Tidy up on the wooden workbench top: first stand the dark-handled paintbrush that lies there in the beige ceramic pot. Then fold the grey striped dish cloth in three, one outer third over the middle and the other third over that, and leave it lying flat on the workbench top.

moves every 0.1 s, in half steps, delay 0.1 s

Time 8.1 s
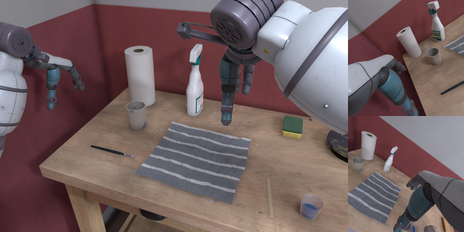C533 R532584390500600500537500593119t521486652i530630654m506630655e601569291 L407615459500600500463500407119t521514652i530370654m506370654e359649376

hold
Le513506500
L500500500e536512500
Le551516502
Le549514500
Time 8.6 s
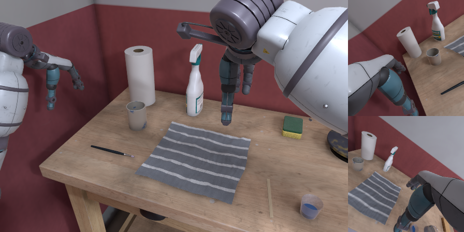C533 R532584390500600500537500593119t521486652i530630654m506630655e601569291 L407615459501600500463500407119t521514652i530370654m506370654e365651376

hold
hold
hold
L500500500
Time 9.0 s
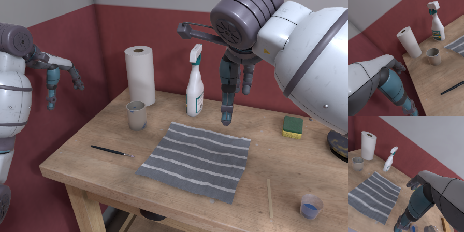C533 R532584390500600500537500593119t521486652i530630654m506630655e601569291 L407615459500600500463500407119t521514652i530370654m506370654e368652376

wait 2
Rm500499500
Ri497500500m500482500
Ri494500500m500450485
Ri493500499m502433457
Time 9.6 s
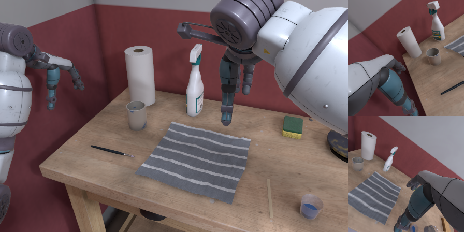C533 R532584390500600500537500593118t521486652i528629654m506620655e601569291 L407615459500600500463500407119t521514652i530370654m506370654e368652376

Ri494500499m503445442
Rm503474455
Rm501493478
Rm500499493
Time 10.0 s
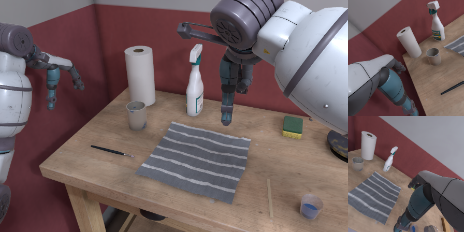C533 R532584390500600500537500593086t521486652i521629653m508555597e601569291 L407615459500600500463500407119t521514652i530370654m506370654e368652376

hold
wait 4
Li498500500m500512500
Li495500500m500542491
Li493500499m501567464
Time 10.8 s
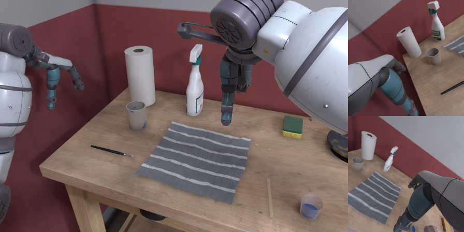C533 R532584390500600500537500593086t521486652i521629653m508555593e601569291 L407615459500600500463500407119t521514652i529370654m506377655e368652376

Li494500499m502560445
Lm501533454
Lm500510474
Lm501502489
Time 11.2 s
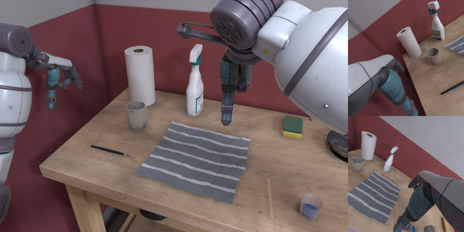C533 R532584390500600500537500593086t521486652i521629653m508555593e601569291 L407615459500600500463500407086t521514652i522371653m508445601e368652376

hold
hold
hold
hold
L526522483t500498500i499509502e472508486
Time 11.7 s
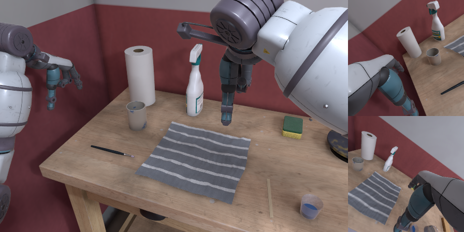C533 R532584390500600500537500593086t521486652i521629653m508555593e601569291 L407615459500600500463500407085t521514652i522371653m508446593e368652376

L554542465t500495501i499512502e440510474
L571558453t500492501i500514501e423508467
L574558450t500491501i500512500e429500471
L575564447t500490500i500511500e465516472
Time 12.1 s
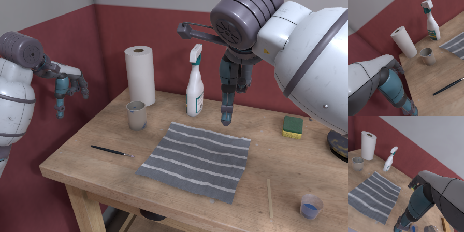C533 R532584390500600500537500593086t521486652i521629653m508555593e601569291 L418624452499600500463500407072t522507653i521385654m508446593e355653371

L576564449t500489500i500511498e504532469
L576560451t500489500i501511493
L566550457t500489500i502510487
L539534472t500490497i503509484
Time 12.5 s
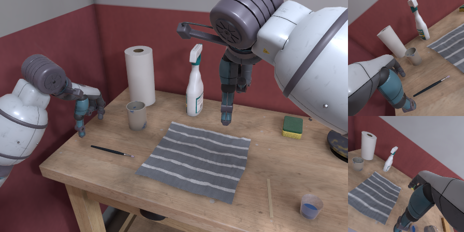C533 R532584390500600500537500593086t521486652i521629653m508555593e601569291 L433636442500600500463500407051t522494653i522400650m508446593e358660365

L514512491t501489490i502509488
Lt502489483i502509493
R498500501 Lt502491483i500504498
Lt501492489i500503500
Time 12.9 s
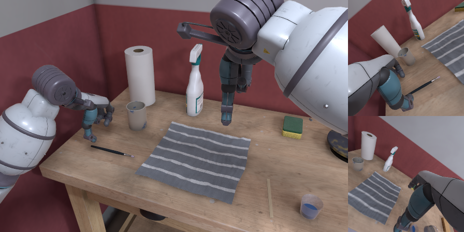C533 R532584390500600500537500593086t521486652i521629653m508555593e601569291 L436639439500600500463500407029t524478638i525412635m508446593e358661364

Lt500491495i500503500
Lt499500502i500502500m500500499
R500500500 Lt500496500i501507497m500500497
Lt500503500i500501500m501500500
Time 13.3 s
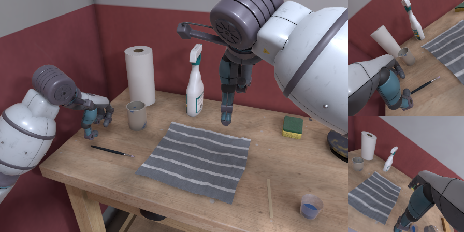C533 R532584390500600500537500593086t521486652i521629653m508555593e601569291 L436639439500600500463500407023t524473635i525414635m508446593e359661364

Lt501498498m500500501
Lt501497499i500498501
Lt501493498i501505498m500500498
Lt500499500i500499500m500499500
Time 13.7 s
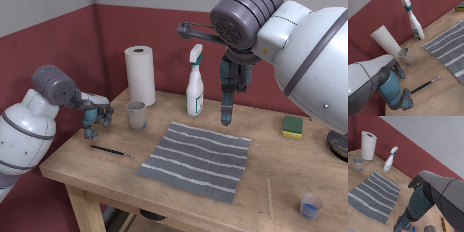C533 R532584390500600500537500593086t521486652i521629653m508555593e601569291 L436639439500600500463500407019t524470633i526416635m508446593e358661364

Lt500499500i500500501m500500501
Li499497502m500500501
hold
Li500499500
hold
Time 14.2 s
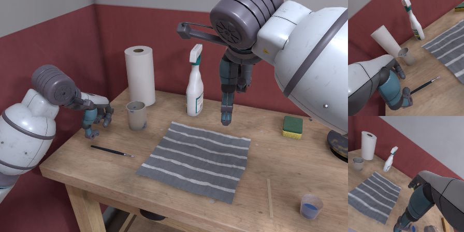C533 R532584390500600500537500593086t521486652i521629653m508555593e601569291 L436639439500600500463500407018t525468633i526415635m509446593e358661364

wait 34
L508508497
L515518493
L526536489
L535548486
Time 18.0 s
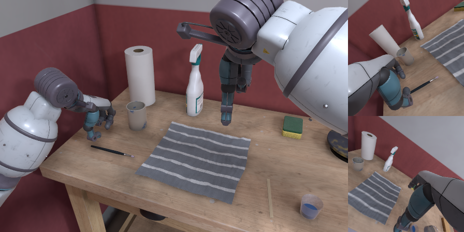C533 R532584390500600500537500593086t521486652i521629653m508555593e601569291 L439643438500600500463500407018t525468633i526415635m509446593e360662362

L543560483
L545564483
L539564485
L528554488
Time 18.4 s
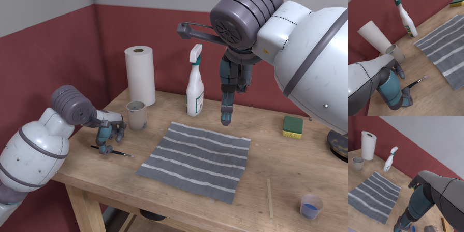C533 R532584390500600500537500593086t521486652i521629653m508555593e601569291 L448656435500600499463499407018t525468633i526415635m509446593e363668356

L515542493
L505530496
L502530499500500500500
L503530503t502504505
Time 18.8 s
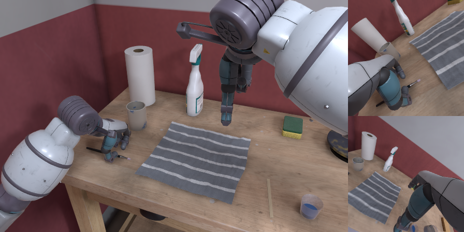C533 R532584389500600500537500593086t521486652i521629653m508555593e601569291 L450659434500600500463500407014t523465628i526415635m509446593e363669354

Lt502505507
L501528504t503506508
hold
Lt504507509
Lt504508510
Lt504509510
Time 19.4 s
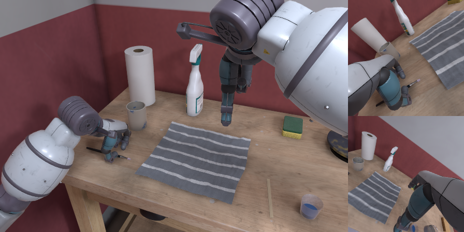C533 R532584389500600500537500593086t521486652i521629653m508555593e601569291 L450659434500600500463500407014t523465629i526415635m509446593e363669355

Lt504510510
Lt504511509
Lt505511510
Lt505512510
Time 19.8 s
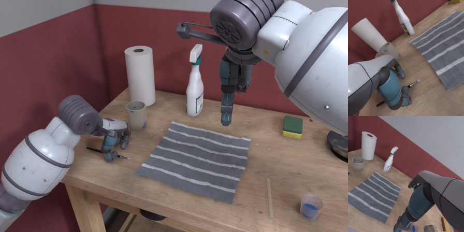C533 R532584389500600500537500593086t521486652i521629653m508555593e601569291 L450659434500600500463500407015t523465631i526415635m509446593e363669355

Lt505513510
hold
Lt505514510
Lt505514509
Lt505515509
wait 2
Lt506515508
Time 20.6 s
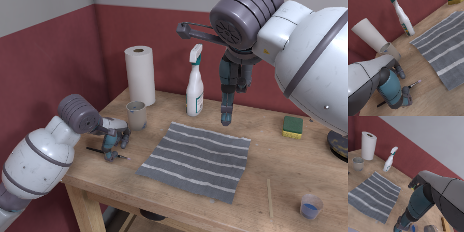C533 R532584389500600500537500593086t521486652i521629653m508555593e601569291 L450658434500600500463500407016t524466632i526415635m509446593e364669355

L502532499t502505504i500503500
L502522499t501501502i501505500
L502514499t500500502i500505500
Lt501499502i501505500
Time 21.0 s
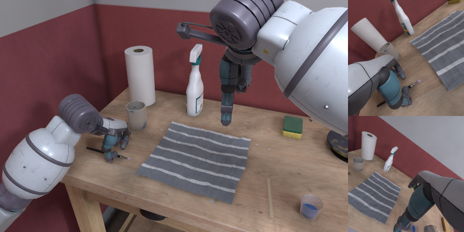C533 R532584390500600500537500593086t521486652i521629653m508555593e601569291 L450659434500600499463499407013t523466631i526419635m509446593e364669355

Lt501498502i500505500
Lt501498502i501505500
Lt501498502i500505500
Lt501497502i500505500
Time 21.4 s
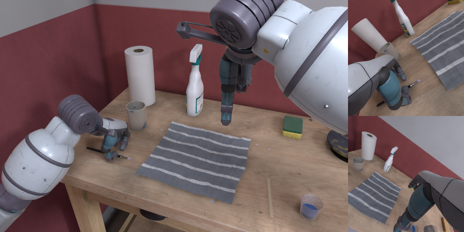C533 R532584389500600500537500593086t521486652i521629653m508555593e601569291 L450658434500600500463500407008t523464631i527425635m509446593e363669355

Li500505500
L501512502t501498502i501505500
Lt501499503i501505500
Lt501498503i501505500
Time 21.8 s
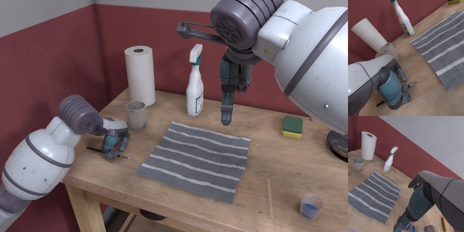C533 R532584390500600500537500593086t521486652i521629653m508555593e601569291 L450659434500600500463500407001t523460631i527431636m509446593e363669355

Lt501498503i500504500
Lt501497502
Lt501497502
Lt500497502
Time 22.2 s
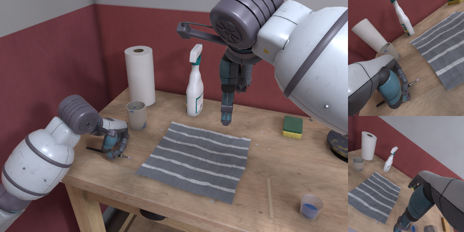C533 R532584390500600500537500593086t521486652i521629653m508555593e601569291 L450658434500600500463500407000t524456631i528435636m509446593e363669355

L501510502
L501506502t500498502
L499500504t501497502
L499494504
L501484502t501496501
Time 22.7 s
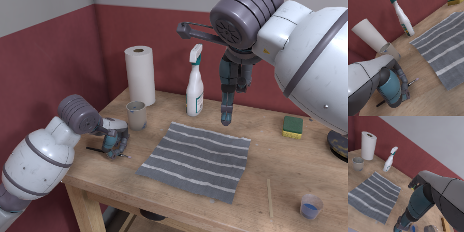C533 R532584390500600500537500593086t521486652i521629653m508555593e601569291 L450658434500600500463500407000t524453633i528435636m509446593e364669355

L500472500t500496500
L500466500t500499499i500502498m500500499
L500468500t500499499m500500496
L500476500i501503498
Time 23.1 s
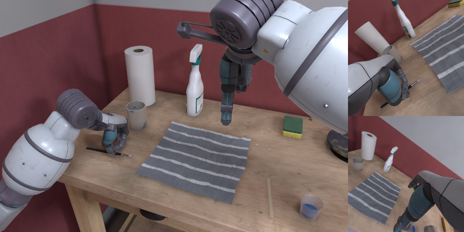C533 R532584390500600500537500593086t521486652i521629653m508555593e601569291 L450652434500600500463500407000t524451633i528434636m509445592e365667359

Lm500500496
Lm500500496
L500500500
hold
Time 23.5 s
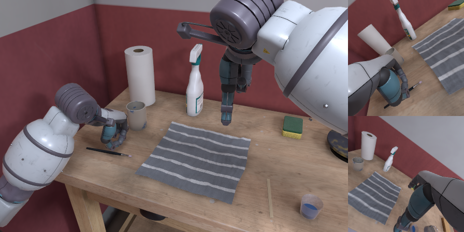C533 R532584390500600500537500593086t521486652i521629653m508555593e601569291 L450650434500600500463500407000t524451633i528435635m509445587e366666360

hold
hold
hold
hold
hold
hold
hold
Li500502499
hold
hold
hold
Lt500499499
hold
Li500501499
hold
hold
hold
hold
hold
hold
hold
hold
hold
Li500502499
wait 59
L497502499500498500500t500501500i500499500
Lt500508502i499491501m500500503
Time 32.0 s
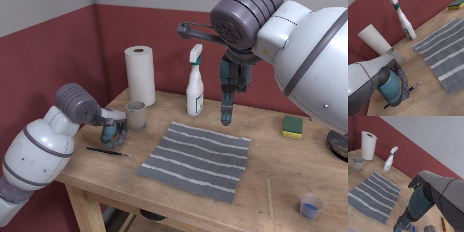C533 R532584390500600500537500593086t521486652i521629653m508555593e601569291 L450650434500600500463500407000t524451632i528435635m509445586e366666359

L497504499500498500500t500515502i498484500m500500506
L496504499500496500500t501516501i498482500m500500507
L494506500500496500500t500511500
L493508498500496500500t500505499
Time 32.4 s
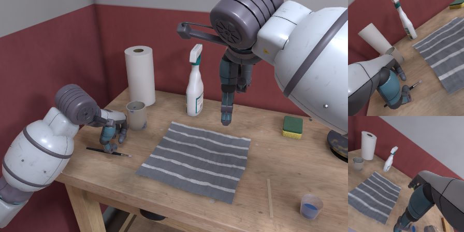C533 R532584390500600500537500593086t521486652i521629653m508555593e601569291 L449651434500600500465500406014t524466634i526418635m509446592e365667359

L493508498500494500500
L493508498500494500500t500500499
L494508500500496500500i500501500
L494512500500496500500
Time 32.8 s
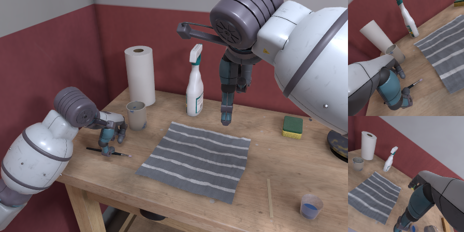C533 R532584390500600500537500593086t521486652i521629653m508555593e601569291 L448653434500600500469500405018t524469633i526415635m509446593e364668357

L496518499
L496524499500498500500
L497528499
L498528501
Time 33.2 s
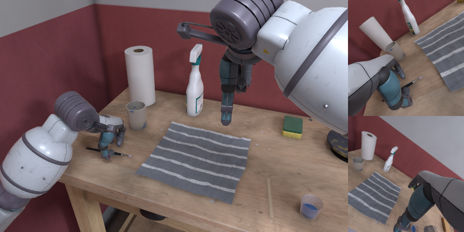C533 R532584390500600500537500593086t521486652i521629653m508555593e601569291 L447657434500600500470500404018t524468633i526416635m509446593e363670354

L500526500
L500522500
L501518497
L501518497t500500501i499499502
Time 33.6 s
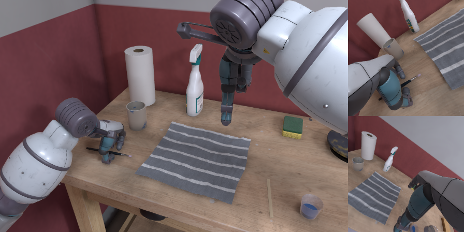C533 R532584390500600500537500593086t521486652i521629653m508555593e601569291 L447660434501600501471501404017t524468632i526416634m509446593e362671352

hold
Li500499502
L502518499499500503500
Lt501501501i500499502
Li499498503
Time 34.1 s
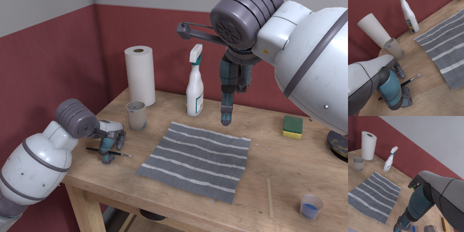C533 R532584390500600500537500593086t521486652i521629653m508555593e601569291 L447660434501600501471501404017t524468633i526416634m509446593e362671352

Lt501501502
hold
hold
Li499498504
hold
Li499497504
hold
hold
Lt502501501i499496503
hold
Lt502502501
Li499495503
hold
hold
Li499495504
hold
hold
Li499494504
hold
hold
Lt501502501
hold
hold
Lt500502501i498493504
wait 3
Li498493505
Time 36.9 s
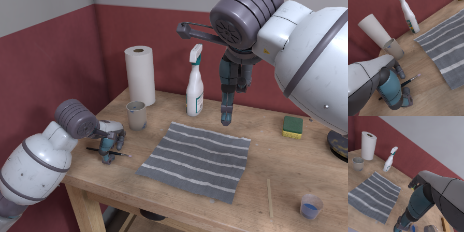C533 R532584389500600500537500593086t521486652i521629653m508555593e601569291 L447660434501600502471502404017t525468633i525416635m509446593e362671352

Lt500501501i499496503
L500514500t499497500i500503501
L500510500t499496500i500504501
L500508500t500496500
Lt500497500i500504501
Lt500498500i500504501
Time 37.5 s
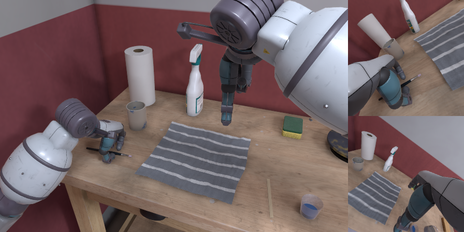C533 R532584390500600500537500593086t521486652i521629653m508555593e601569291 L447660434500600501471501404012t524465633i526419635m509446593e362671352

Lt500498500i500504501
Lt500498500i500504501
Lt500497500i500504501
Li500504501
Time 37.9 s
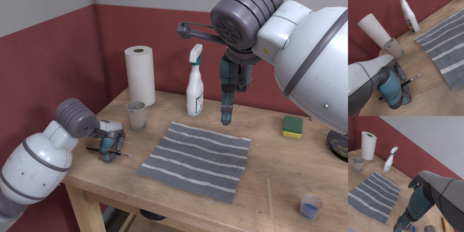C533 R532584390500600500537500593086t521486652i521629653m508555593e601569291 L447660434500600501471501404007t524462633i527424635m509446593e362670352

L501508497498500501500t500497500i500504501
Lt500497500i500504501
Lt500496500i500504501
Lt500496500i500504501
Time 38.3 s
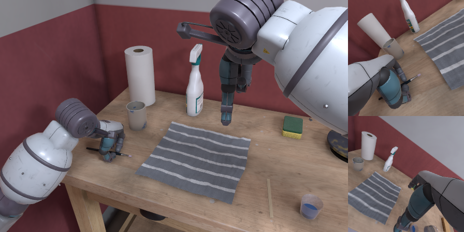C533 R532584390500600500537500593086t521486652i521629653m508555593e601569291 L447660434500600500471501404000t524458633i527430635m509446593e362671352

Lt500496500i500504501
Lt500496500i500504501
Lt500500499i500499500m500500499
L500504500t501498498i501501499m500500496
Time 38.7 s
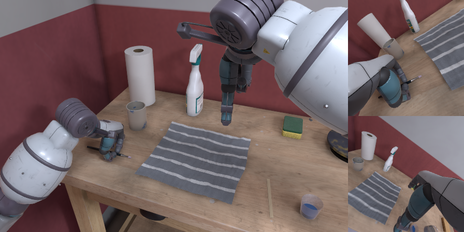C533 R532584390500600500537500593086t521486652i521629653m508555593e601569291 L447660434500600500471500404000t524456634i527432635m509446593e363671352

L500500500
L500490500t500497499i500503500m500500496
L500484500m500500496
L500476500t500498500i500503499m500500496
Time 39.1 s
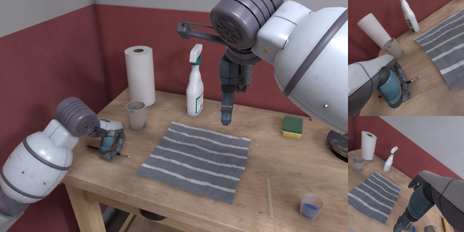C533 R532584390500600500537500593086t521486652i521629653m508555593e601569291 L447658434500600500471500404000t524455632i527432635m509445588e363670353

L500470500t501497499m500500496
L500466500i501503498m500500496
L500468500m500500496
L500480500
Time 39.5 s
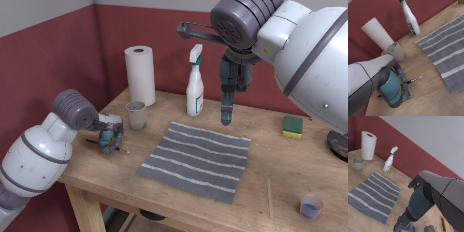C533 R532584390500600500537500593086t521486652i521629653m508555593e601569291 L447652434500600500471500404000t524455633i528432635m509445583e365668357

L500492500
hold
hold
hold
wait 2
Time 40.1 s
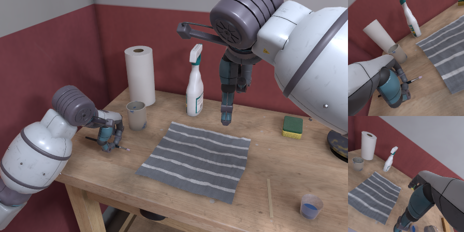C533 R532584390500600500537500593086t521486652i521629653m508555593e601569291 L447651434500600500471500404000t524455633i528432635m509445581e365668358

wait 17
Lt500498500i500504498m500499499
hold
hold
hold
hold
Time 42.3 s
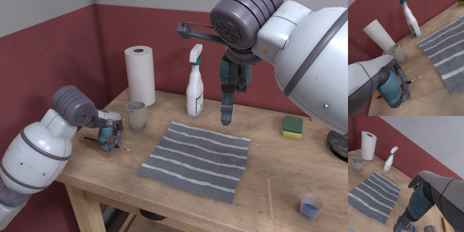C533 R532584390500600500537500593086t521486652i521629653m508555593e601569291 L447651434500600500471500404000t524456633i527433635m509444580e365668358

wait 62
L506494506501498497500
L515484514503494495500
L526470527503490490500
L536458538505486484500
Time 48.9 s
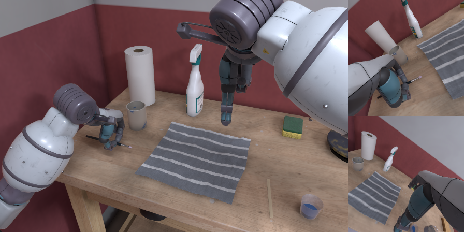C533 R532584390500600500537500593086t521486652i521629653m508555593e601569291 L450648437504600501475502403000t524456633i527433635m509444580e369667360

L541448547507482478500
L543444551508478474500
L540442550510476473500
L535444547511474471500e551496512
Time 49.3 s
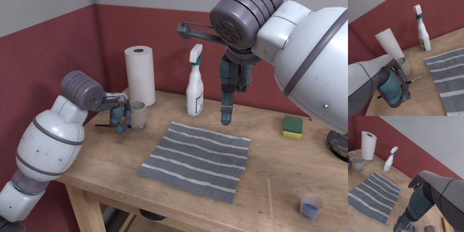C533 R532584390500600500537500593086t521486652i521629653m508555593e601569291 L459636447520598508490510401000t524456633i527433635m509444580e381666364

L530448545511474471500
L526452544510476473500
L523456543510476473500
L518460540511474471500
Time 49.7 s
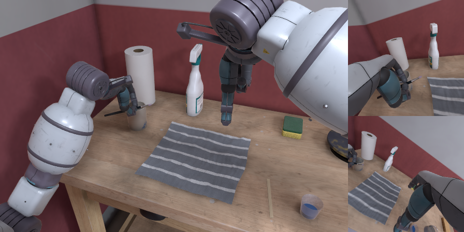C533 R532584390500600500537500593086t521486652i521629653m508555593e601569291 L465625457537591519511516402000t524456633i527433635m509444580e391665366

L515466537511474471500e520502495
L512468536512474473500e499496504
L510468535512474473500e505496503
L511472532509476471500e509498501
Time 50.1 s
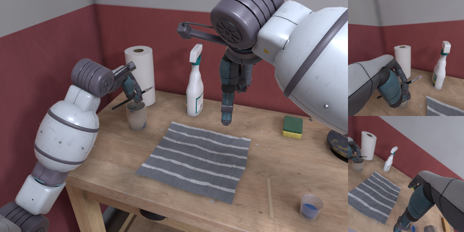C533 R532584390500600500537500593086t521486652i521629653m508555593e601569291 L468618465549580533532519407000t524456633i527433635m509444580e394664366

L510474530509476471500e501496504
L506478530509474471500e489496506
L503482527511474471500e491500503
L499486523512474473500e504506494
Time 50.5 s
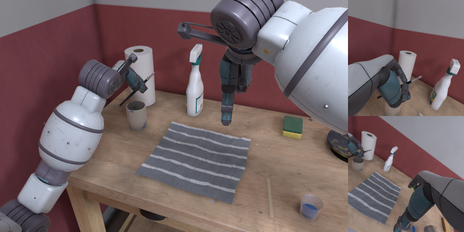C533 R532584390500600500537500593086t521486652i521629653m508555593e601569291 L470612472557567548552516416000t524456633i527433635m509444580e394664367

L497490522510476473500e508506491
L499488522509476471500e503500497
L499490522509474471500e497496503
L499490522510476473500e500496506
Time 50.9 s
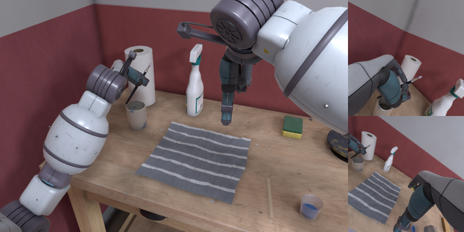C533 R532584390500600500537500593086t521486652i521629653m508555593e601569291 L470609477559551562569509428000t524456633i527433635m509444580e394664366

L501488521509478476500e510498503
L499492517507480478500e510496503
L502492512505486484500e500494506
L499496509503492490500e492492509
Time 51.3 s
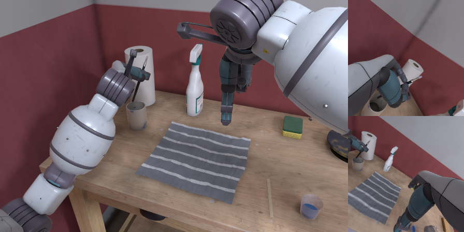C533 R532584390500600500537500593086t521486652i521629653m508555593e601569291 L470607482557539573579501438000t524456633i527433635m509444580e395663367

L499498504503496495500e494496506
L498500501
hold
L500500500
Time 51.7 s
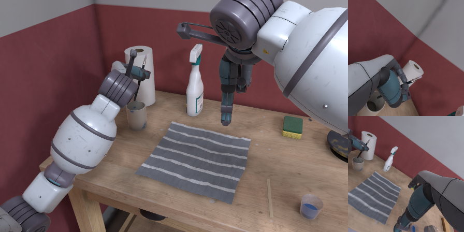C533 R532584390500600500537500593086t521486652i521629653m508555593e601569291 L469606482556536574580500440000t524456633i527433635m509444580e394663368

hold
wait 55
L500506500
L500514500
L501526502
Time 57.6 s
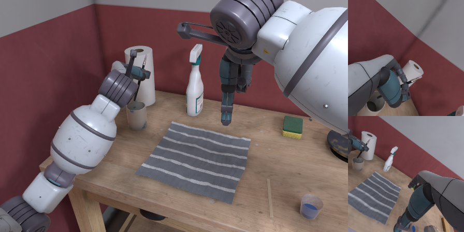C533 R532584390500600500537500593086t521486652i521629653m508555593e601569291 L469607482556537574580500440000t524456633i527433635m509444580e394663367

L501536502
L501546502e488514483
L500552500e485516480
L497552499e484518478
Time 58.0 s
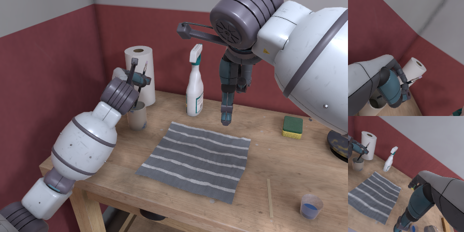C533 R532584390500600500537500593086t521486652i521629653m508555593e601569291 L470615483556537574580500440000t524456633i527433635m509444580e392666364

L495548497e487518479
L494544496e487516479
L496540495e489514479
L496536495e489512480
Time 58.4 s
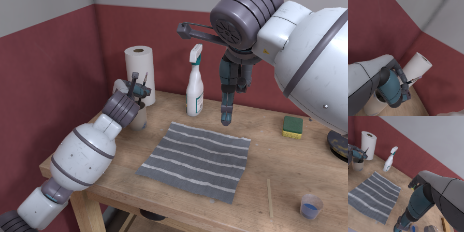C533 R532584390500600500537500593086t521486652i521629653m508555593e601569291 L469625482556537574580500440000t524456633i527433635m509444580e389670359

L494534494e490512484
L496526495e492510488
L499518496
L500512500
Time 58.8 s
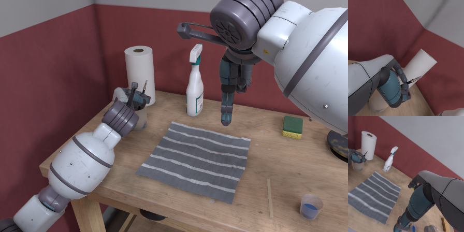C533 R532584390500600500537500593086t521486652i521629653m508555593e601570291 L468631481556536574580500440000t524456633i527433635m509444580e387672356

L500508500
L500508500498500501500
hold
hold
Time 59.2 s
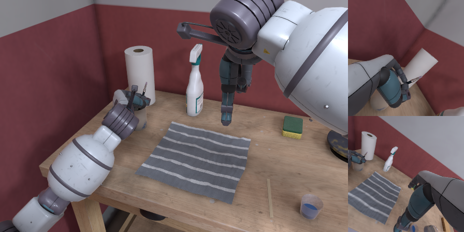C533 R532584390500600500537500593086t521486652i521629653m508555593e601570291 L468632480556537574580500440000t524456633i527433635m509444580e387672356

hold
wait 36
R503514501500498500500t500503501i500490502 Lt500499500i500502499
R504528501500496500500t500507501i500486502 Lt500501500i500501500
R508550499500494500500t500510501i500485501 Li500499500
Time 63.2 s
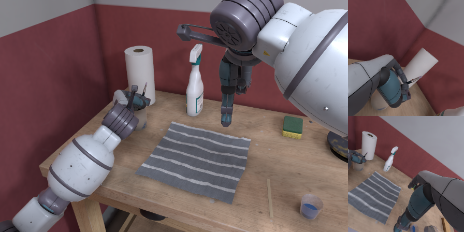C533 R532587389501600500536500593078t522489653i521621654m508555593e601571290 L468632480556537574580500440000t524456633i527432636m509444580e387672356

R509566497500492500500t500511500i500488500 L501502502t500501500
R513586494500488500500t500510500i500489500 L497500499t500501500i500498500
R513598494500486500500t500510500i500489496 L493496492t500502500i500498500
R514604491501486502500t500511500i501489490 L485484482t500505500i499493500m500501505
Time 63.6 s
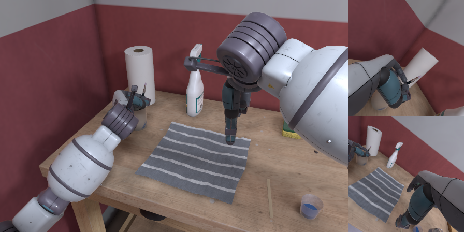C533 R534603388501600500528500596057t522502653i521605654m508555593e604579282 L467632480556537574580500440000t524457633i527431636m509444580e387673355

R513602489501486502500t500510499i502490485e509536446 L480470473t500508500i499490500m500500507
R513600487501488502500t500511494i503491485e508532449 L478460465501502502500t500505500m500500507
R511598488500488500500t502512486i503491491e507530453 L478456459499504504500t500502500m500500507
R511594490500488500500t503511482i502491496 L485464455497508510500m500501506
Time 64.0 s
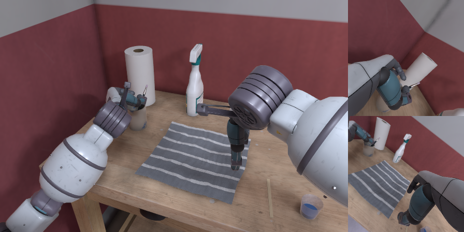C533 R537624386500600499519501598036t523517648i525591636m508555593e605586272 L463625473557538573579501439010t524463633i526421636m509445589e383673355

R511578494502488499500t501508486i501490499 L494474451494512515500e469492508
R507556496t500508492i500494499 L507496447492518520500e463490508
R505536496501496502500t500509498i501495500 L515512444491522524500e458490508
R501518497t500509499i500496500 L521522442490524527500e460490505
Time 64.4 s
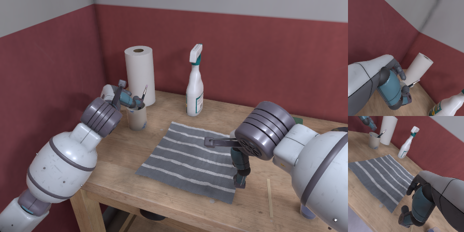C533 R538637385500600500513500599020t524528633i526582635m508555593e606590267 L464623461559549565571508430009t524463633i526421636m509446593e376671356

R500506500500498500500 L522526442491526529500
R500498500t500502500 L523524444491526529500
R500500500t500501500 L523526444489526529500
Rt500502500 L519524445489526529500
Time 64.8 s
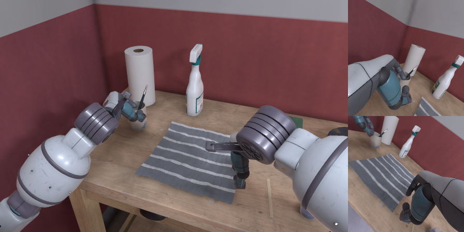C533 R538637384500600500512500599013t524534633i526579635m508555593e606590267 L468629449557564551555516418009t524463633i526421636m509446593e370669357

L518522447491526529500e473480520
Rt500501499i500498499m500500499 L512518456491526529500
Rt500501500i500500499m500499500 L508516461489526529500
Ri500499500 L506514466488526527500
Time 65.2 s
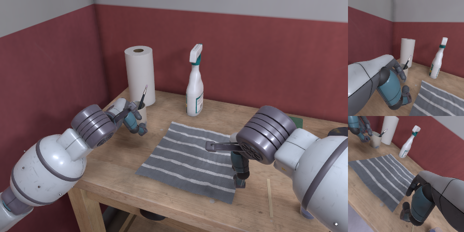C533 R538637385500600500512500599010t524536633i526578635m508554592e606590267 L471634438550579536535520408009t524463633i526421636m509446593e365665361

Rt500502500i500501500m500500501 L502510470488526527500
L500508470489526529500
Rt500501500i500501500 L500508470491526529500
L502512468491526529500e489468531
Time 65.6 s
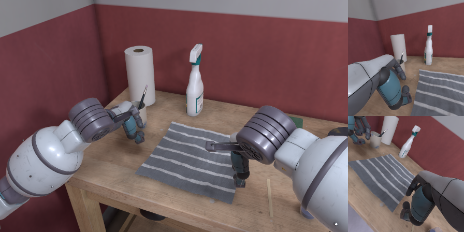C533 R538637385500600500512500599009t524537633i526579635m508554593e606590267 L471637431538590522514518403009t524463633i526421636m509446593e362659367

L502510470488526527500e494468532
L502510470489524529500e500470532
L502510470489524529500
L504512467491526529500
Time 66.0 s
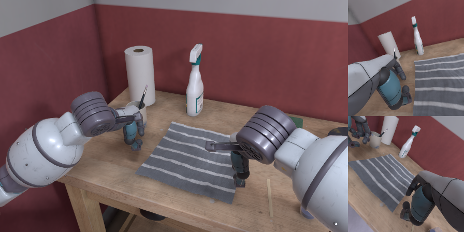C533 R538637385500600500512500599009t524537633i526579635m508554593e606590267 L471640424521597510493512401009t524463633i526421636m509446593e362653373

L502512470490526527500
L501510472489522525500
L501508477491518522500
L502506482494514515500
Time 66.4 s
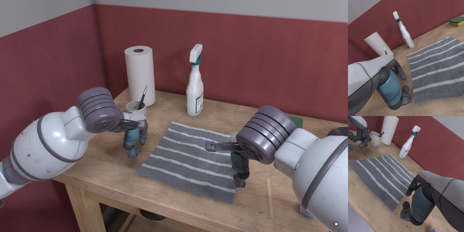C533 R538637385500600500512500599009t524537633i526579635m508554593e606590267 L470642418504600502476503403009t524463633i526421636m509446593e364649378

L502504489497510510500
L501502496497504505500
hold
hold
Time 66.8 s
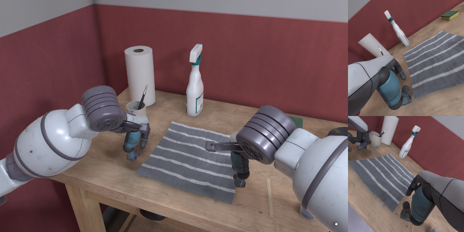C533 R538637385500600500512500599009t524537633i526579635m508554593e606590267 L470642416500600500472500404009t524463633i526421636m509446593e365648379

hold
R497510499 L500508494
R494520496 L501518489
R489538491 L498532482
R486552490 L498540475
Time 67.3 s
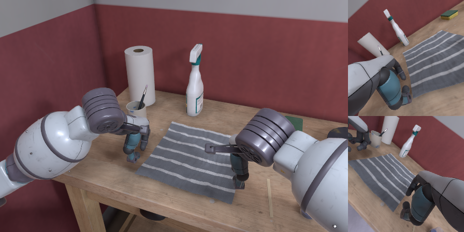C533 R538640384500600500512500599009t524537633i526579635m508554593e605592266 L470645415500600500472500404009t524463633i526421636m509446593e363650377

R483564489 L497550472
R483568489 L498552475e477518476
R486562490 L497548480
R492552494 L498538488
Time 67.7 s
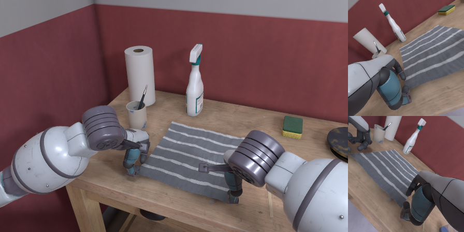C533 R534653382500600500512500599009t524537633i526579635m508554593e604598266 L470655409500600500472500404009t524463633i526421636m509446593e359654372

R495536497 L500530494
R497526499 L499522498
R500516500 L500512500
R502510499 L500512500i499499501
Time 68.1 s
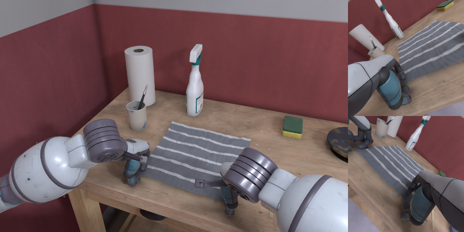C533 R533660381500600500512500599009t524537633i526579635m508554593e604600265 L470660408500600500472501404009t524463633i527421634m509446593e358655370

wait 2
Ri500500501
hold
R500504500t500501500 L500510500t500498500i499500502
R501506502t500505500i500496501 L501508502t500495500i500503501
L501506502
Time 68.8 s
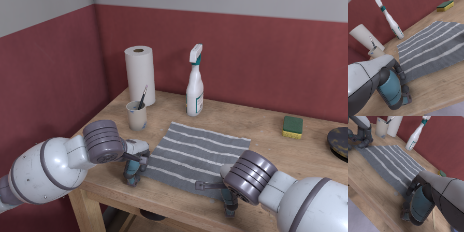C533 R533661381500600500512500599009t524537633i526579634m508554593e604600265 L470660408501600501472501404008t524462633i526422634m509446593e358655370

R501506504i500496501 L501506502i500504501
Rt500503500i500496501 L501506502t500497500i500503501
R501506502 L501506504i500503501
R501506504t500503500i500496501 Lt500497500i500503501
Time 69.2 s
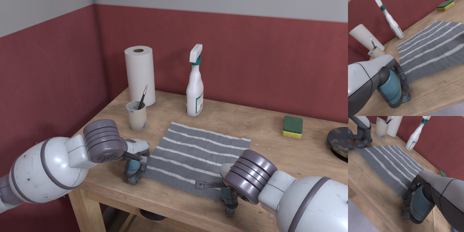C533 R534661382500600500512500599001t524542633i527573634m508554593e604601266 L470660409500600501472501404001t524458633i527427634m509446593e358655370

Rt500503500i500497501 L503506501t500497500i500503501
R501506502t500504500i500497501 L503506501t500496500i500503501
R501506502t500504500i500497501 Lt500496500i500503501
Rt500504500i500496501 Lt500496500i500503501
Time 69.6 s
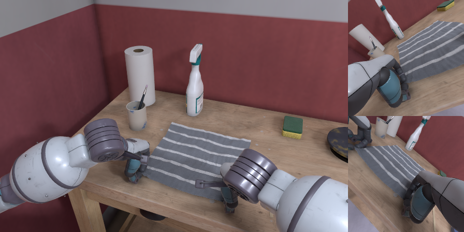C533 R534661382500600500512500599000t524545634i527569634m508554593e604601266 L470660409500600501472501404000t524454633i527430634m509446593e358655370

Rt500505500 Lt500496500i500503501
Ri500501501 Lt500496500i500503501
Rt501502499 Lt500496500i500498501
Rt501503498i500497499m500500499 Lt500496500
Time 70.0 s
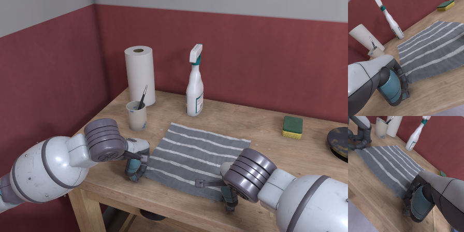C533 R533661382500600500512500599000t523548634i528567635m508554593e604601266 L470660409500600501472501404000t524450634i528434634m509446593e358655370

Rt502506497i501494498m500499496 Lt500496500
Rt502508495i501492496 L501508502t500495500
Ri501494497m500500496 Lt501499499i500500501
Rt502507496i501494498m500500496 Lt501496497i500504499m500500498
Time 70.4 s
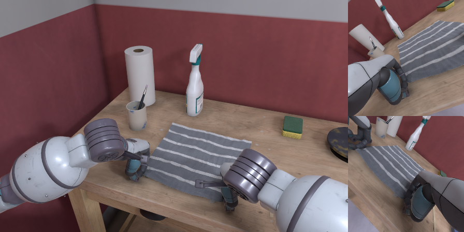C533 R534661382500600500512500599000t524550633i528564633m509554590e604601266 L470660409500600500472501404000t524448634i528431635m509446593e358655370

R503502501m500500496 L501506504t501493495i501507497m500501496
R503498501m500500496 L501502502i501507497
R503492503m500500496 L499494504t501492496m500500496
R506480511m500500496 L502484512m500500496
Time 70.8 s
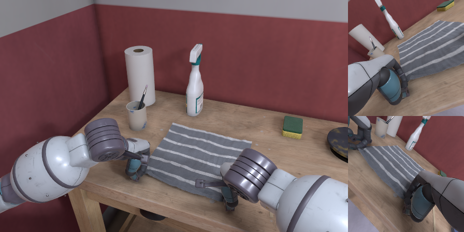C533 R534661382500600500512500599000t524550632i528564634m509554585e604600266 L470660410500600500472500404000t524448633i528432634m509447589e359655370

R506472517m500500496 L504474518m500500496
R506468519m500500497 L505470521m500500496
R508470518m500501497e501484515 L505474520m500500496
R507476515e500486513 L503480516m500500496
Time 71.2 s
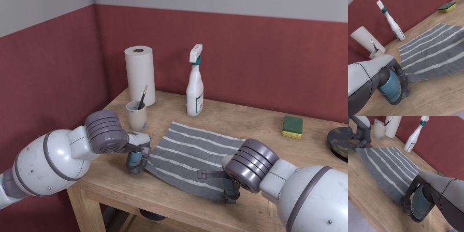C533 R535655386500600500512500599000t524550632i528564634m509554580e604598269 L471655413500600500472500404000t524448633i528432635m509446584e362653374

R503486509m500502499e501492508 L501486510m500500496
L501494504m500499497
hold
R500500500t501505498i500497499m500501497 Lm500498499
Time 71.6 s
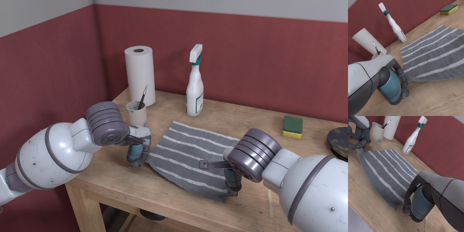C533 R536652387500600500512500599000t524550632i528564634m509556579e604597270 L471652415500600500472500404000t524448633i528432635m509446580e363652375

Rt501500500i500501501m500500498
Rt500499500i500502501m500499500
R497502499t501495500i500507501m500499506
R494502496t501490500i499512500m500496510
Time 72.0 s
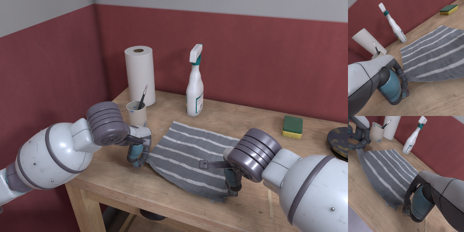C533 R536652387500600500512500599000t523548633i528566635m509556578e604597270 L471652415500600500472500404000t524448633i528432635m509444579e363652375

R489502491t500489500i498514500m500497511
R485502488m500499509
R483504487i499504500m500502507
R483504487m500502504
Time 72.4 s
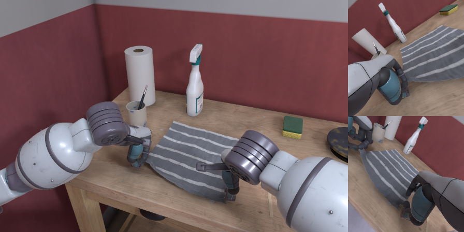C533 R533653386500600500512500599009t524537633i526580635m509553590e604598270 L471652415500600500472500404000t524448633i528432635m509444579e363652375

R480506486
R483508487t501500500i500499500
R486514490
R491520492
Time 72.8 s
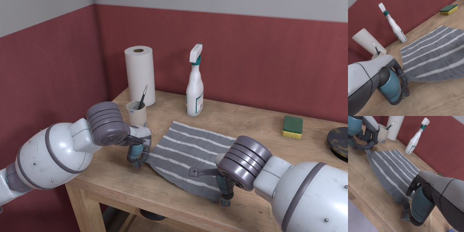C533 R530654383500600500512500599010t524537633i526580635m509554593e604599270 L471652415500600500472500404000t524448633i528432635m509444579e363652375

R494526496
R497528499
R500526500
R500520500
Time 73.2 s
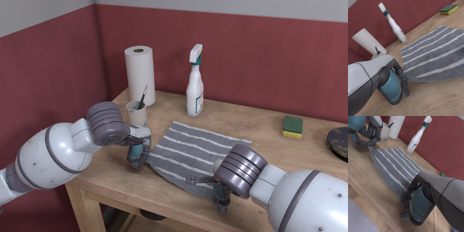C533 R529659382500600500512500599010t524537633i526579635m509554593e603601270 L471652415500600500472500404000t524448633i528432635m509444579e363652375

R500512500
R499508498
hold
hold
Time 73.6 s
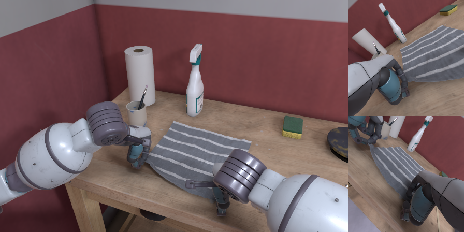C533 R529661382500600501512499599009t524537633i526579634m509554593e603602269 L471652415500600500472500404000t524448633i528432635m509444579e363652375

R500508500
R501508502t500504500i500497501 L501500502
Ri500497501
R501506502i500497501
R501506502t499503500i500497501
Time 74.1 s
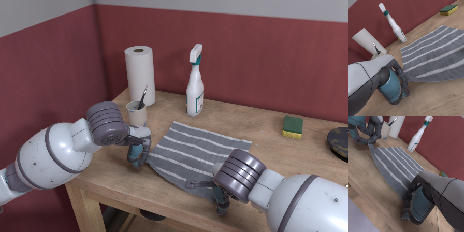C533 R529661383500600501512499599005t525540633i527575634m509554593e603602270 L471652415500600500472500404000t524448633i528432635m509444579e363652375

R501506502i500497501
R501506502t500503500i500497501
R501506502t500503500i500497501
Rt500504500i500497501
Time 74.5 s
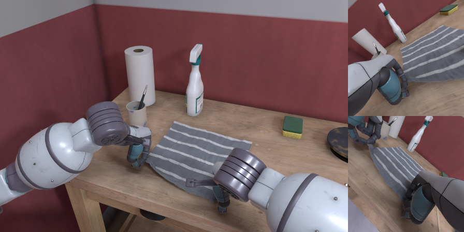C533 R529661383500600501512500599000t524543633i527572634m509554593e603602270 L471652415500600500472500404000t524448633i528432635m509444579e363652375

Rt500504500i500497501
Rt500504500i500497501
Rt500504500i500497501
Rt500504500i500497501
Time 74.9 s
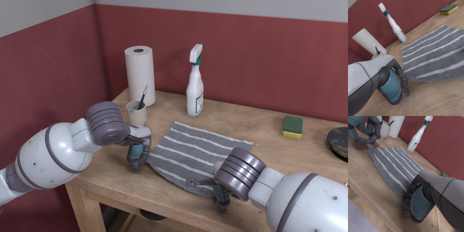C533 R529661384500600500512500599000t524547633i528568634m509554593e603602270 L471652415500600500472500404000t524448633i528432635m509444579e363652375

Rt500504500i500497501
Rt501504500i500502501
Rt501505500
R500506500t501502499i500499500m500500499
R501502502t501504497i501495498m500500497
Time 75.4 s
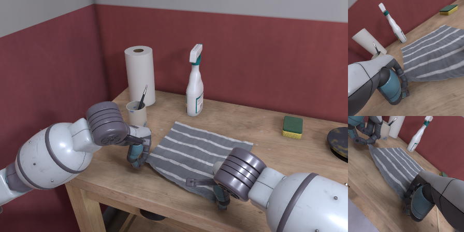C533 R529661383500600500512500599000t524550634i528568635m509554593e603602270 L471652415500600500472500404000t524448633i528432635m509444579e363652375

R501494504t501507495i501492497m500499496
R503486508i501492496m500500496
R506476511m500500496
R507470515m500500496
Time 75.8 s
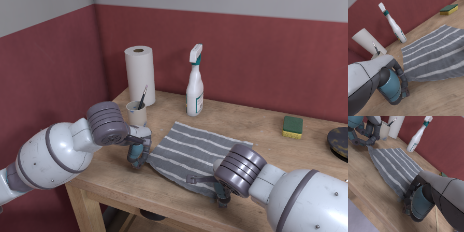C533 R529658385500600500512500599000t523549633i528566635m509554588e603601271 L471652415500600500472500404000t524448633i528432635m509444579e363652375

R506472517m500500496
R506476517m500500496
R504484513t502508496m500500496
R505488509m500500496
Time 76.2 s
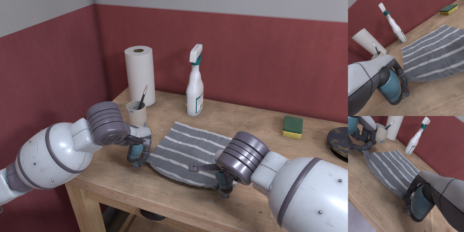C533 R531653388500600500512500599000t523549633i528566635m509554583e603599273 L471652415500600500472500404000t524448633i528432635m509444579e363652375

Rm500500496
Rm500501497
hold
Rm500501499
R500500500
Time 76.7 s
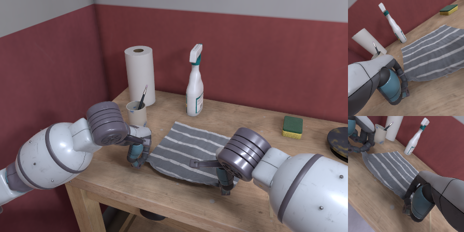C533 R531652388500600500512500599000t523549633i528566635m509555579e603599274 L471652415500600500472500404000t524448633i528432635m509444579e363652375

R501494504 L504494505
R506486511 L506488513e506488513
R513478519 L512478523
R520472527e500482513 L518472534
R528470539e500480519 L527470548
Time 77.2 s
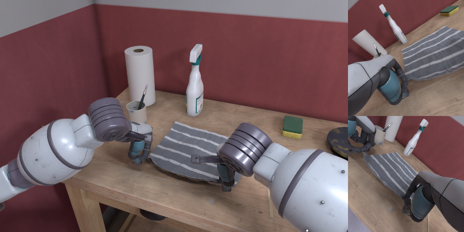C533 R533649391500600500512500599000t523549633i528566635m509556579e603597276 L473649418500600500472500404000t524448633i528432635m509444579e366649378

R531472549 L533472559
R533486554 L534486564
R534496558 L535496566
R533512554 L532512563
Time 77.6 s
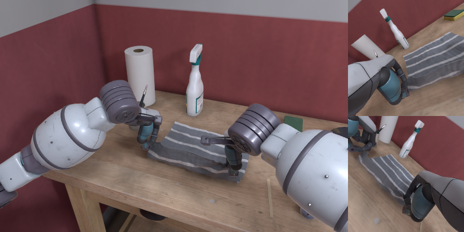C533 R539645401500600500512500599000t523549633i528566635m509556579e602596281 L480644431500600500472499404000t524448633i528432635m509444579e374645384

R532520550 L531522559
R527528544 L527530554e519494506
R525534538 L524534547e514496504
R519536532 L519536538
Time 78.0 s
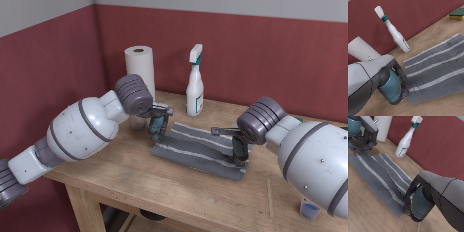C533 R545649411500600499512501599000t523549633i528566635m509556579e600598286 L486649443499600499472499404000t524448633i528432635m509444579e379643385

R515534526 L514534529
R511528520 L510532522
R507522515 L507526515
R504514507 L505518509
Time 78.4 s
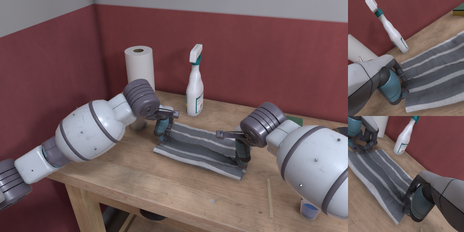C533 R548656417500600499512501599000t523549633i528566635m509556579e598601288 L489656449500600500472500404000t524448633i528432635m509444579e381645385

R503510503 L501510504
R501504502
L500502500
hold
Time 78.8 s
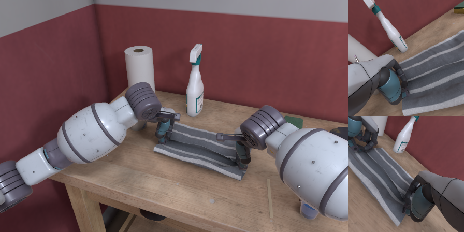C533 R549658418500600500512500599000t523549633i528566635m509556579e598601289 L489657449500600500472500404000t524448633i528432635m509444579e381645384

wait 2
Ri501493497
Rt501503497i500498498m500500503 Lt501497497i501502498m500501503
Rt501495499i499506500m500500507 Lt500507499i499494500m500500507
Rt501489500i499512500m500499513 Lt500514501i498489501m500501512
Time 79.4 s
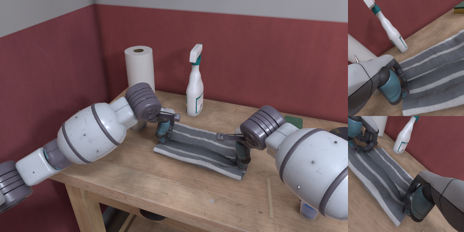C533 R549658418500600500512500599000t524549632i528567634m509555581e598601289 L489658449500600500472500404000t524449632i528432634m509445582e381645384

Rt500487501i498513501 Lt500515502i498488501m500501511
Rt500492501i499508501 Lt500510501i499493501m499500507
Rm500500503 Lm500500503
Lt500501499m500500501
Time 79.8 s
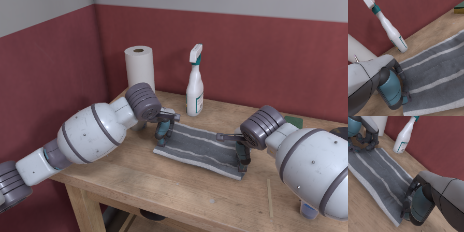C533 R549658418500600500512500599009t524537633i526579635m509554593e598601289 L489658449500600500472500404010t524463633i526420635m509446593e381645384

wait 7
R501500504 L501498504
R503498508 L503496508
R506490513 L504492511
R508482516 L505486515
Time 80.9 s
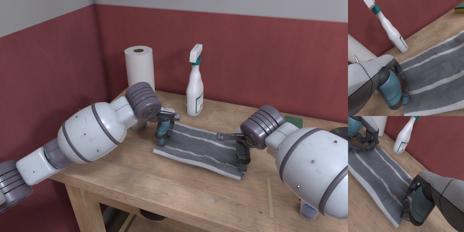C533 R549657418500600500512500599009t524537633i526579635m509554593e598601290 L490657450500600500472500404010t524463633i526420635m509446593e382644385

R510470522500502500500 L506474519
R513460527500504500500 L508464525
R522452535500506500500 L507462533500496500500
R532452544500510500500 L502466544500492500500
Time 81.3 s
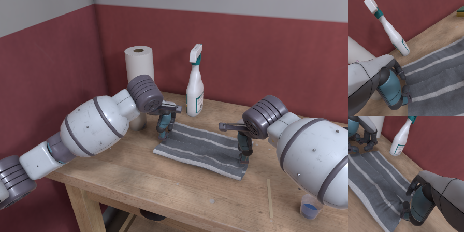C533 R552650423500600500514500599009t524537633i526579635m509554593e597598294 L491651455500600500472500404010t524463633i526420635m509446593e386641388

R543454557500514500500 L499476553500490500500
R548460566500518500500 L500488555500490500500e518472517
R545466565502518499500 L501498546500492500500
R540472556501516497500 L500502532
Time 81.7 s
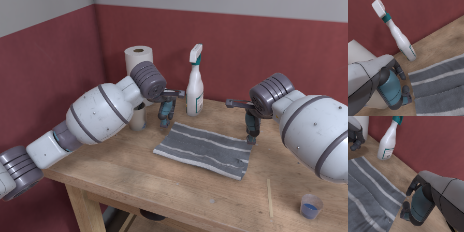C533 R560641436499600500525501597009t524537633i526579635m509554593e593595303 L491647465500600499478499402010t524463633i526420635m509446593e390635391

R531480540501510497500 L501502515502498499500
R522484526502506499500
R510494511500504500500 L500500500
hold
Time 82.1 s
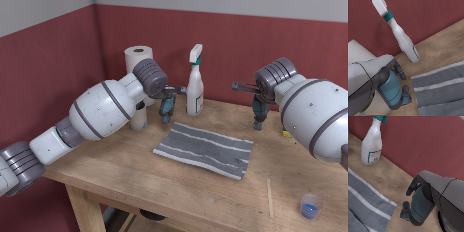C533 R566637443499600500531500595009t524537633i526579635m509554593e591593308 L491647468500600500480500402010t524463633i526420635m509446593e391635392

hold
R500500500 L498500501
R500500500
hold
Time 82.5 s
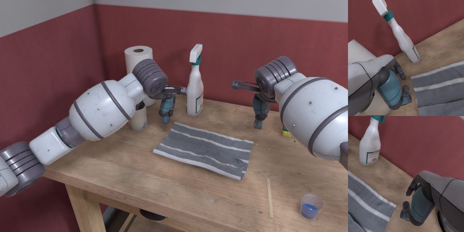C533 R566637444500600500532500595009t524537633i526579635m509554593e591593309 L491647469500600500480500402010t524463633i526420635m509446593e390635392

R498506501 L503504501
R496514501 L508508506
R492530503 L518516511
R489546506 L527522518
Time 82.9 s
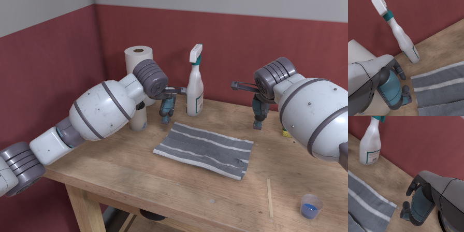C533 R566639444500600500532500595009t524537633i526579635m509554593e591594309 L492649469500600500480500402010t524463633i526420635m509446593e392635392

R485560507 L534530520
R483568506 L532536521
R485566505502500499500 L527536516
R489558504 L517534511
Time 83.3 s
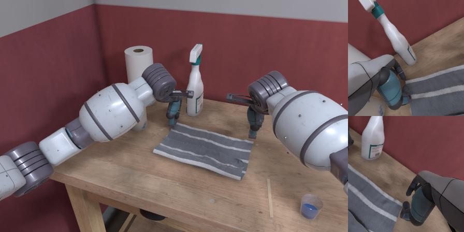C533 R563652445500600499532501595009t524537633i526579635m509554593e589600310 L499655473500600499480499402010t524463633i526420635m509446593e399635391

R492542503 L508526506
R496530499 L503520501
R499520498 L500514500
R502510499 L500512500
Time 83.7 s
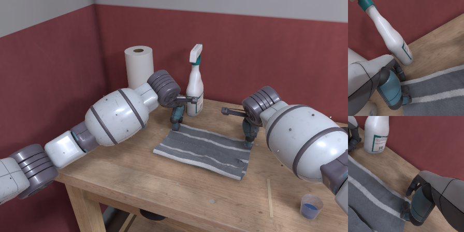C533 R561660445500600500532500595009t524537633i526579635m509554593e588603310 L500660475500600500480500402010t524463633i526421635m509446593e400636390

R501506502 L500512500
R501504502
R501504502
Lt500500501
hold
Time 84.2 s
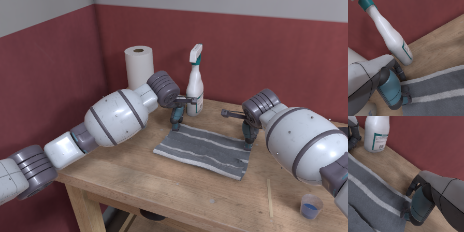C533 R561661445500600500532500595009t524538633i526579635m509554593e588603310 L500660475501600500480500402009t524463633i526421635m509446593e400636390

Rt500505500i500497500 L499510498t500497501i500502501
R500506500t500506500i501495500 L499508498t500496501i500504501
L499508496
R499506498i501496500 Lt500497500i501504500
R499506498i500496500 L499508496t500498500i501504500
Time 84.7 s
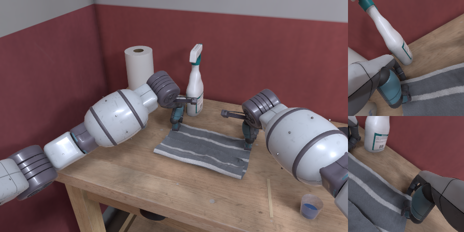C533 R561661445500600500532500595001t524543633i527574635m509554593e588603309 L500660474500600500480500402003t524459633i527425635m509446593e399637390

R499506498t500501500i500496500 Lt500498500i501504500
R501506496t500502501i500496501 L499508498t500498501i500504501
Rt500503501i500496501 L499506496t500497501i500504501
Rt500503501i501496501 Li500504501
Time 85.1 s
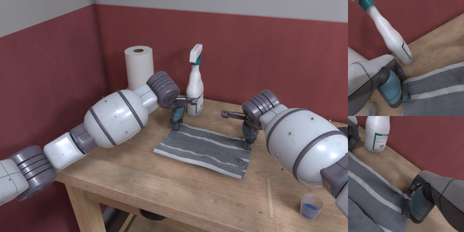C533 R561661444500600501532499595000t525546633i527570635m509554593e588603309 L500660473500600500480500402000t524456633i527430635m509446593e399637390

R499506498t499503500i500496500 Lt500496500i500504500
Rt500504500i501496500 Lt500496500i501504500
Ri501495500 Lt500496500i501505500
Rt500500499i500499500 L500508500t500496500
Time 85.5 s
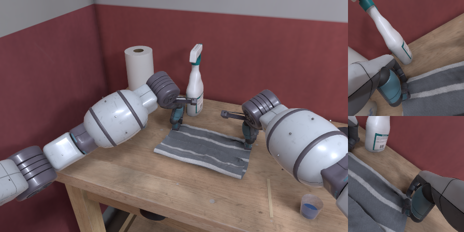C533 R561661444500600501532499595000t525548634i528567636m509554593e588603309 L500659473500600500480500402000t524452633i528433636m509446593e399637390

Rt500504498i500496498m500500498 Lt500501500i500501500
Rt501508496i501493496m500499496 Lt500497498i500503498m500500499
R500504500t501510495i502491495 L500508500t501494497i501506497m500501496
R500500500t501509496m500500496 L499502498t501491496i501509496
R501492496m500500496 L498494494m500500496
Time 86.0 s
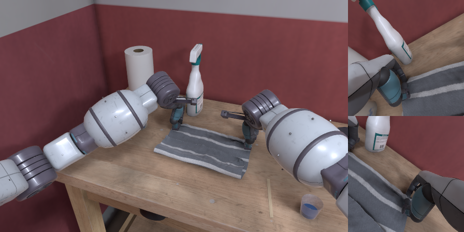C533 R561661444500600500532500595000t525548633i528567635m509554589e588603309 L500660473500600500480500402000t524452633i528434635m509446591e399637390

R499478492m500500496 L497484491m500500496
R497468486m500500496 L494472487m500500496
R494464483m500500496 L493468485m500500496e490488508
R494470483m500500496 L493474485m500500496
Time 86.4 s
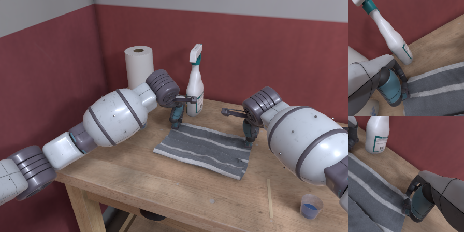C533 R561656442500600500532500595000t525548633i528567635m509554584e590601307 L499656471500600500480500402000t524452633i528434636m509446586e397636390

R498480488m500500496 L495482491m500500496
R500492494m500501497 L498492494m500500496
hold
Rm500502498 Lm500499498
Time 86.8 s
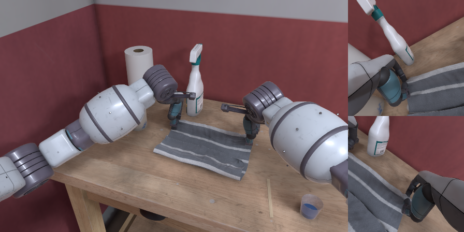C533 R560652440500600500532499595000t525548633i528567635m509554580e591600306 L499652469500600500480500402000t524452633i528434636m509446581e397635391

Lm500498498
hold
R499496496 L499496496
R497490491 L496490489
R490480478 L490482478
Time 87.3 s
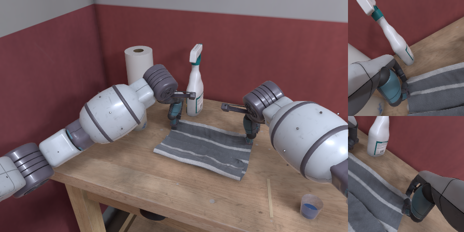C533 R560652439500600500532500595000t525548633i528567635m509556578e591599305 L498652469500600500480500402000t524452633i528434636m509444579e396635391

R483472463 L484472465
R478468448 L477468451
R474470437 L472470436
R469482428 L469482428
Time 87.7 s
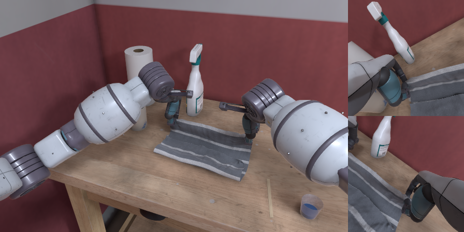C533 R556646431500600501532499595000t525548633i528567635m509556578e595597298 L495646461500600500480500402000t524452633i528434636m509444579e391638390

R466498425e522490452 L466496425e459522486
R468514424 L467512427e456524483
R471524432 L468524431e461528479
R473534439 L473532439e466530476
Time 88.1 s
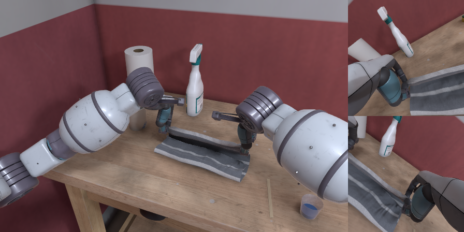C533 R550646416500600501532499595000t525548633i528567635m509556578e599597288 L488646445500600501480501402000t524452633i528434636m509444579e382643386

R478538448 L478540448e471528476
R484536459 L482536460
R486532471 L485532469
R489522480498500501500 L491522480
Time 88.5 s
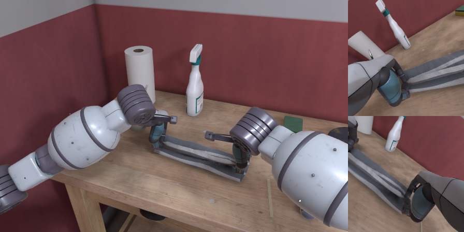C533 R545653405500600501532499595000t525548633i528567635m509556578e601599283 L484653435500600500480500402000t524452633i528434636m509444579e376649381

R494516487 L496514487
R499508492 L497510492
hold
R500500500
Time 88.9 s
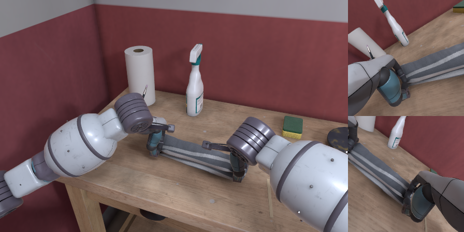C533 R544656403500600500532500595000t525548633i528567635m509556578e601600281 L483656432500600500480500402000t524452633i528434636m509444579e375650380

hold
hold
hold
Rt500506497i500494497m500499501 Lt501494496i501505496m500500501
Rt500495499i499505499m500499506 Lt500504499i499494499m500501506
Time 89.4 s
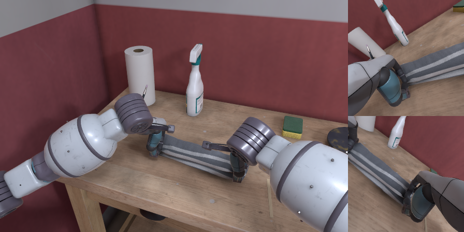C533 R544656403500600500532500595000t525548633i528567635m509556578e601600282 L483656433500600500480500402000t524452633i528434636m509444579e375650380

Rt499484502i497517500m500499510 Lt500516502i498481500m500502512
Rt500480501i498520500m500501510 Lt500520502i498480500m500500510
Rt500485501i498517501m500500508 Lt500515501i498483500m500500508
Rt500492500i499508500m500499506 Lt500508500i499492500m500500504
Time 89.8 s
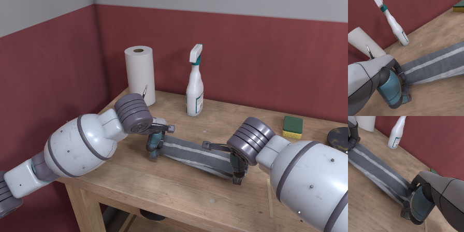C533 R544656403500600500532500595017t524532634i526584635m509555588e601600282 L483656433500600500480500402017t524468634i526416635m509445589e375650380

Rt500497499 Lt500503499
hold
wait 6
R499500498 L499498498
R498498494 L496498495
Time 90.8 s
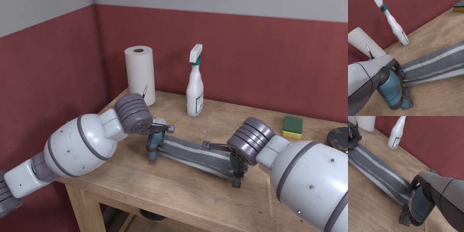C533 R544656403500600500532500595023t524528633i525589635m509554593e601600281 L483656433500600500480500402024t524472633i525411635m509446593e375650380

R497494491 L495494491
R495490485 L493490485
R492478484 L492478484
R492466482 L492466484
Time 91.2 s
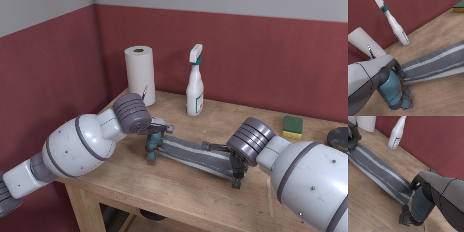C533 R543655401500600500532500595023t524528633i525589635m509554593e601599280 L482655430500600500480500402024t524472633i525411635m509446593e374650380

R497450484 L490448489
R504436486 L487436494e506472523
R513424487 L484426501
R519418487 L479418507
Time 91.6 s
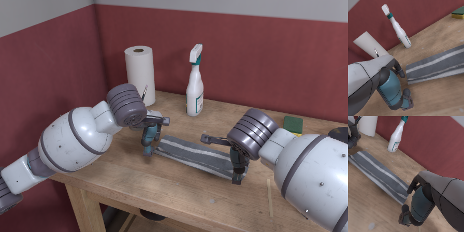C533 R543643398500600500532500595023t524528633i525589635m509554593e603594278 L479643428500600500480500402024t524472633i525411635m509446593e375645384

R521422489 L478420510
R520428491 L480428511
R516444492 L486446509e501466523
R511462494 L490462508e493466522
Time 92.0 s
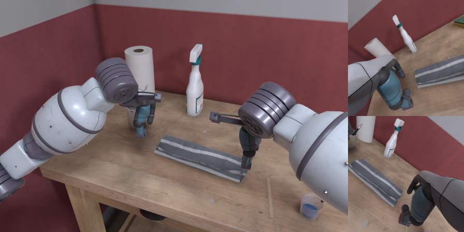C533 R548628395500600500532500595023t524528633i525589635m509554593e605588275 L475628430500600500480500402024t524472633i525411635m509446593e376638388

R508478497 L493478504e491474516
L496492501e496488508
hold
L500500500
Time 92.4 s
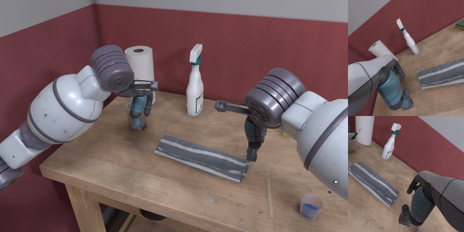C533 R549624395500600500532500595023t524528633i525589635m509554593e605587275 L474624431500600500480500402024t524472633i525411635m509446593e375635391

R500500500
hold
hold
hold
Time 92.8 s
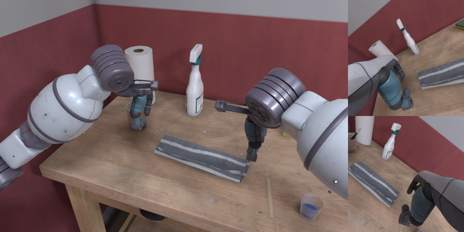C533 R549624395500600500532500595023t524528633i525589635m509554593e605587275 L474624431500600500480500402024t524472633i525411635m509446593e375635391

hold
hold
hold
hold
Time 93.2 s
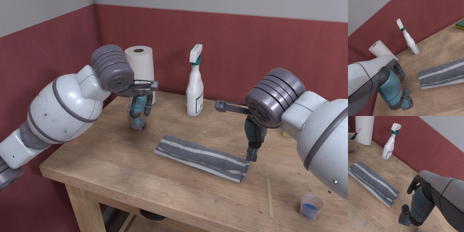C533 R549624395500600500532500595023t524528633i525589635m509554593e605587275 L474624431500600500480500402024t524472633i525411635m509446593e375635391

done
